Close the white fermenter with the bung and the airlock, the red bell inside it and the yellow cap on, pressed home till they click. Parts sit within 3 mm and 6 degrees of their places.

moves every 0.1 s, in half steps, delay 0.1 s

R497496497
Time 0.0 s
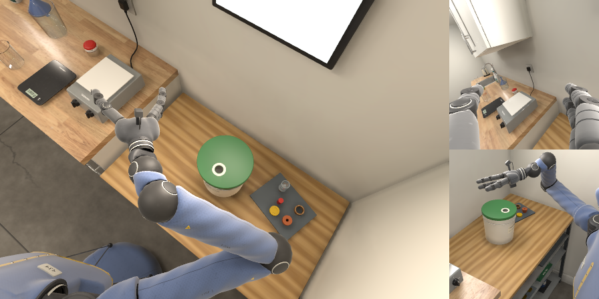C566 R441657360469517594591535524152t500408677i515590678m485590678e546709255

B501504500
B503515500
R492498501 B505529500
B507542500
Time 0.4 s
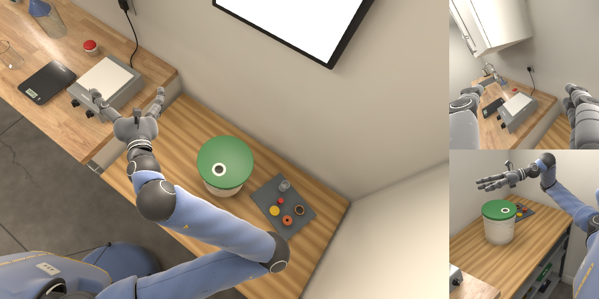C566 R439657361469517594591535524152t500408677i515590678m485590678e544709256

B509552500
B511558500
B511559500
B510555500
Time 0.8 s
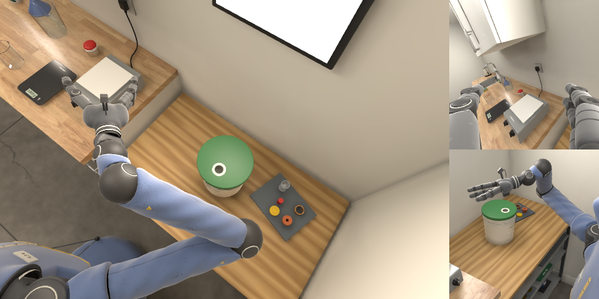C566 R416657371469517593591534524152t500408677i515590678m485590678e525709266

B509547500
B507537500
B504523500
hold
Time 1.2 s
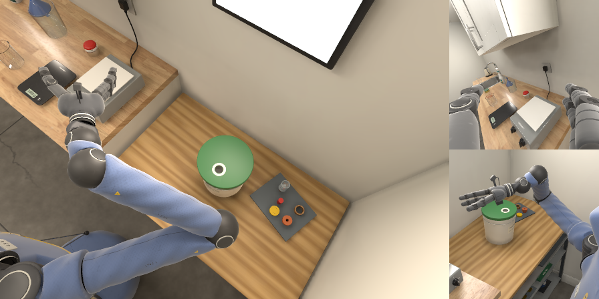C566 R400657379469517594591535524152t500408677i515590678m485590678e507709272

hold
hold
hold
hold
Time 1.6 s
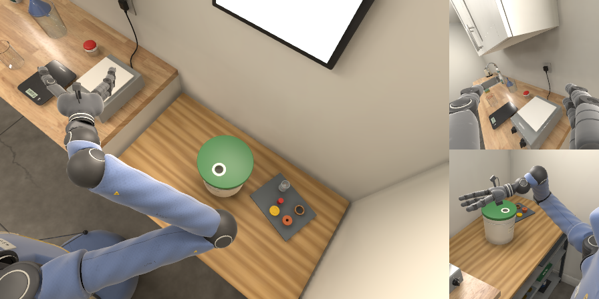C566 R400657378469517594591535524152t500408677i515590678m485590678e505709273

hold
hold
hold
hold
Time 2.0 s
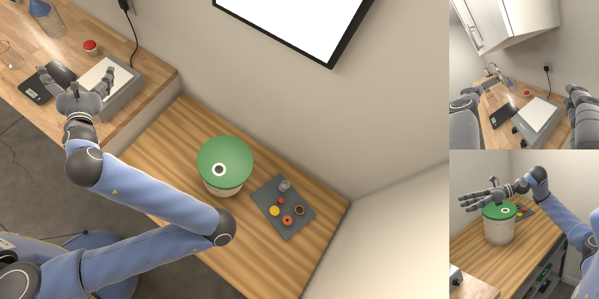C566 R399657379469517594591535524152t500408677i515590678m485590678e504709274

hold
hold
hold
hold
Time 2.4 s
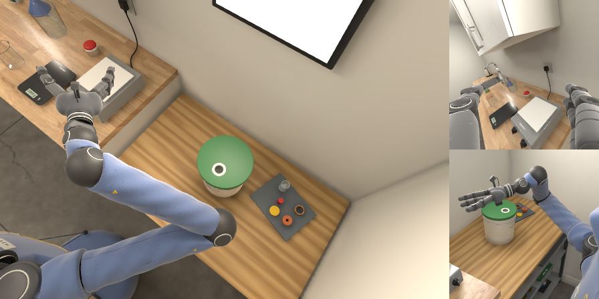C566 R400657379469517594591535524152t500408677i515590678m485590678e504709274

hold
hold
hold
hold
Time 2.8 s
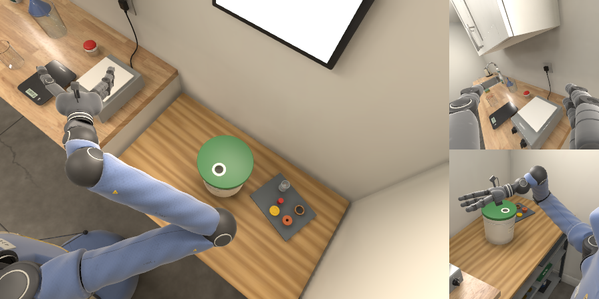C566 R400657379469517594591535524152t500408677i515590678m485590678e504709274

hold
hold
R513502490496504506500t500502500i500498500m500498500e517498450
R533508481491506514500t500511500i500489500m500489500
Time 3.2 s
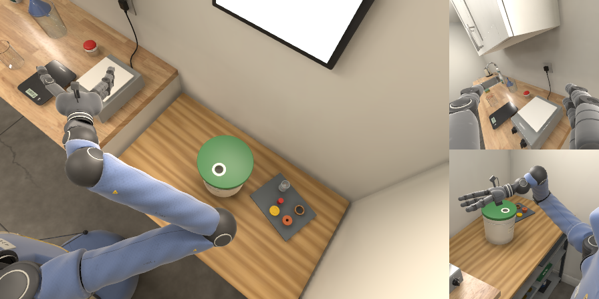C566 R400657379469517594591535524152t500408677i515590678m485590678e504709274

R557514465484512526500t500512500i500488500m500488500
R576522459479516534500t500510499i500489499m500489499e529498366
R588526455476518537500t500508499i500490499m500490499e525494344
R591526452477520539500t500507500i500489500m500489500
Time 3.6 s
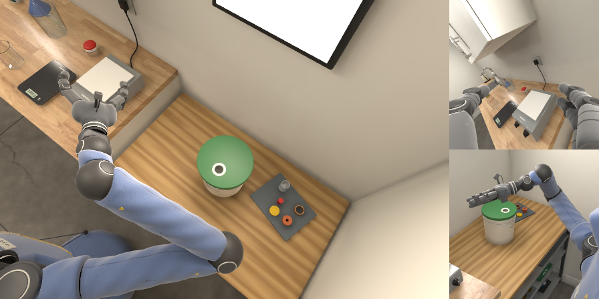C566 R414662372474523594583555509132t500422677i515576678m485576678e509707255

R589528454477522539500t500506500i500488500m500488500
R592528455477522539500t500506500i500488500m500488500
R592526455477524539500t500507500i500488500m500488500
R589524454479524538500t500508500i500488500m500488500
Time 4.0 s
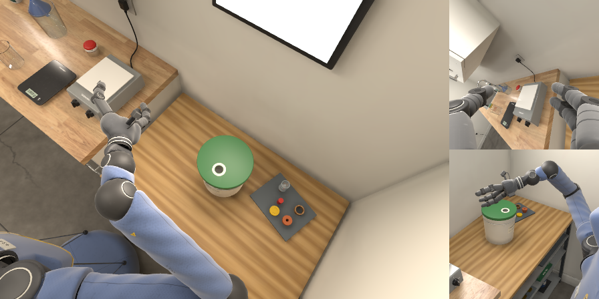C566 R434669362481532593563577487109t500430677i515561678m485561678e511705226

R588526455480526538500t500509500i500488500m500488500
R591526453480528538500t500509500i500488496m500488496e463442334
R593526453483528539500t500509500i500488490m500488490e455448352
R594528455483528539500t500509500i500487484m500487484
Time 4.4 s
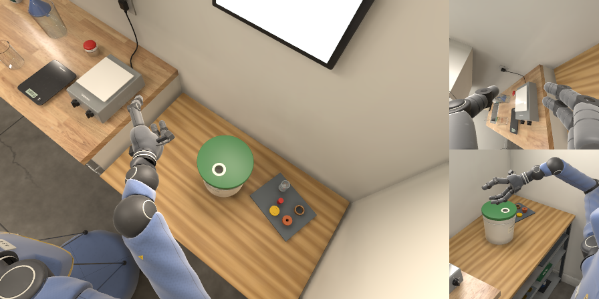C566 R454675352489540591534588465082t500441677i515545676m485545676e506696195

R594526455485530538500t500509500i500495493m500495493
R591530453484532536500t500511494i500497493m500497493
R593528453484534536500t500512489
R593528453486534536500t500512484e467482438
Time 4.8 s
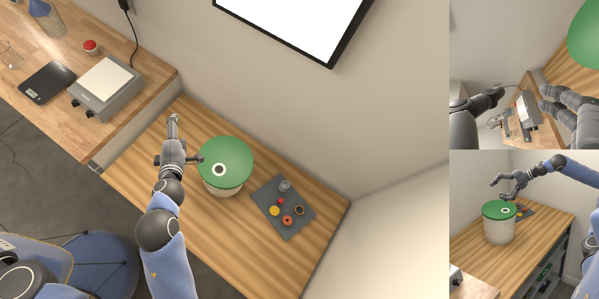C566 R474682342496548588499588452060t500454674i515536663m485536663e497689173

R593528453487534537500t500509493i500498498m500498498e470486445
R591528453489536537500t500506502i500495498m500495498e473488453
R591528453488536535500t500497504i500500499m500500499
R592526455489538532500t500499496i500502501m500502501
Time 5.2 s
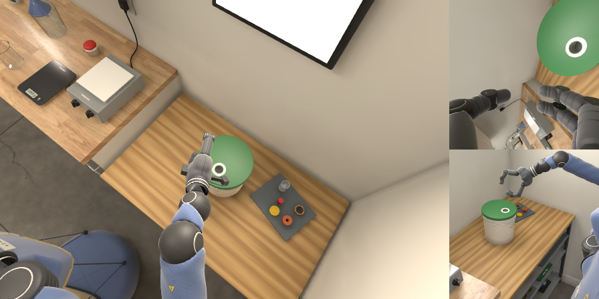C566 R495689332503555583463578450045t500465666i515533660m485533660e491685162

R592530455491540532500t500499493
R590534456492540533500
R588538455492540533500t500500498e488496481
R588544457493542533500e490498487
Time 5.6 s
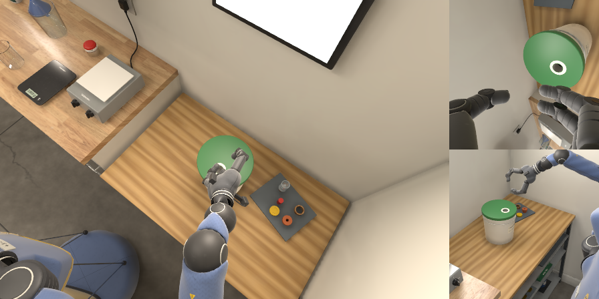C566 R515696323511562578432561460049t500464659i515535661m485535661e487682157

R585550458495544530500e491498488
R583554459495544530500e494500491
R577558461496544529500
R576564464498546527500
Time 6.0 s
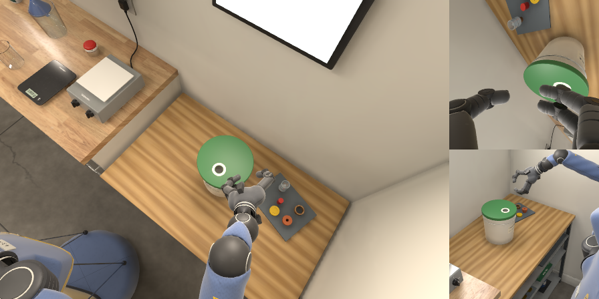C566 R534708314518568571410541483049t500464659i515535661m485535661e486682154

R572570465498546527500
R569572467499546526500
R567574467499546524500
R565578468501546523500
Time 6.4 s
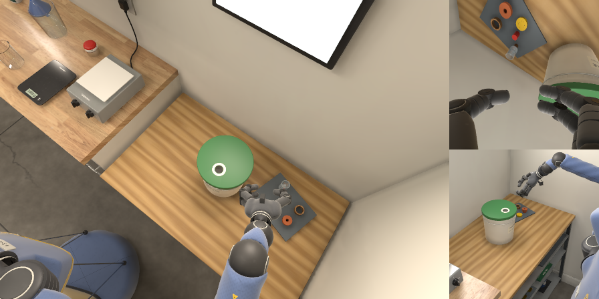C566 R550724306526573563403522514049t500464659i515535661m485535661e485682153

R565578468502546523500e507512508
R565578468502548523500e511516511
R565578468504548520500e512516515
R565578468505548517500
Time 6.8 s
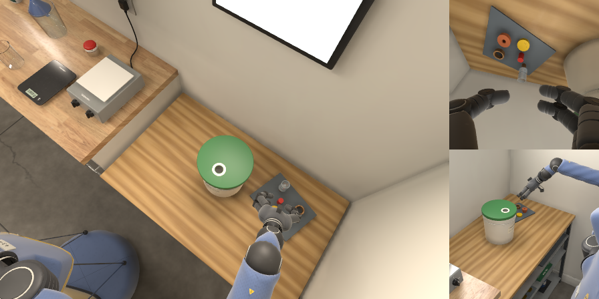C566 R564741299532577555412504546049t500464659i515535661m485535661e487684155

R561576470505546517500
R560576472506544515500
R551568478505538513500
R540558480504530509500
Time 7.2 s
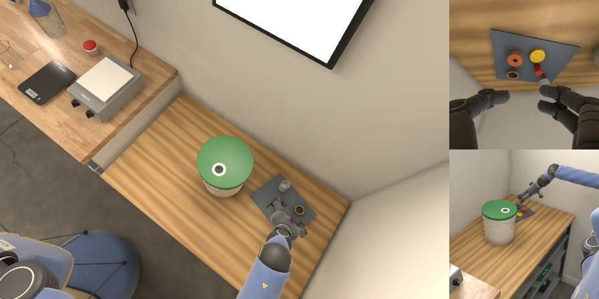C566 R578758292539580546431492572049t500464659i515535661m485535661e489687158

R530548484502524506500
R523544487504520505500
R514536492503514503500e508516510
R507528495501508502500
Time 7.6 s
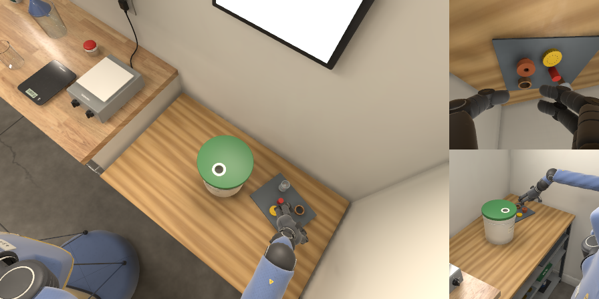C566 R585770289542581542445486583049t500464659i515535661m485535661e491688161

R501516497500504500500
R499504498
hold
hold
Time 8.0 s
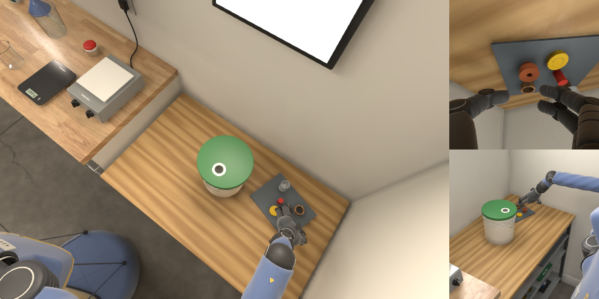C566 R586773289542581541448485584049t500464659i515535661m485535661e491690161

hold
hold
hold
R497494499
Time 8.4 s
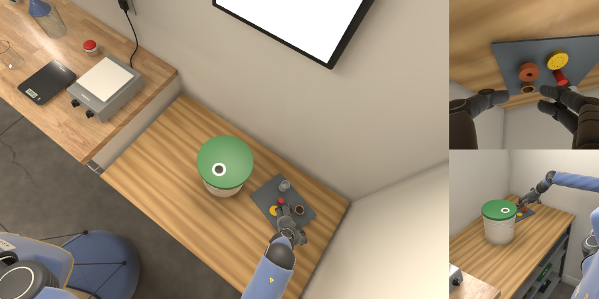C566 R586773289542581541447486584049t500464659i515535661m485535661e491690161

R496492500
hold
R497494499
hold
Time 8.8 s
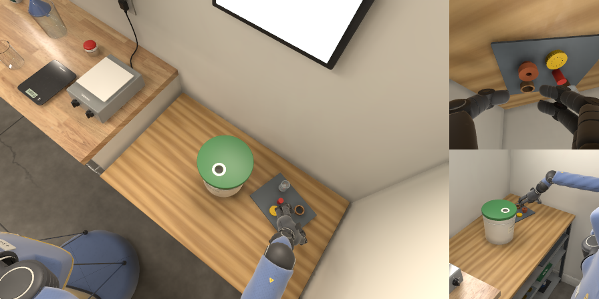C566 R585772289543581541447486584049t500464659i515535661m485535661e491690161

hold
R493504505500504500500
R489514511500508500500
R488522513500510500500
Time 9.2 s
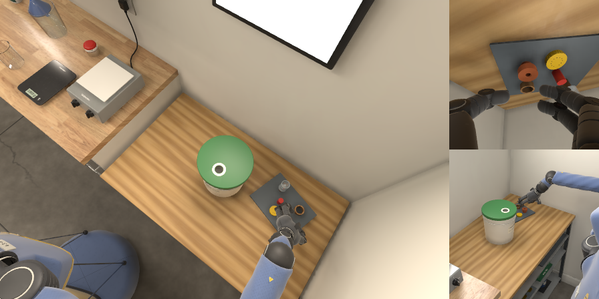C566 R585773290543581540449486585049t500464659i515535661m485535661e492690162

R491524510500508500500
R493524505
R496524501
R497520499
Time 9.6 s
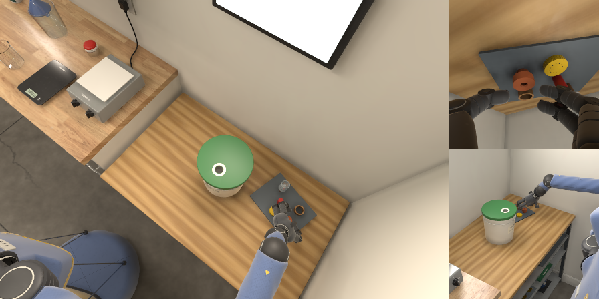C566 R584779291545581538453486587049t500464659i515535661m485535661e493690164

R497516499
R497508499
hold
hold
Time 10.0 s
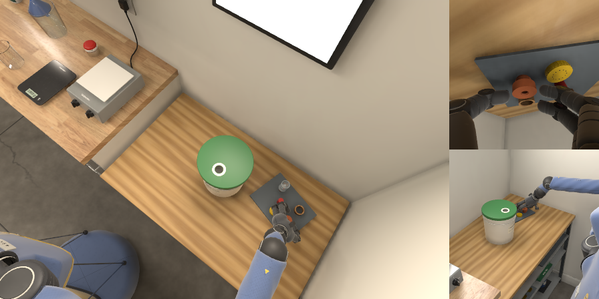C566 R584783291545581538453486587049t500464659i515535661m485535661e493691165

Rt500504499i500496499m500496499
Rt500512499i500488499m500488499
hold
Rt500506500i500494500m500494500
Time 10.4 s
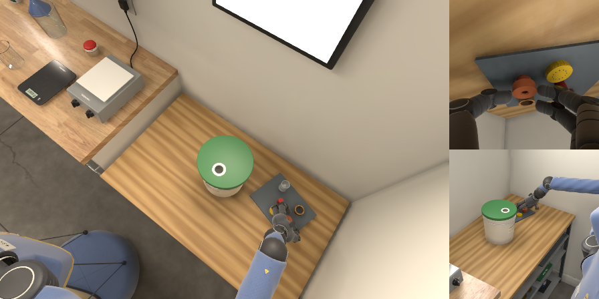C566 R584783291545581538453486587036t500471659i515529661m485528660e493691165

Rt500499500i500498499m500500499
Rt500501498i500496498m500499499
Rt500505497i500494497m500497498
Rt500507496i500493497m500495498
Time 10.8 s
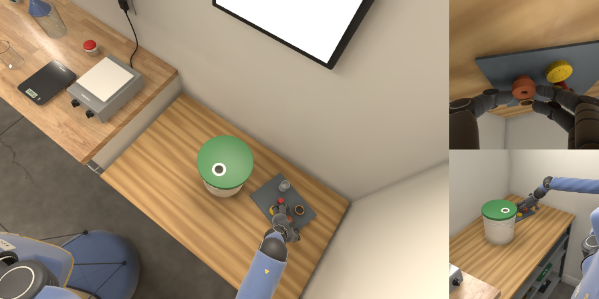C566 R584783291545581538453486587033t500471659i515528661m485525659e493691164

Rt500506497
Rt500507497i500492497m500497499
Rt500507498m500498500
Ri500491497m500498500
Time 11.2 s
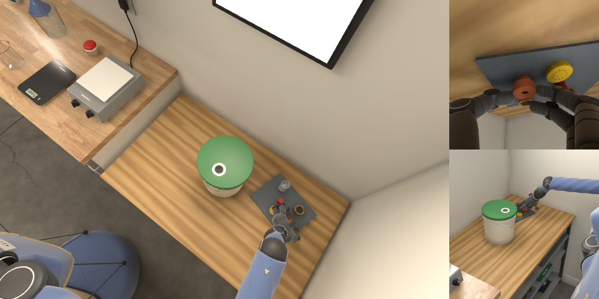C566 R584783291545581538453486587029t500473658i515528660m485520658e493691165

hold
R497494499
R497482499
R497464499
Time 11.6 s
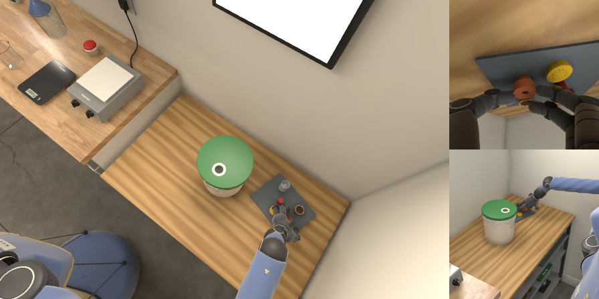C566 R584782291545581538453486587027t500473658i515528660m485519658e493691164

R492442501500502500500
R483424507e499504498
R471410514500502500500e500504500
R460404520500502500500e506504509
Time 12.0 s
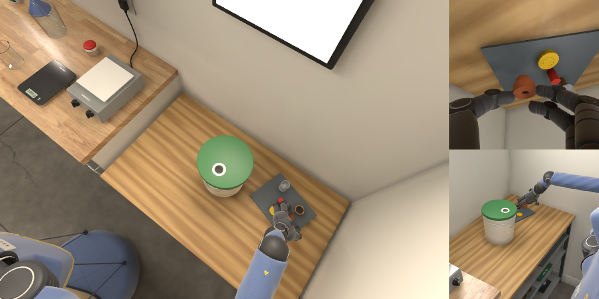C566 R582770292545581538454485587027t500473658i515528660m485519658e493690163

R450406526500504500500
R443408531
R440414532498504501500
R436416534499504503500
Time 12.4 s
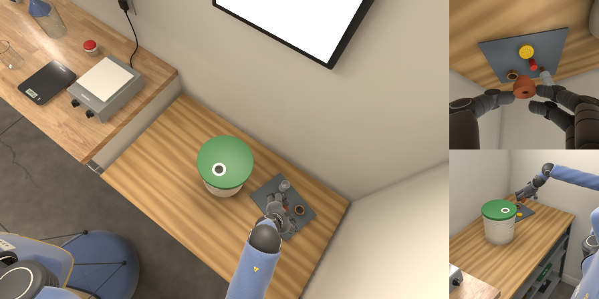C566 R572751298547580537455485588027t500473658i515528660m485519658e493690164

R435420536499504503500
R437422536500504500500e522514545
R448442527500504500500e520518540
R462462519e515510533
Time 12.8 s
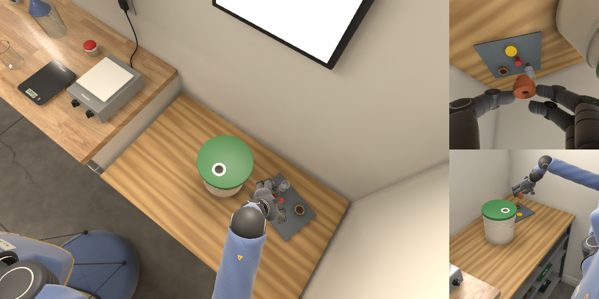C566 R559735305548580536458485590027t500473658i515528660m485519658e497691171

R470472516e509494524
R471476514498502501500e505482519
R473472513e501468513
R471472514e499466509
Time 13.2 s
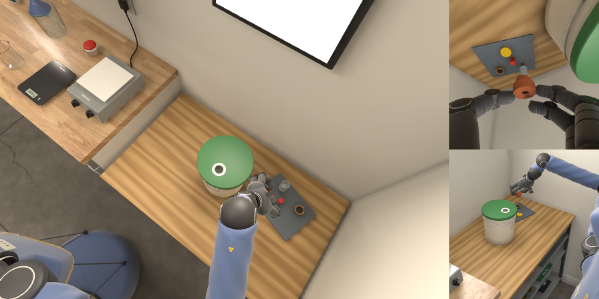C566 R553730308548581534460485590027t500473658i515528660m485519658e499691176

R467472515501502502500e498464505
R465474516e496458506
R466476518e495454509
R466474518500500500500e495456509
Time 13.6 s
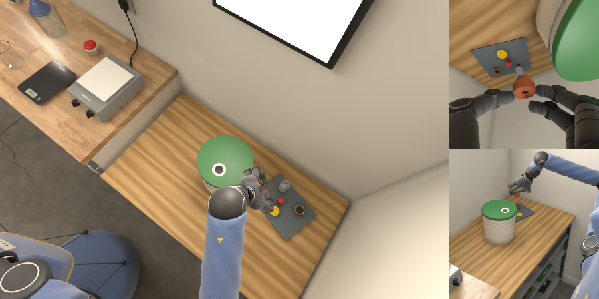C566 R547725311548581534461485591027t500473658i515528660m485519658e499683179

R462476519500502500500e495458510
R457478521e494456513
R453478523500502500500e494456513
R451478523e494456517
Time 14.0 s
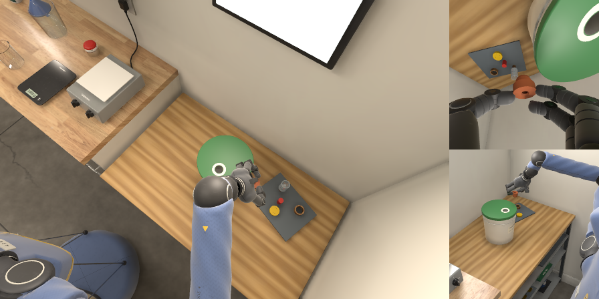C566 R539721315548581533462485591027t500473658i515528660m485519658e498674182

R450480526501502502500e495458519
R444486528501502502500e497460525
R439490530e496458527
R437494531502502499500e483434528
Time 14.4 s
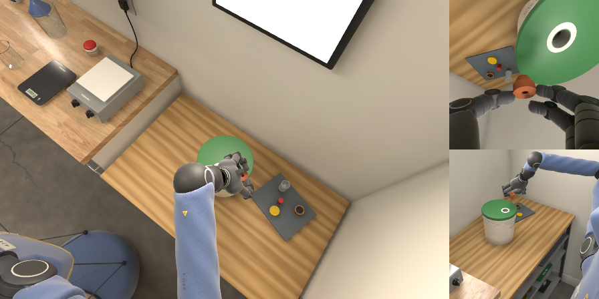C566 R529718321549581532464485592027t500473658i515528660m485519658e497663188

R433496533502504499500e469406529
R430498534e459392533
R439502530501502502500e460406531
R453506523e465428525
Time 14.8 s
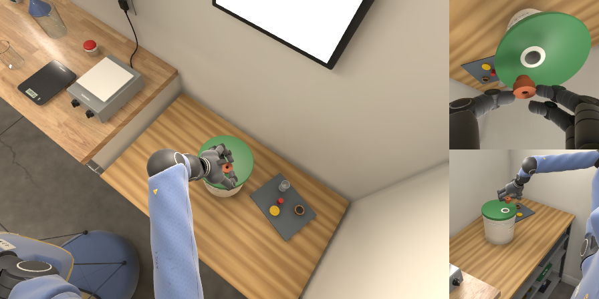C566 R515719329550581531467486593027t500473658i515528660m485519658e490642196

R465510516e471448518
R472510511e484470515
R479514506
R486516503
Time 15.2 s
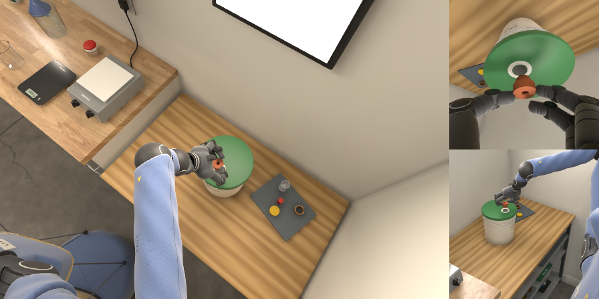C566 R508722333550581530467485593027t500473658i515528660m485519658e483627203

R494512500
R497502499
hold
hold
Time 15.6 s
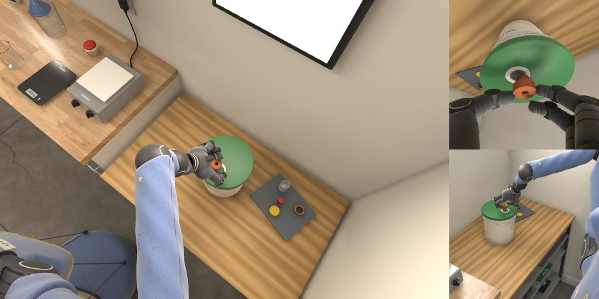C566 R507724333550581531467485593027t500473658i515528660m485519658e484627204

hold
hold
hold
R499498498t500507497i500490497m500499500
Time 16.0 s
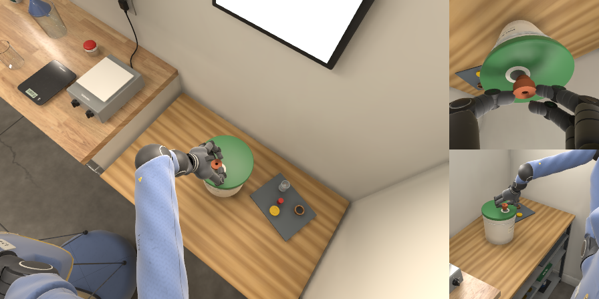C566 R507724333549581531467485593027t500473658i515528660m485519658e484628204

R500502496
R502504495
R504506494
R504506494501502497500
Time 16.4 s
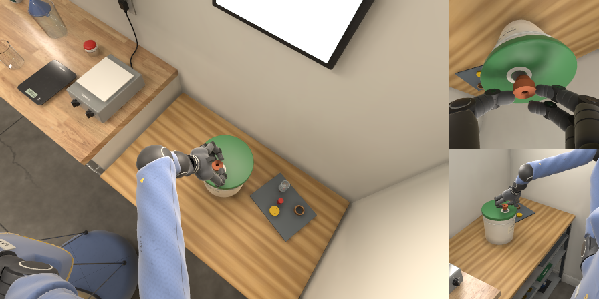C566 R508726333549581531467485593027t500473658i515528661m485518658e484629204

R504506494
R502504495
R500506496
R499508496
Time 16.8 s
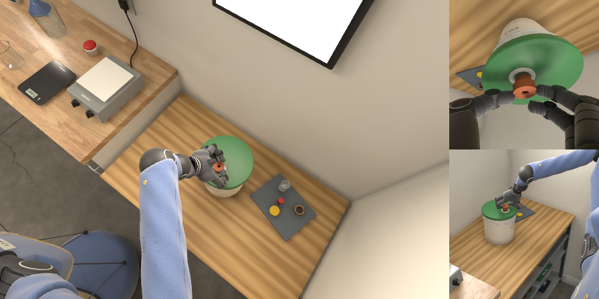C566 R509728332550581531467485593027t500473659i515528661m485518658e485630203

R497506499
R497504499
R497502499
R497502499
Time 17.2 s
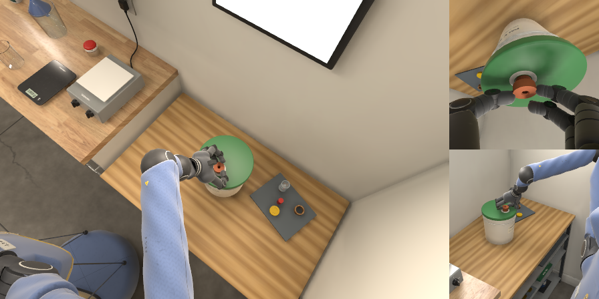C566 R509730331550581531467485593027t500473659i515529661m485518658e486631203

R497502499
R497502499
R497502499
R497504499
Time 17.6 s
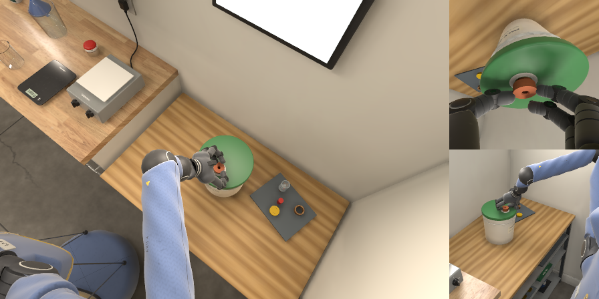C566 R509731332550581531467485593028t500473659i515529661m485518658e486632203

R497504499
hold
hold
hold
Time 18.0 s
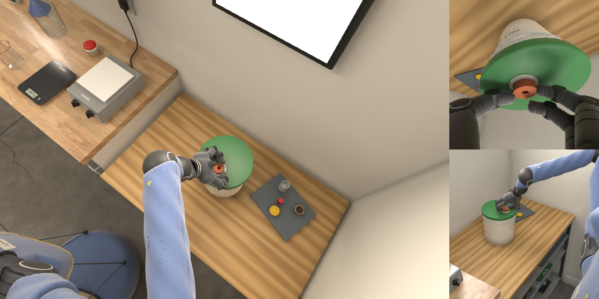C566 R509732332550581531467485593028t500473659i515529661m485518658e487632204

Rt500505498i500493498
Rt500501500i500498500
Rt500499500i500501500m500501500
Rt500497500i500502500m500503500
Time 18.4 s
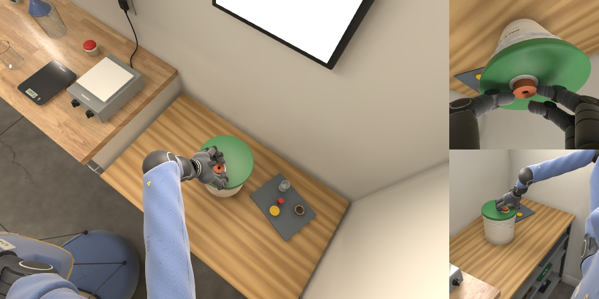C566 R509732332550581531467485593029t500473659i515530662m485518658e487632204

Rt500496499i500503499m500504500
Rt500495500i500505499m500508500
Rt500495500i500505500m500511502
Ri500501499m500510502
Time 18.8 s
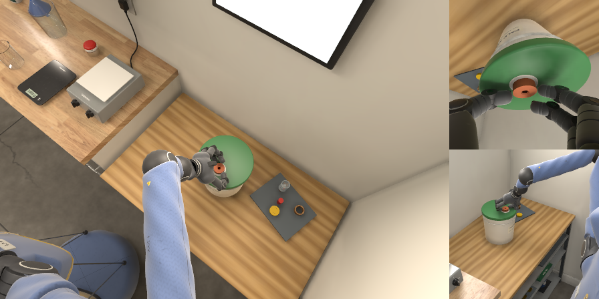C566 R509732332550581531467485593039t500468659i515534661m485524658e487632204

R497492499m500507502
R497480499i500498499
R497472497t500504500i500495500m500494501
R497478497503504501500t500510500i500488500m500489500
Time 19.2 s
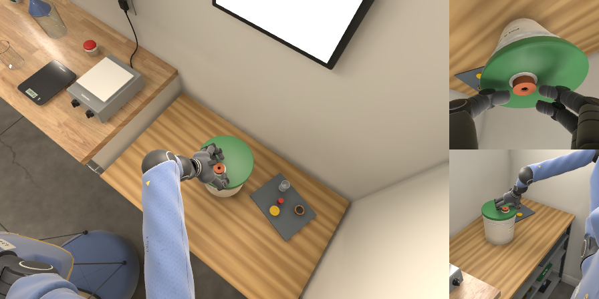C566 R509730332550581531467485593045t500465659i515534660m485532660e486632203

R497488499504508505500t500511500i500488500m500494500
R497496499506510504500t500504500i500494500m500495500
R497498499506510504500t500501500i500496500m500497500
R497498497506508504500t500501500
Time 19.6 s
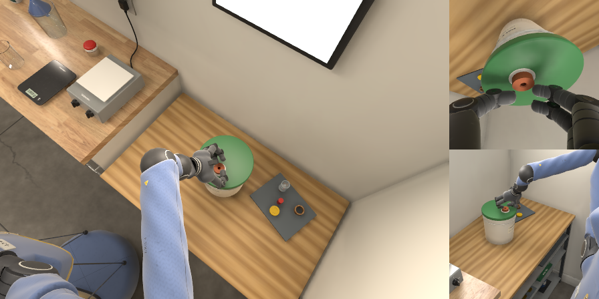C566 R509728331550581531473481594026t500475659i515523660m485523660e486631203

R497498497504508505500t500503500
R497504499t500500499i500498499m500498499
R497508499t500501500i500500499m500499500
R497510499t500501500m500501500
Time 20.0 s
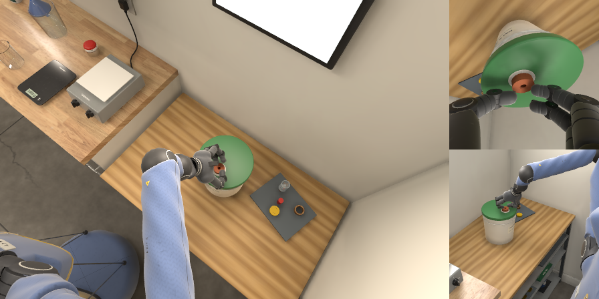C566 R509729331549582530478478595022t500476658i515520660m485521660e486632203

R497512497t500502500m500501500
R497516499i500500501
R497520499500500500500t500500501i500500501m500499500
Rt500501500i500498500m500498499
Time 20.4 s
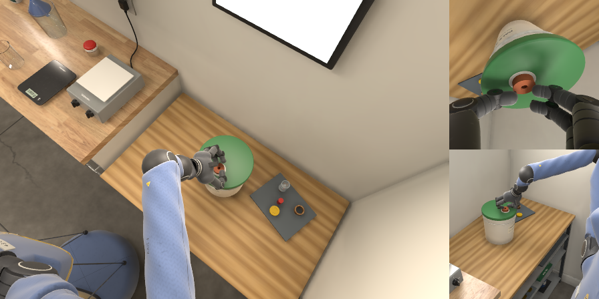C566 R509730331549581531478478595022t500478657i515522659m485521660e487633203

R496518500500500500500t500503499i500496500m500496498
Rt500505499i500495500m500495498
R496516500
R497512499t500503501m500499500
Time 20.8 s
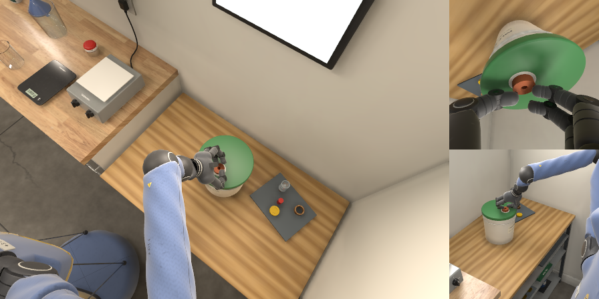C566 R510730331549582531478477595017t500480655i515522657m485517658e488633203

R499504498t500496502i500501502m500505501
R501494497t500486503i500509503m500514502
R501478497t500482504i500514504m500517503
R505462496t500483504i500514503m500514502
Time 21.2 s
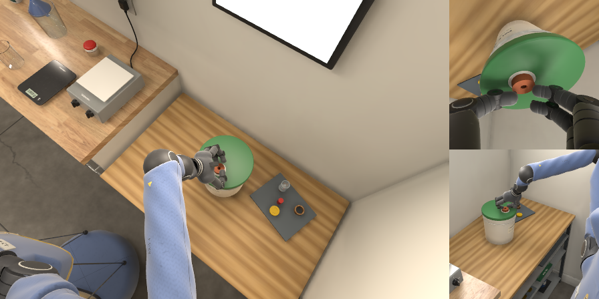C566 R510730331549582531478477595028t500474657i515526659m485525659e487633202

R522452491499496498500t500492502i500507501
R547458488497492497500t500498499i500502499m500503499
R575482483496490495500t500501499
R594500482496488495500t500501499e515546462
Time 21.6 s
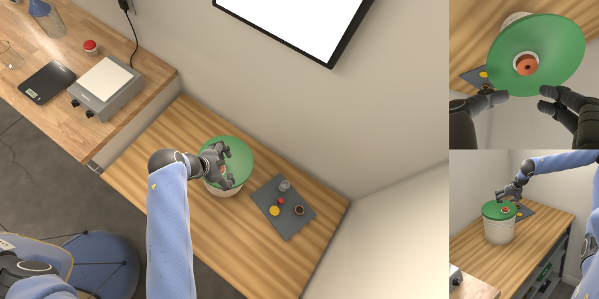C566 R517722330549582531474479594049t500463659i515535660m485535660e486633198

R602508480496486495500
R601508478495486493500
R598508477495488493500
R597510479495488493500
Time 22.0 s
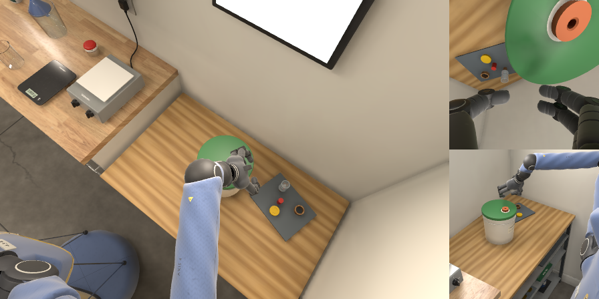C566 R539724326547582533464483592049t500464659i515535660m485535660e489642190

R599516478494486491500e509528486
R597524479494486491500
R593534479494484491500
R583548482494484491500
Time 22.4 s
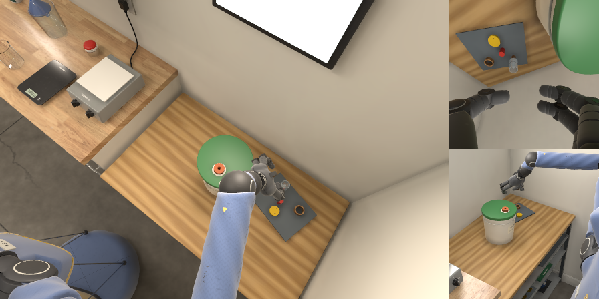C566 R560729321547581534454489588049t500464659i515535660m485535660e490647187

R567568484494482491500
R543586490494482491500
R517594493494484491500e516534502
R497594497495488493500e515532505
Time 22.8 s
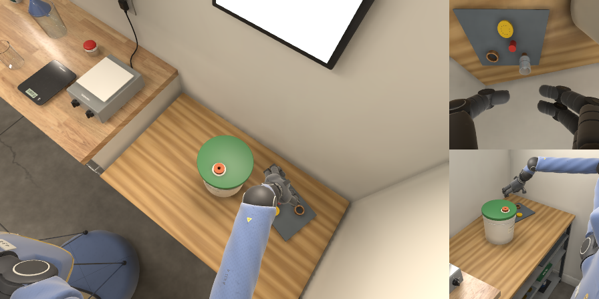C566 R573745319546581537443495582049t500464659i515535660m485535660e494655186

R491584499498490494500e513530506
R491572499498492494500
R493558498499494496500
R493550498499496498500
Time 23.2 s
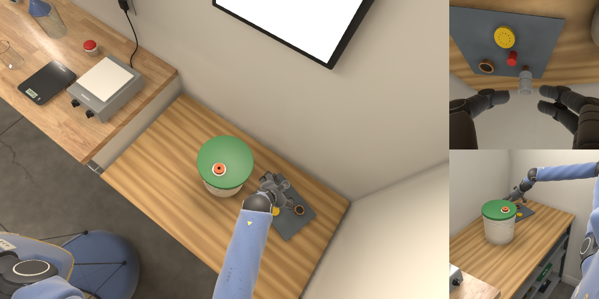C566 R572763319546580538437500578049t500464659i515535660m485535660e496660187

R496538500
R497526499
R497510499
hold
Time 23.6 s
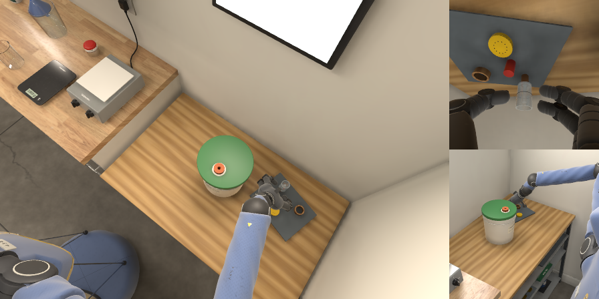C566 R571771319546580538436500577049t500464659i515535660m485535660e497663188

hold
hold
hold
R507506506
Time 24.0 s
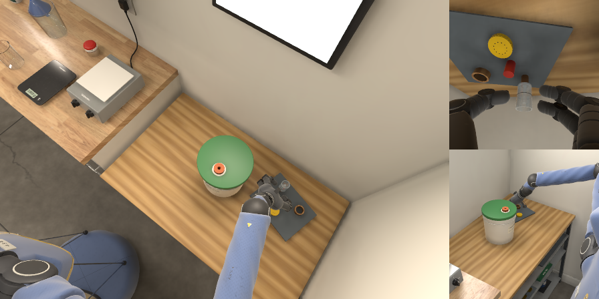C566 R571771319546580538436500577049t500464659i515535660m485535660e497664188

R516514513
R523520519
R523520519
R520512518
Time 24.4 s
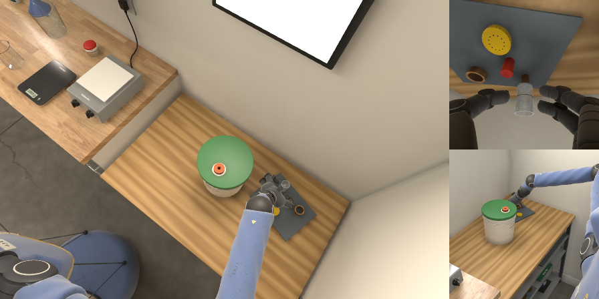C566 R575774322546580538436500577049t500464659i515535660m485535660e500668191

R517506517
R517500515
R513502512
R507498506499500498500
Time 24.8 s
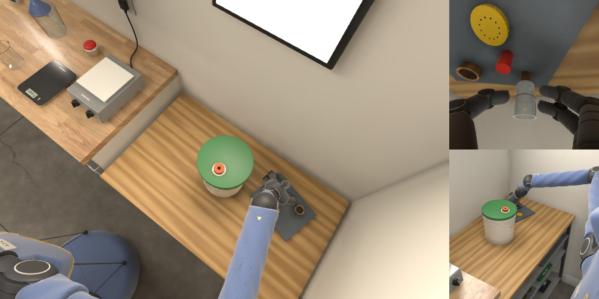C566 R579777325546580538436500577049t500464659i515535660m485535660e502674194

R501496502
hold
Rt500504500i500496500m500495500
Rt500512500i500488500m500488500
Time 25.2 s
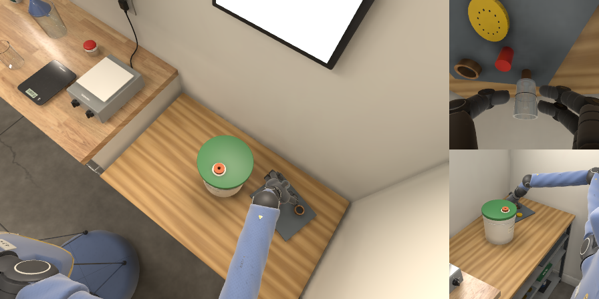C566 R580777326546580538436501577048t500464659i515535660m485535660e503676195

Rt500511500i500488500m500488500
Rt500505500i500490500m500494500
Rt500498500i500500499m500501500
Rt500502497i500497498m500497498
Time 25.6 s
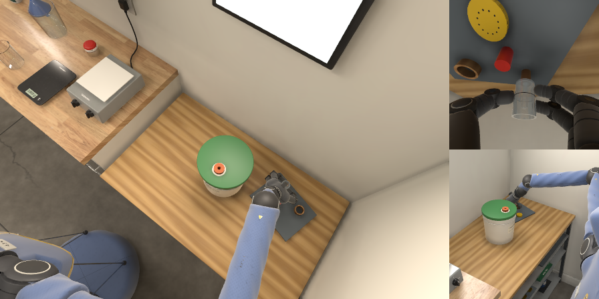C566 R580777326546580538436501577031t500472659i515526661m485525660e503676195

Rt500508496i500494497m500493497
Rt500511494i500491496m500491496
Rt500510496
Rt500511496i500489496m500491497
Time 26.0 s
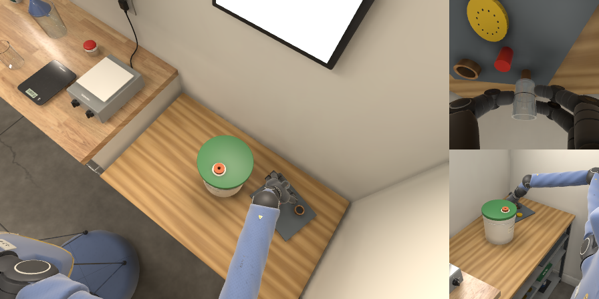C566 R580777326546580538436501577029t500474657i515526660m485524659e503676195

Rt500510496
Ri500488496
hold
R497494499
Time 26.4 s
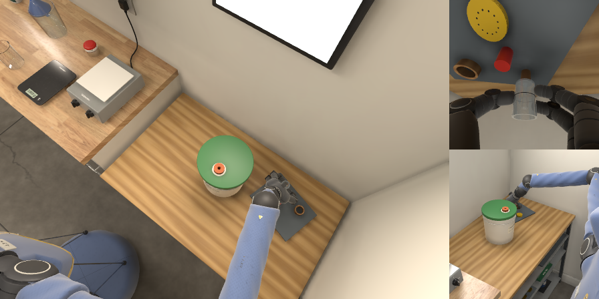C566 R580777326546580538436500577029t500474657i515526660m485524660e503676195

R497482499
R497468499
R497458499
R497454499
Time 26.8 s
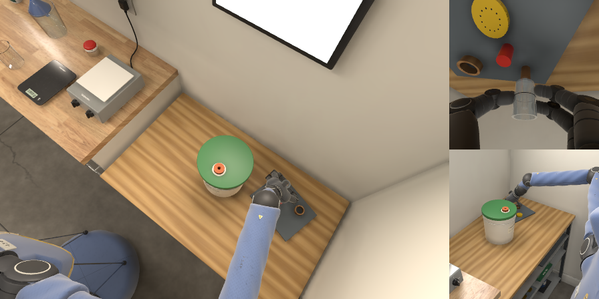C566 R580773326546580538436500577028t500474657i515526660m485524660e503675194

R497446499
R495438498
R485418500
R475404501
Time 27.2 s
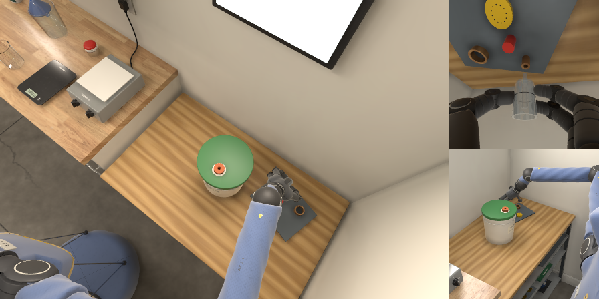C566 R580762326547580538436501577028t500474657i515525660m485524660e501671193

R464396501e486462492
R458398502e486462492
R448402503501498502500e485460495
R441408504e485464495
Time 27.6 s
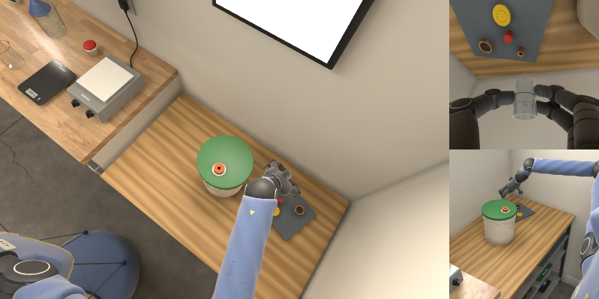C566 R572741327547580538436501577028t500474657i515525660m485524660e498663191

R432416503
R422422505499500503500
R413432504
R405442505t500509497i500488494m500491496
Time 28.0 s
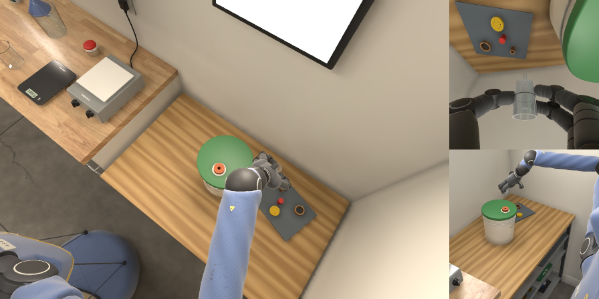C566 R558724328546580539436500577028t500474657i515525660m485524660e494654189

R402454506
R398464508499498503500
R395474507
R393478507e486470503
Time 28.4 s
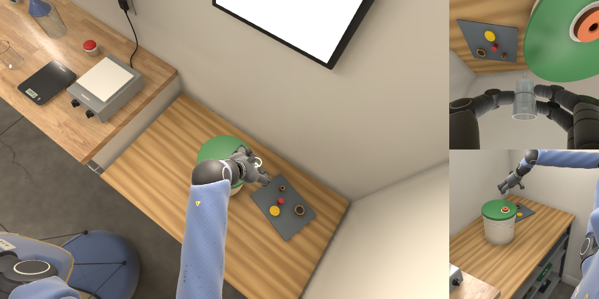C566 R537716329546580539435500576028t500474658i515525660m485524660e490646188

R399484505e487472505
R410488505e490476508
R427496505
R443500503
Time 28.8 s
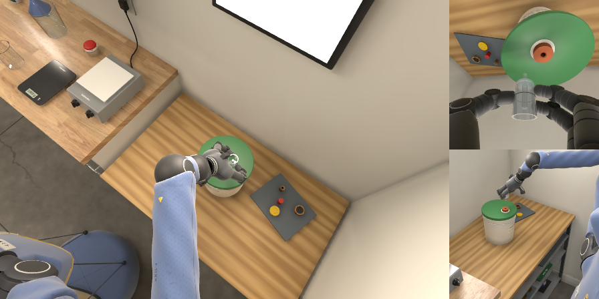C566 R518713330546580539435500576028t500474658i515525660m485524660e487639190

R456504502
R462506502
R472512500501498502500
R480516499
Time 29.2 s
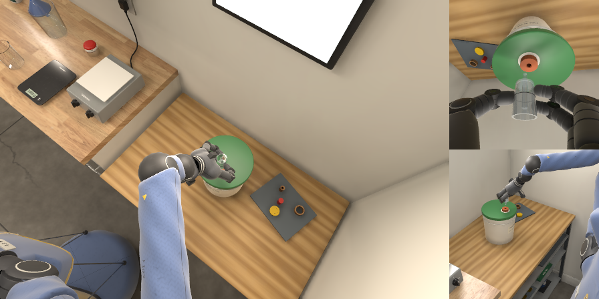C566 R509715331545580538435500576028t500474658i515525660m485524660e486635192

hold
R496500500
hold
hold
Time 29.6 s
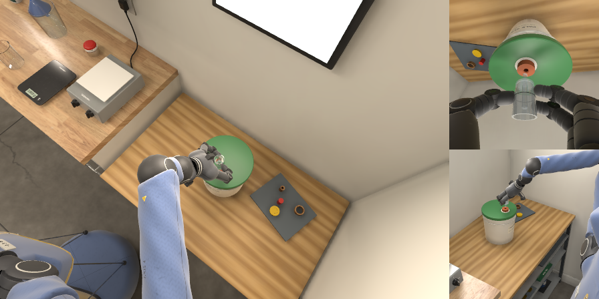C566 R508717331544581539435499576028t500474658i515525660m485524660e486637192

hold
hold
hold
R498500501499500503500t500510495i500489495
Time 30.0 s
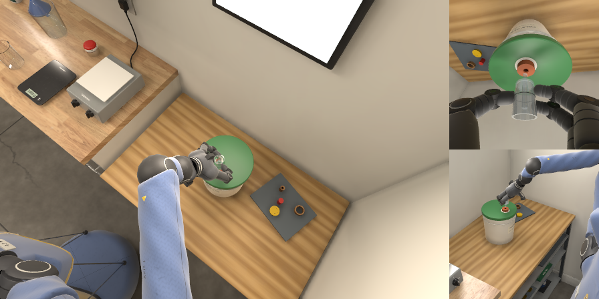C566 R508717331544581539435499576028t500474658i515525660m485524660e486637192

R498506501500500504500
R498512501500500504500
R498514501499500503500
R497514499
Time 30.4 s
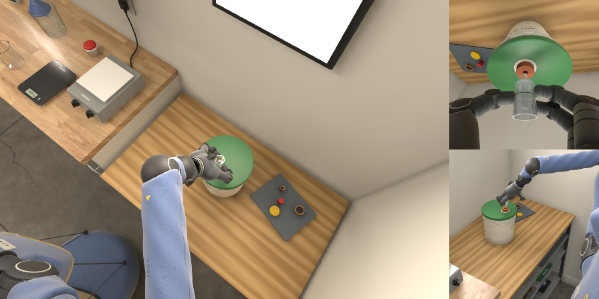C566 R508719332542582539435498576028t500474657i515525660m485524660e487638192

R497514499
R497516499
R497516499
R497516499
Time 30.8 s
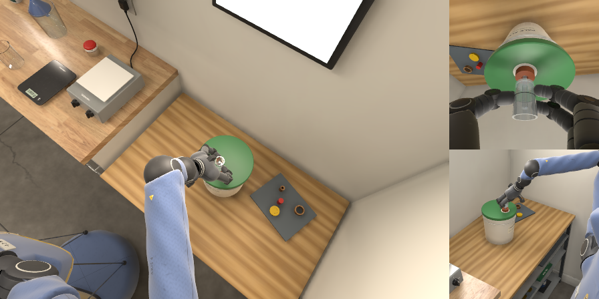C566 R508723332542582538435498576028t500474657i515525660m485524660e489640193

R497514497
R497512497
R497510499
R497508499
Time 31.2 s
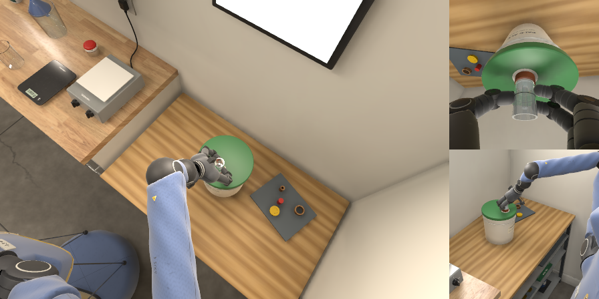C566 R508727332542582538435498576028t500474657i515525660m485524660e490642193

R497512499
R497516499
R497518499
R499518498
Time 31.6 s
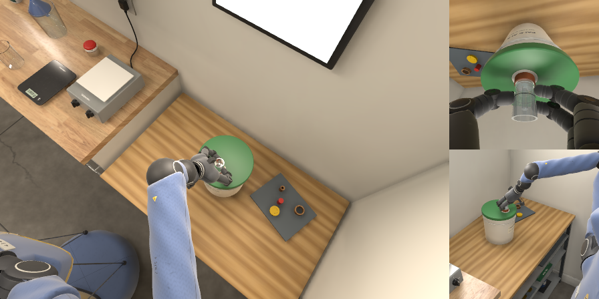C566 R508727332542582539435498576028t500474656i515525659m485523659e490643194

hold
R497518497
hold
hold
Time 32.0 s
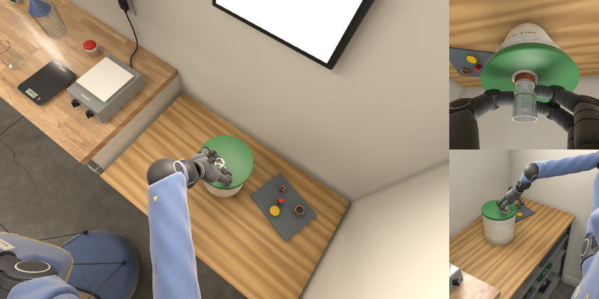C566 R508728332542582539435498576028t500474656i515525659m485523658e490643194

R499508498
R500502500t500508498i500492497m500493498
R500500500t500502499i500497499m500497499
Rt500499500i500501500m500501500
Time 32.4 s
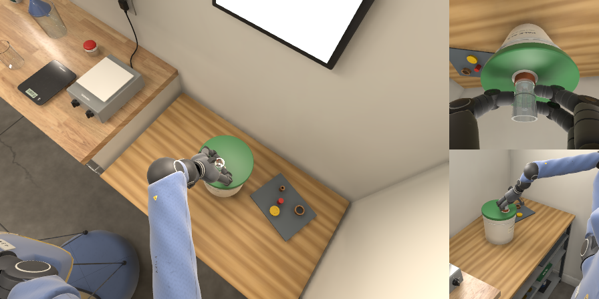C566 R508727332542583538435498576028t500474656i515525659m485523659e490643194

Rt500498500i500502500m500502500
Rt500497500i500503500m500503500
Rt500496500i500504500m500504500
Rt500493502i500507501m500508501
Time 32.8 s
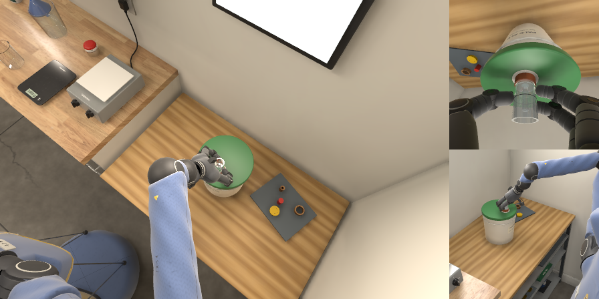C566 R508728332542582538435498576034t500471656i515528659m485526659e490643194

hold
Rt500496502m500505501
hold
R495494498
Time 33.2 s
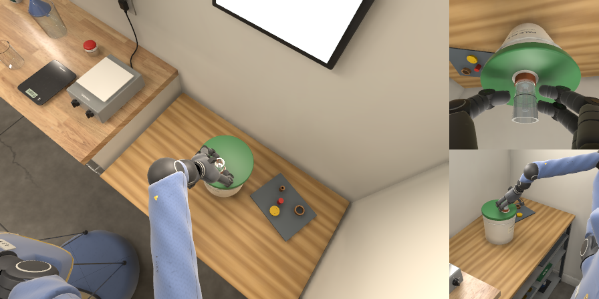C566 R508728332542582538435498576047t500465658i515534660m485534660e490643194

R491482493
R485464489
R478448483
R477438479e475470475
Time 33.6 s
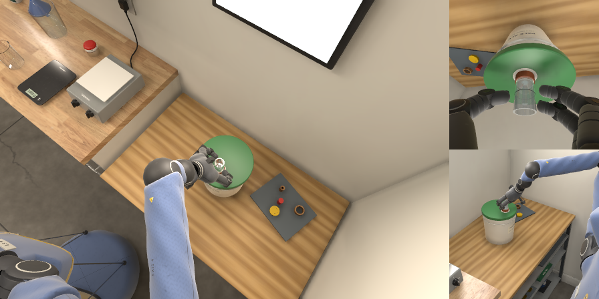C566 R506723330542582538435498576048t500464658i515535660m485534660e489641193

R484432476500502500500e454442471
R500438472500504500500t500503500i500496500m500496500e453444467
R540462471501510502500t500504500i500495500m500495500e479486468
R582492472504516505500i500495500e507526474
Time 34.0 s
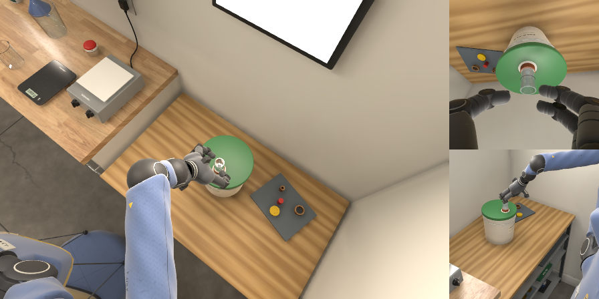C566 R505711325543582538436498577044t500466658i515533660m485532660e480630187

R603514477504518505500t500506500i500495500m500495500e521542481
R603518477505518502500t500502500i500499500m500499500e519538488
R597520479504518500500t500503499i500498499m500498499
R594522478504518500500t500501500i500497500m500498500
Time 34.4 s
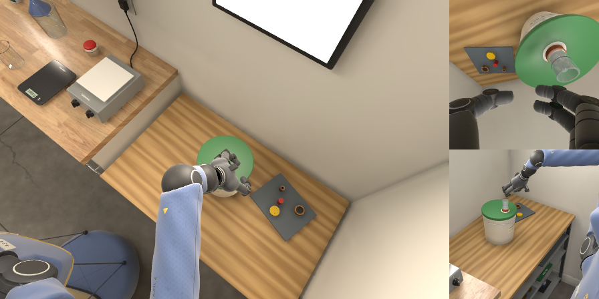C566 R527714320544583535447493584035t500470658i515528660m485528660e482635183

R594532478504520500500t500501500i500497500m500498500
R593542479504520500500t500506498i500494498m500494498
R588554483504520500500t500501500i500499500m500499500
R580562484506520500500t500504499i500496499m500497499
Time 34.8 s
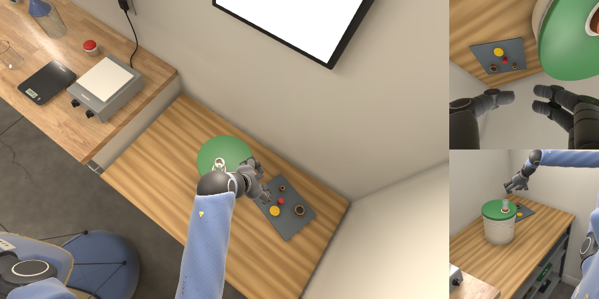C566 R547722316547583531459490590027t500474657i515524659m485524659e486643183

R571572485506520500500t500499502i500502502m500502502
R564578483506518500500i500502501e523542510
R555584487506518500500t500498501
R549588487506518498500
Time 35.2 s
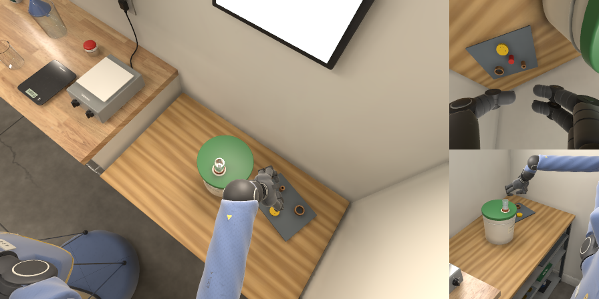C566 R562738313550582528471485595029t500474659i515525660m485525660e491651184

R541592490504518499500
R538588492504516500500
R529578493504512500500
R523564493504510499500
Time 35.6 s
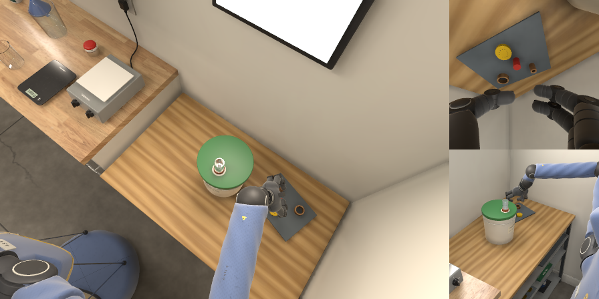C566 R572758311552582525483482597030t500473658i515525660m485525660e496661187

R517552493504508499500
R514548497504506499500
R509538496
R503528497500502500500
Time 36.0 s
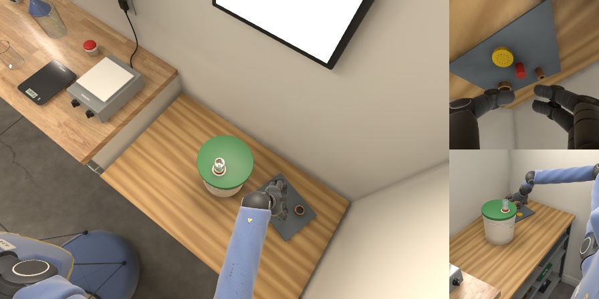C566 R576769310554581524488480597030t500473658i515525660m485525660e499667189

R499512498
R498502501
hold
hold
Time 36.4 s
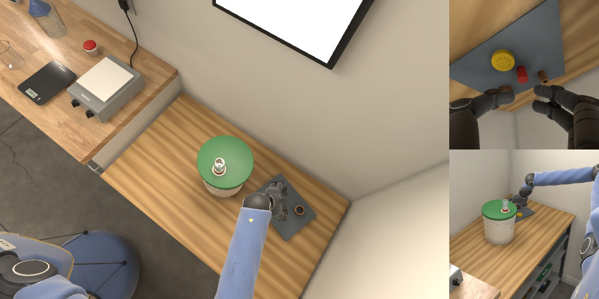C566 R576773310554581523489480597030t500473658i515525660m485525660e500669190

R497496499
hold
hold
R505508502
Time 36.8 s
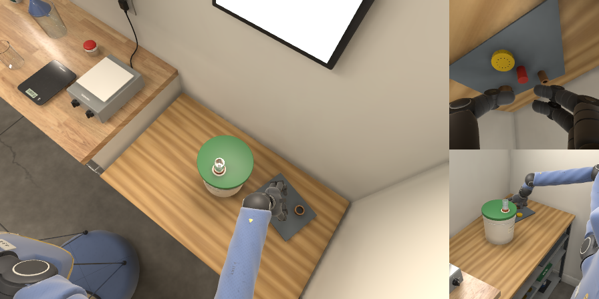C566 R576773310554581523489480597030t500473658i515525660m485525660e500669190

R513520506501500497500
R513530506
R507528502
R500526500
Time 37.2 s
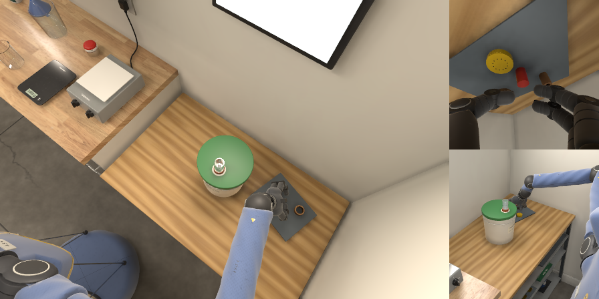C566 R579778311554581523488480597030t500473658i515525660m485525660e501672191

R497520499
R497510499
hold
R497496499
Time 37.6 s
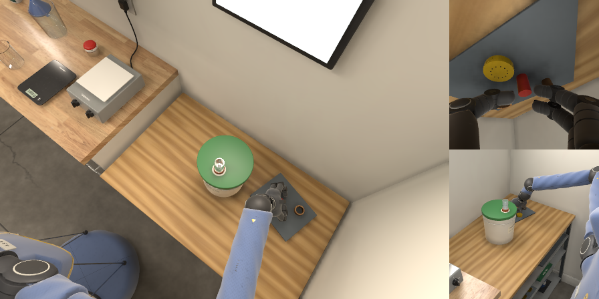C566 R579782311554581524488479597030t500473658i515525660m485525660e502674192

Rt500505500i500496500m500496500
Rt500512500i500489500m500489500
Rt500502499i500499499m500498499
Rt500501500i500498500m500498500
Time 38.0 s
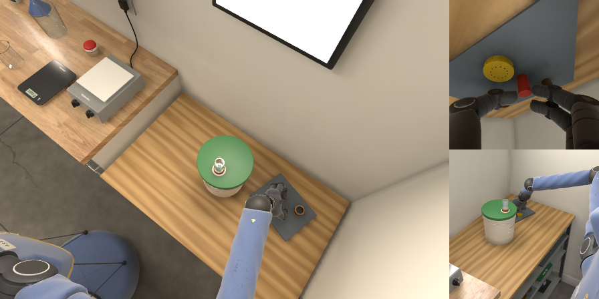C566 R579782311554581524488479597017t500480659i515520660m485519660e502674192

Rt500497500i500499500m500499500
Rt500501499i500496499m500496499
Rt500503498i500495498m500495498
Rt500505500i500495500m500496500
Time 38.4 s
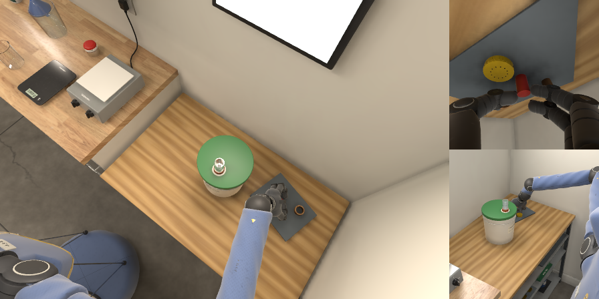C566 R579782311554581524488479597017t500478658i515519660m485518660e502674192

Rt500501500i500499500m500500501
Rt500501499i500498499m500501500
Rt500503498i500496498m500499499
hold
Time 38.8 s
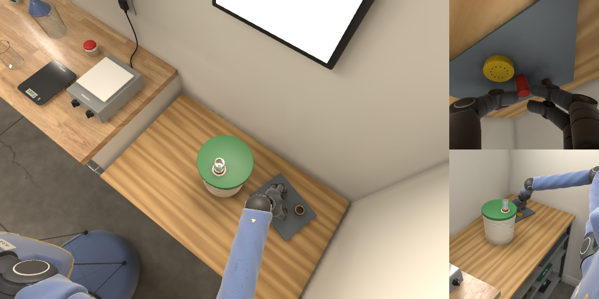C566 R579782311554581524488479597015t500479658i515518660m485516659e502674192

Rt500504499i500495498m500497499
Rt500504499
Rt500504499
hold
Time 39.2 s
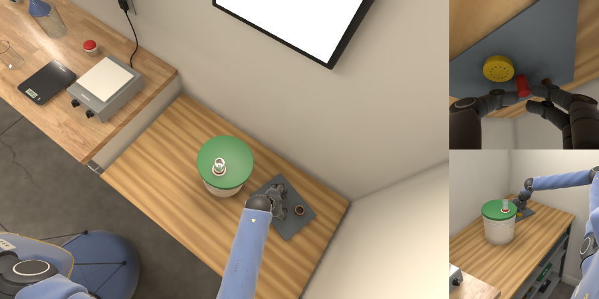C566 R579782311554581524488479597013t500481658i515518660m485513658e502674192

Ri500494498m500499500
R497494499
R497482499
R497464499
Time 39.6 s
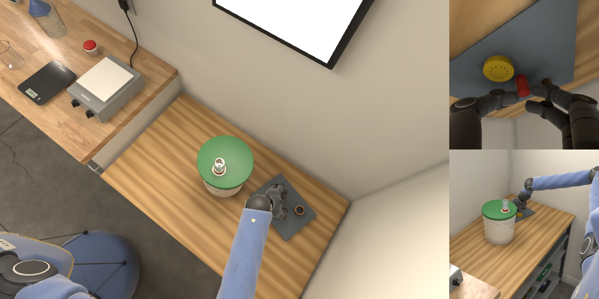C566 R579782311554581524488479597012t500481658i515518660m485513658e502674192

R491442499
R482424498
R469410497501500502500
R455404496
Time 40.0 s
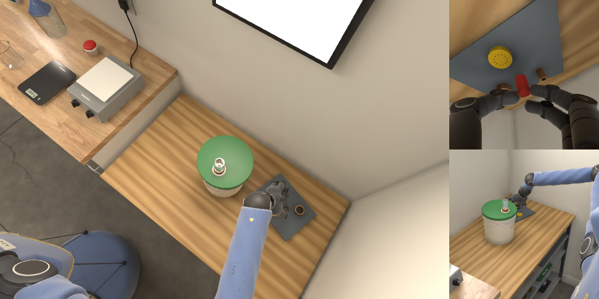C566 R577769311555580524488479597012t500481658i515518660m485512658e500670190

R444406494501498502500e478452483
R438410496
R431414495503498501500
R428420496
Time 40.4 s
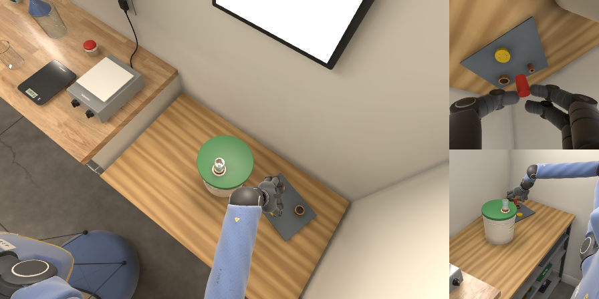C566 R565750310554580525487478597012t500481658i515518660m485512658e495659186

R426420499
R424422504501498502500
R423424511
R420424516501498502500
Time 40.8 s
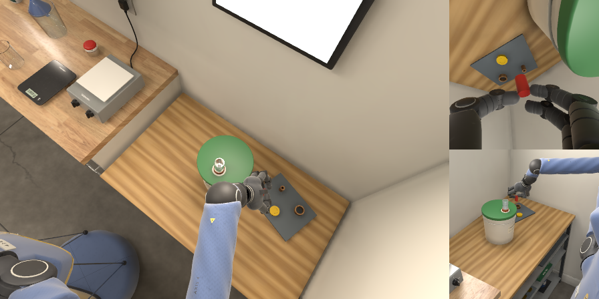C566 R550734311554580527486476596012t500481658i515518660m485512658e490651181

R421428522501498502500e487466511
R421430529501498502500e488462518
R421432535501498502500e489460528
R422436541501498502500e490458534
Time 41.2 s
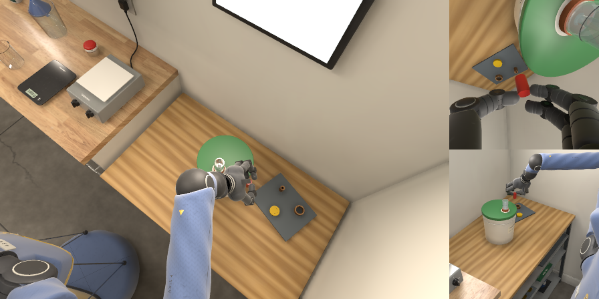C566 R534719316553580528485476596012t500481658i515518660m485512658e486642183

R423442545501498502500e487454537
R428446546501498502500e483450539
R437456542503498501500e464430534
R447466536503496501500e461432526
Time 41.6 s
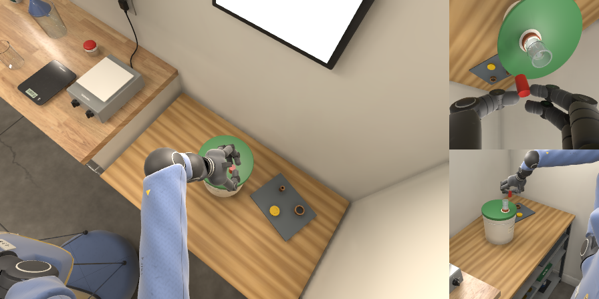C566 R519708325553580529484475596012t500481658i515518660m485512658e482630192

R456478526e476460520
R467490519
R477504513
R486510508
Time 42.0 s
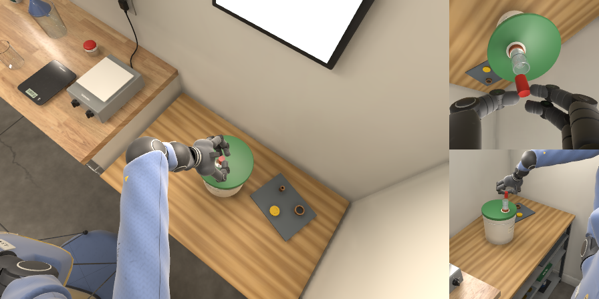C566 R511705331552580531483474595012t500481658i515518660m485512658e475619198

R491508504
hold
R495496498501500502500
hold
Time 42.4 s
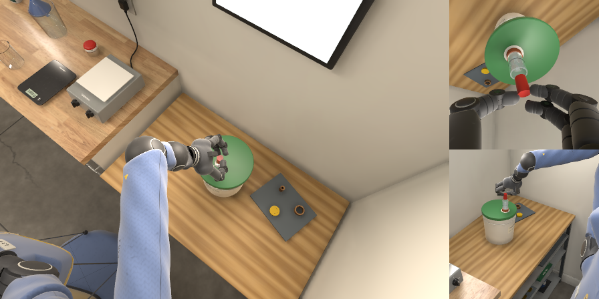C566 R510707332552580531483474595012t500481658i515518660m485512658e476618200

hold
hold
hold
R497504499501500497500
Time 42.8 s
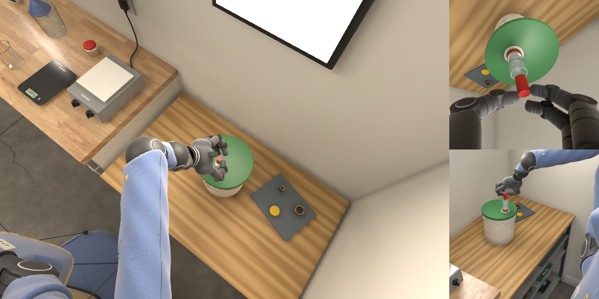C566 R510707332551580531483474595012t500481658i515518660m485512658e476619199

R495510498
R495512498
R497508497
R497508499
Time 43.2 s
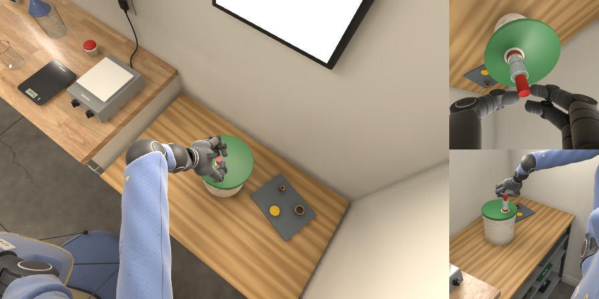C566 R510709332552580531483474595012t500481658i515518660m485512658e477620199

R497508499
R497508499
R497508497
R497508497
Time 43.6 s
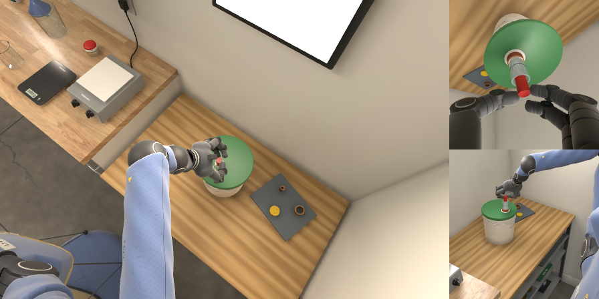C566 R510712332552580531483474595012t500481658i515518660m485512658e478621200

R497508499
R496508500
R496508500499500498500
hold
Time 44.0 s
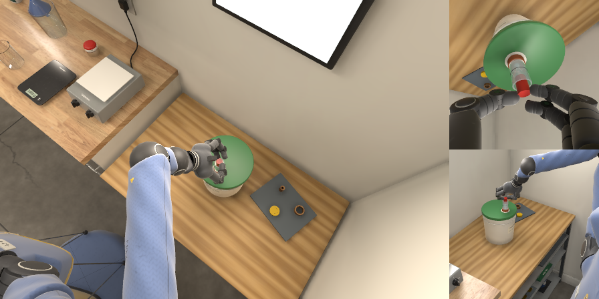C566 R510714331552580531483474595012t500481658i515518660m485512658e479622200

hold
hold
hold
Rt500502499i500496499
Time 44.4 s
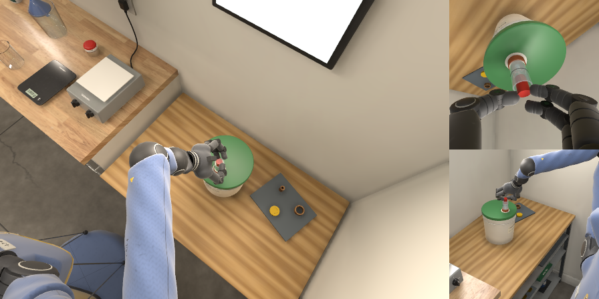C566 R510715331552579531483474595012t500481658i515518660m485512658e479621201

Rt500500499i500499500
Rt500498500i500501500m500502500
Rt500497500i500503500m500503500
Rt500496500i500504500m500505500
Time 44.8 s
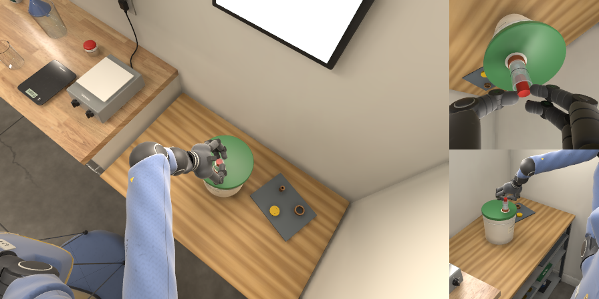C566 R510715331552579531483474595015t500479658i515519661m485513658e479621201

Ri500504500
Ri500502500m500506501
Rm500505501
Ri500500499m500504501
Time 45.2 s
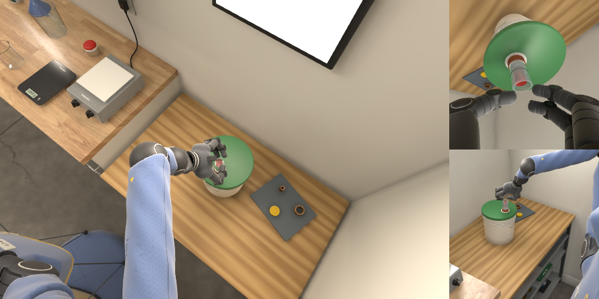C566 R510715332552579531483474595023t500476658i515523661m485519659e479621201

hold
hold
Rm500501501
hold
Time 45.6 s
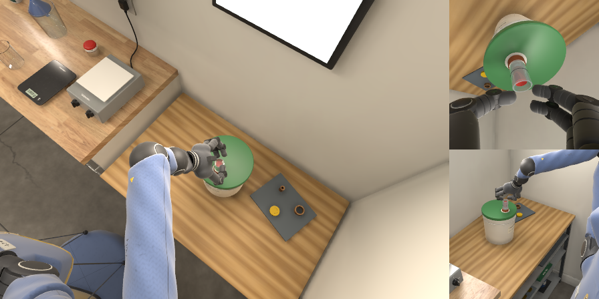C566 R510715332552579531483474595024t500475658i515523660m485522660e479621201

hold
R497478499
R502462495500498500500t500496500i500504500m500505500
R529466482493494505500t500489500i500512500m500512500
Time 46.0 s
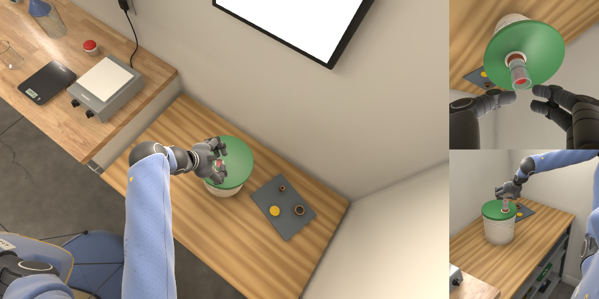C566 R510712332552579531483474595025t500475658i515523660m485522660e478621201

R560486466488490507500
R584506456484486508500t500493501
R592520451480484510500e518536474
R594526450481482512500t500499500e516530485
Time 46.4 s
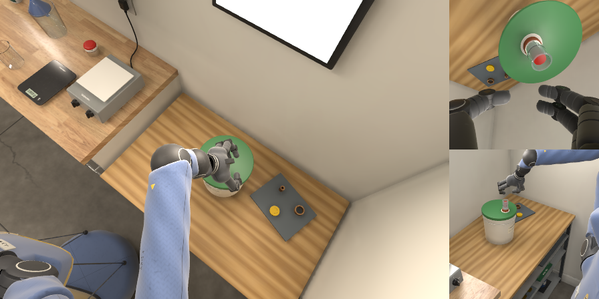C566 R523711324545585528476482595047t500465659i515534660m485534660e479626194

R591530452481482512500
R587542453481482512500
R582554457481482512500
R577566461481480512500
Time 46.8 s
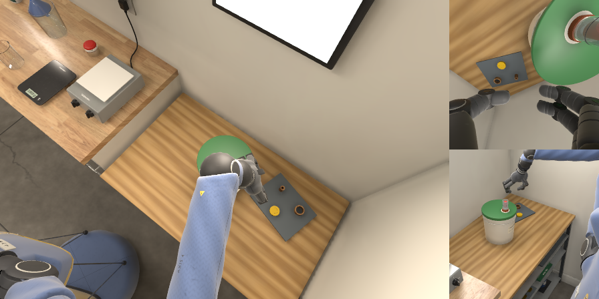C566 R542720314532592521464492593048t500464658i515535660m485534660e483631192

R568574465481480512500
R557582469484480513500
R550588474484480513500
R544594476485480512500
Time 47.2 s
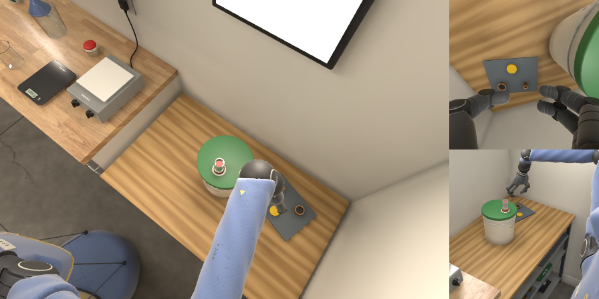C566 R556737307520597513450499587048t500464658i515535660m485534660e488636198

R538598481488480513500
R533598481488482513500
R529594482490482513500e530540559
R525580486491486510500
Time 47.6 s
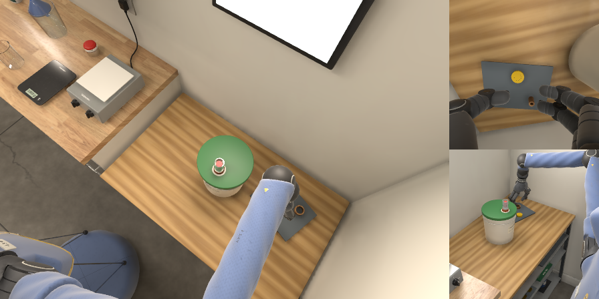C566 R564759303507600505438501579048t500464658i515535660m485534660e495644209

R518566491494488507500
R512556493496490506500
R510550492497494503500
R507540495499496503500
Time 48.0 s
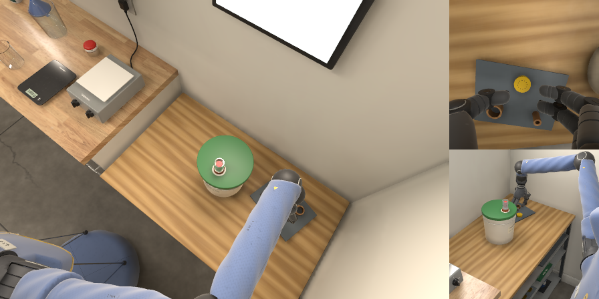C566 R569774301501600501432500573048t500464658i515535660m485534660e499650219

R503528497
R499514496500498500500
hold
hold
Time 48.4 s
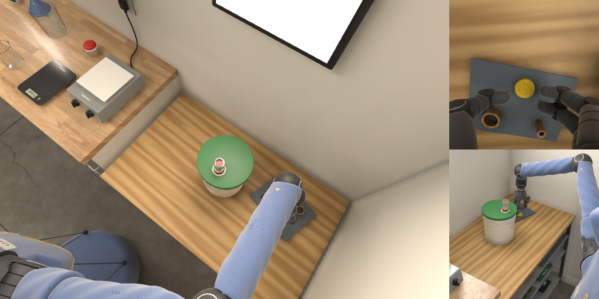C566 R569780300499600500431499572048t500464658i515535660m485534660e500654221

hold
hold
R499510498
R499524498499502498500
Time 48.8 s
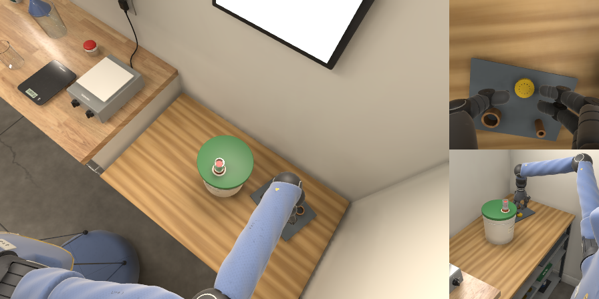C566 R569780300500600500430500572048t500464658i515535660m485534660e500653221

R499530496
R499528496
R497524499
R497522499
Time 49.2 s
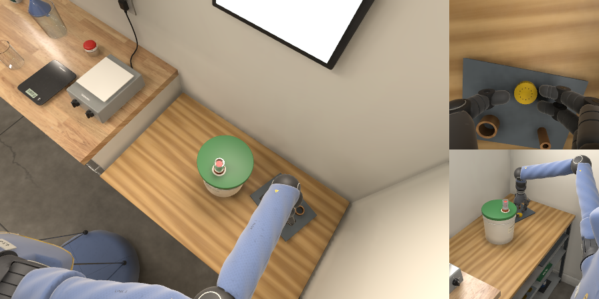C566 R570787300500600500431500572048t500464658i515535660m485534660e502657221

hold
hold
R497496499
Rt500504500i500496500m500496500
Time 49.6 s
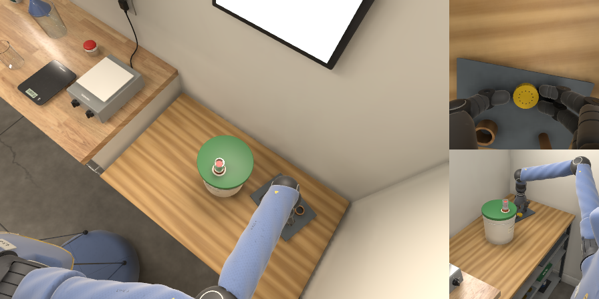C566 R570789300500600500431500573048t500464658i515535660m485534660e503659221

Rt500511500i500489500m500490500
Rt500501500i500498500m500498500
Rt500505498i500495498m500495498
Rt500507496i500494497m500494497
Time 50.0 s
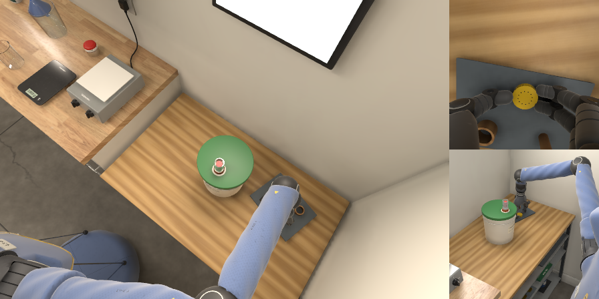C566 R570789300500600500431500573038t500469659i515530660m485529660e503659221

hold
Rt500507498i500494499m500494499
Rm500493498
Rt500507498i500494498
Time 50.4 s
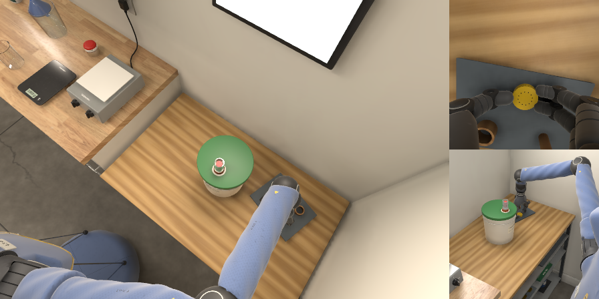C566 R570789300500600500431500573035t500471657i515528659m485528660e503659221

Rt500508498i500493498
hold
R497492499
R497480499
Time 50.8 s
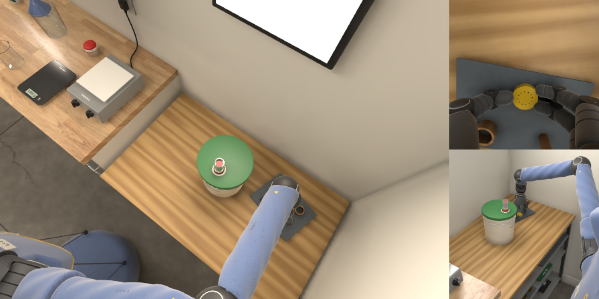C566 R570789300500600500431500573034t500471658i515528660m485528660e503659221

R497462497
R490438497
R482416498
R472402500
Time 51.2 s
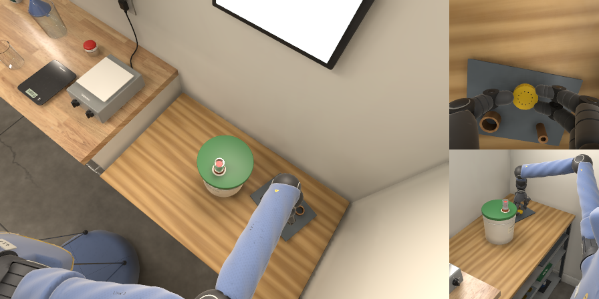C566 R569780300501600500431500572034t500471658i515528660m485528660e501655220

R461396500501502502500
R452396499
R448398499e472446489
R442400499e468444491
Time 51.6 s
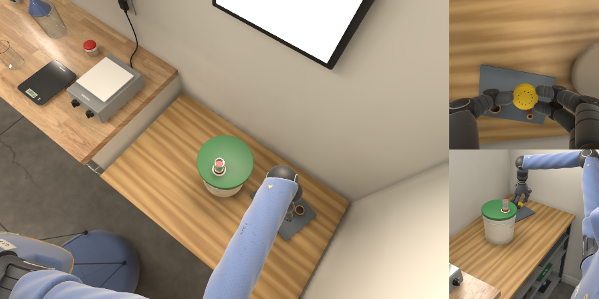C566 R561759300501600501432500573034t500471658i515528660m485528660e496644214

R439402503e460432496
R437404503499502503500e454424503
R435404504e455432500
R432408512501502502500e464450497
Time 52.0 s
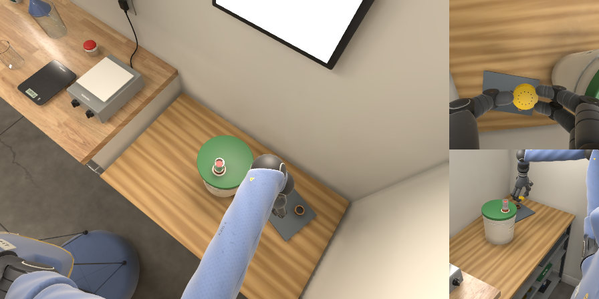C566 R549739301501600501432500574034t500471658i515528660m485528660e486629211

R430414519
R427418527
R424424536500502504500
R422432548
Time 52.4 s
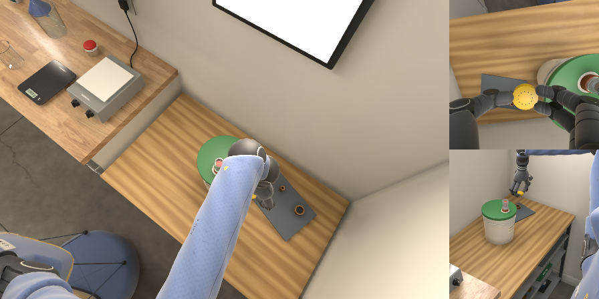C566 R534722305501600501433500574034t500471658i515528660m485528660e478618209

R422442559
R422454565501500502500
R427464567501502502500
R435476560
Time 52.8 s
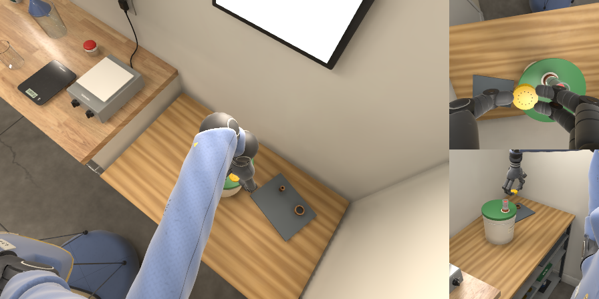C566 R519711318500600501434499575034t500471658i515528660m485528660e473611214

R448486548
R461494537503500501500
R470500527
R479508517
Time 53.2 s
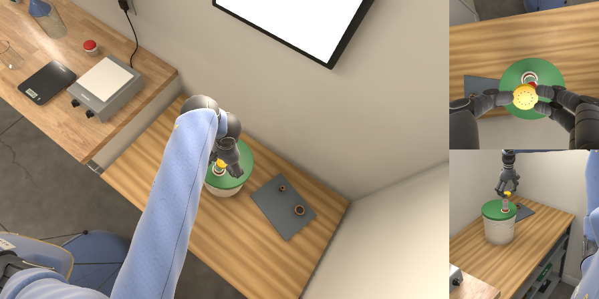C566 R509709328500600501434499575034t500471658i515528660m485528660e471608222

R485514510
R491510506
hold
hold
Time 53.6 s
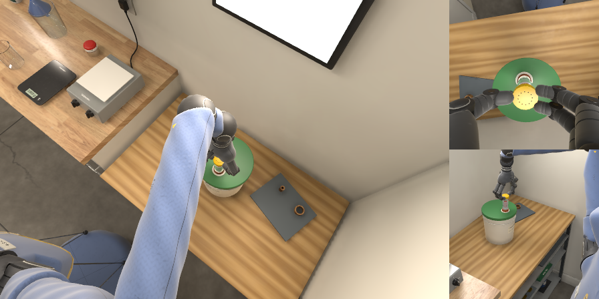C566 R507712330499600502434498575034t500471658i515528660m485528660e473610223

R497496497
hold
hold
hold
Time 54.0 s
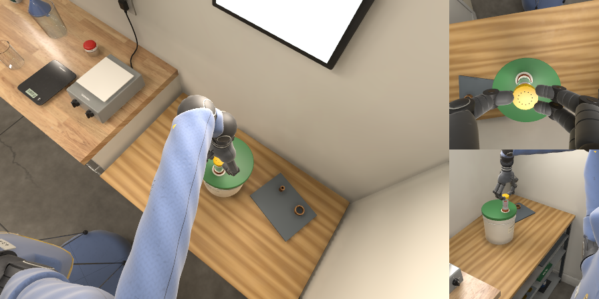C566 R507712330499600502434498575034t500471658i515528660m485528660e473610223

R497500499
R497508499
R497514499
R497516499
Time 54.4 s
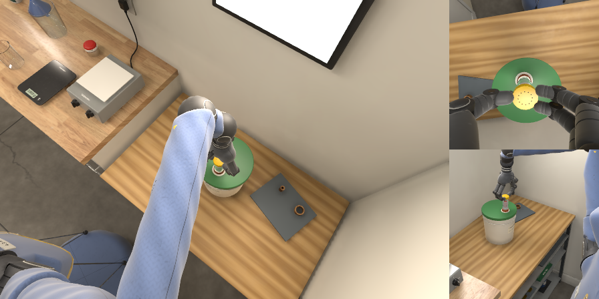C566 R507713330499600502434498575034t500471658i515528660m485528660e473610223

R497514499
R497510497499500498500
R497508497
R497506499
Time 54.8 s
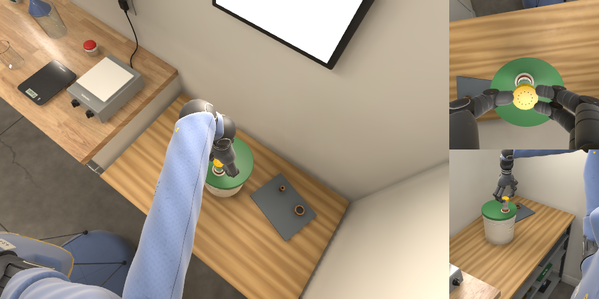C566 R507716330500600501434499575034t500471658i515528660m485528660e475612223

R497506499
R497506499
R497504499
hold
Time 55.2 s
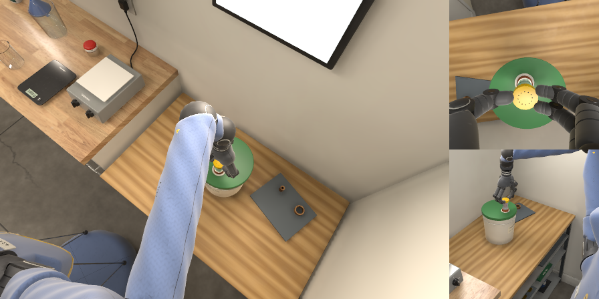C566 R507718330500600501434499575034t500471658i515528660m485528660e476613223

R497498497
hold
hold
R497498499t500512495i500490496m500490496
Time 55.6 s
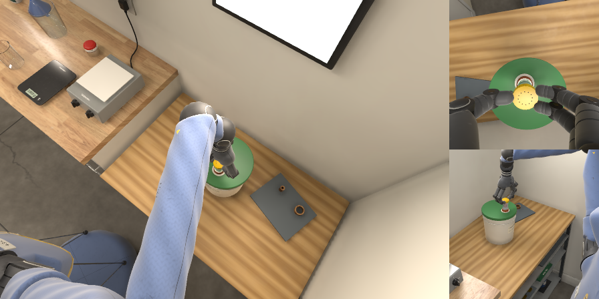C566 R507719330500600501434499575034t500471658i515528660m485528660e476613223

R497502499502500499500t500513494i500488495m500488495
R497506499t500514494m500487495
R499506498
R497510499
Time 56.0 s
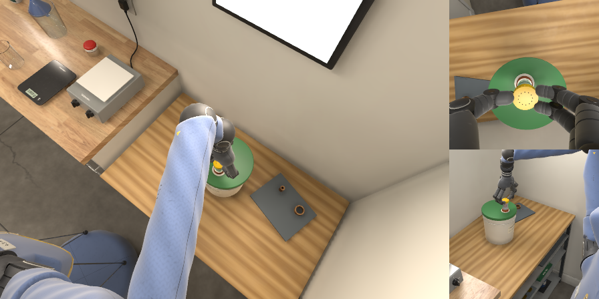C566 R507719330500600502434498575034t500472658i515528659m485528660e476614222

R497514499
hold
R497510499
hold
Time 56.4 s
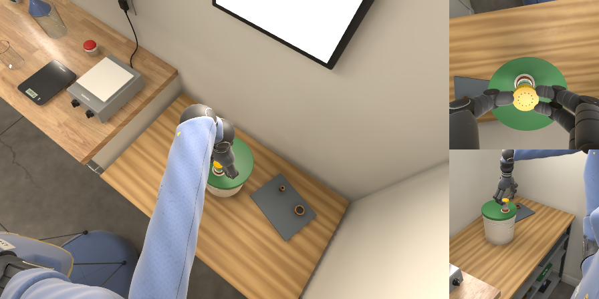C566 R507720330500600502434499575033t500472657i515527659m485527659e477614222

hold
R499504496
R499500496t500510497i500491497m500491497
Rt500503499i500497499m500496499
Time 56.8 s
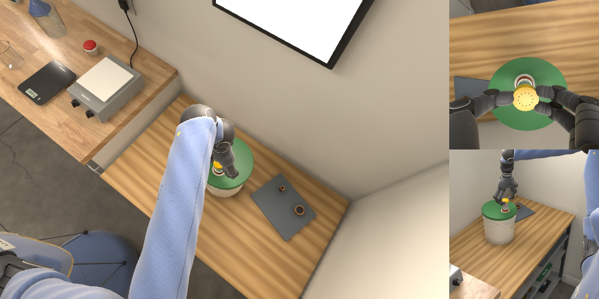C566 R507720330500600502434498575033t500472657i515528659m485527659e477615222

R497500499t500499500i500501500m500501500
Rt500498500i500501500m500501500
Rt500497500i500502500m500503500
Rt500496501i500503500m500504500
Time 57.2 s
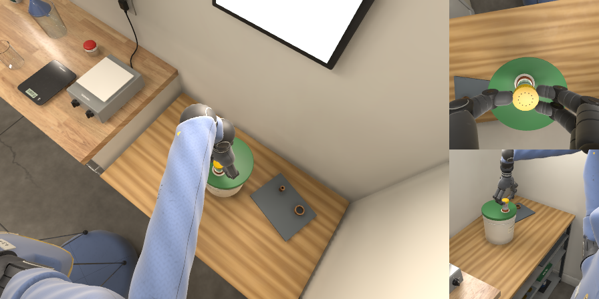C566 R507720330500600502434499575037t500470657i515530659m485529659e477614222

Rt500495501i500505500m500505500
R497496497
Rt500498501i500502501
Rt500499501
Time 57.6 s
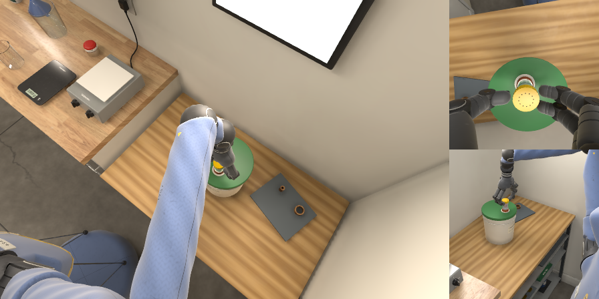C566 R507721330500600502434498575047t500465658i515534659m485534660e477615222

R497494499499500498500t500498504i500504506m500504506
R497480499t500496505
R496462500
R491446495503500497500i500500501
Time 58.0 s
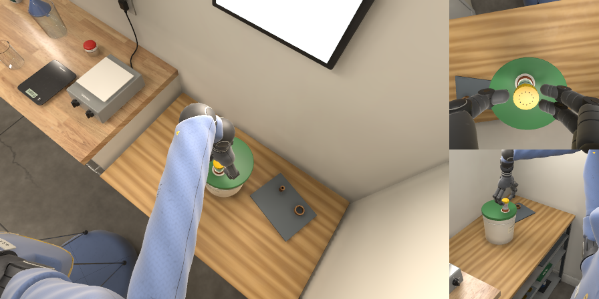C566 R507718330501600502434499575054t500462662i515538665m485538665e476614222

R485442489507500491500t500499502i500502504m500502504
R475448480512500482500t500491512i500506511m500506511
R466460473518500476500t500489512i500507510m500507510
R459468471521500472500i500507507m500507507
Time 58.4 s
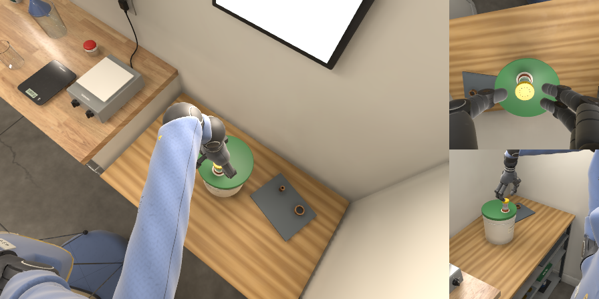C566 R504708328510599508434500575066t500455671i515544673m485544673e472610215

R456470470522500470500i500506503m500506503
R457468472522500470500i500504502m500504502
R459470471521500472500
R464474473518500476500t500499500
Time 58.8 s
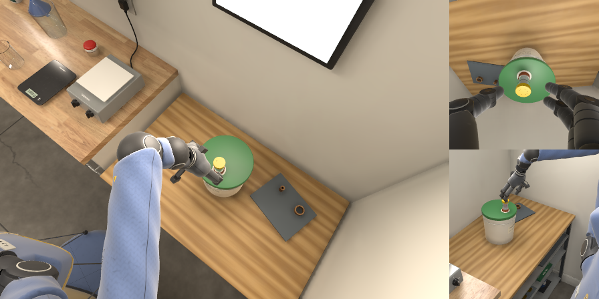C566 R496702322531592524434502575079t500449676i515550678m485550678e470613195

R470478478515500479500
R477484485511500485500
R485488489506500489500
R491492495
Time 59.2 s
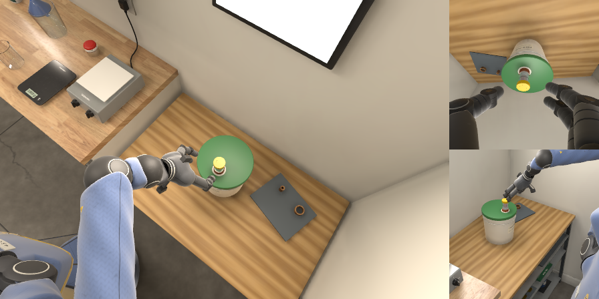C566 R491698319543584533435504576080t500449676i515551678m485551678e467615184

hold
hold
hold
hold
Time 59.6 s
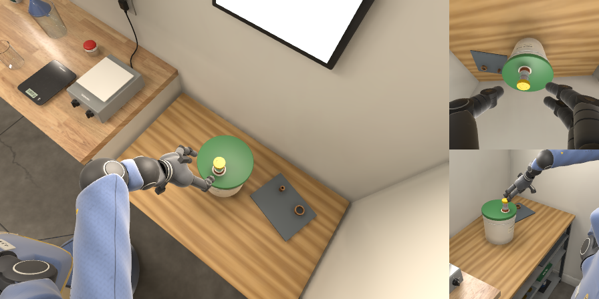C566 R491697318545583534435504576080t500449676i515551678m485551678e466615183

hold
R497498497
hold
hold
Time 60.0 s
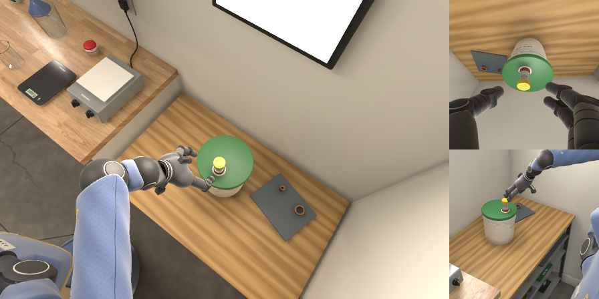C566 R491698318544583534435504576080t500449676i515551678m485551678e466615183

hold
hold
hold
hold
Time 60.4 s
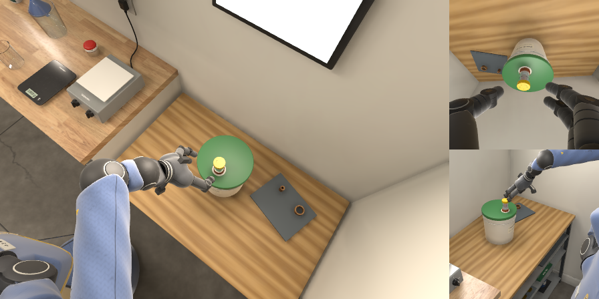C566 R491698318544583534435504576080t500449676i515551678m485551678e466615183

hold
hold
hold
hold
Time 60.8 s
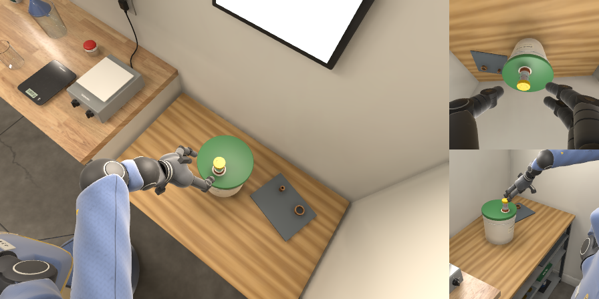C566 R491698318544583534435504576080t500449676i515551678m485551678e466615183

hold
hold
hold
hold
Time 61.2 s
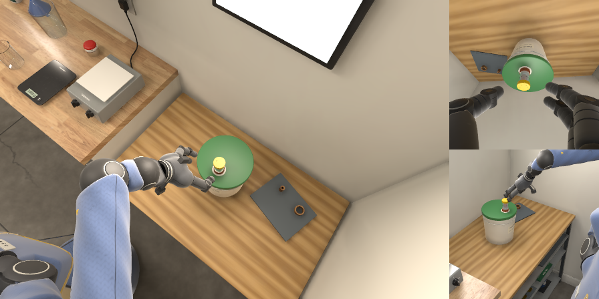C566 R491698318544583534435504576080t500449676i515551678m485551678e466615183

hold
hold
hold
hold
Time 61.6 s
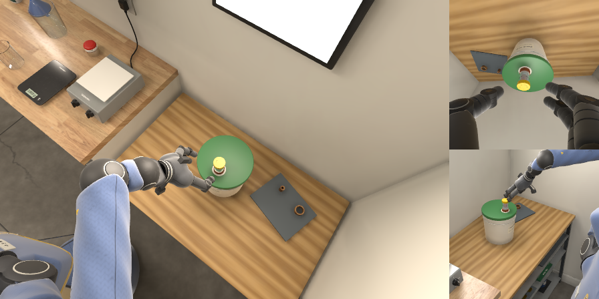C566 R491698318544583534435504576080t500449676i515551678m485551678e466615183

done
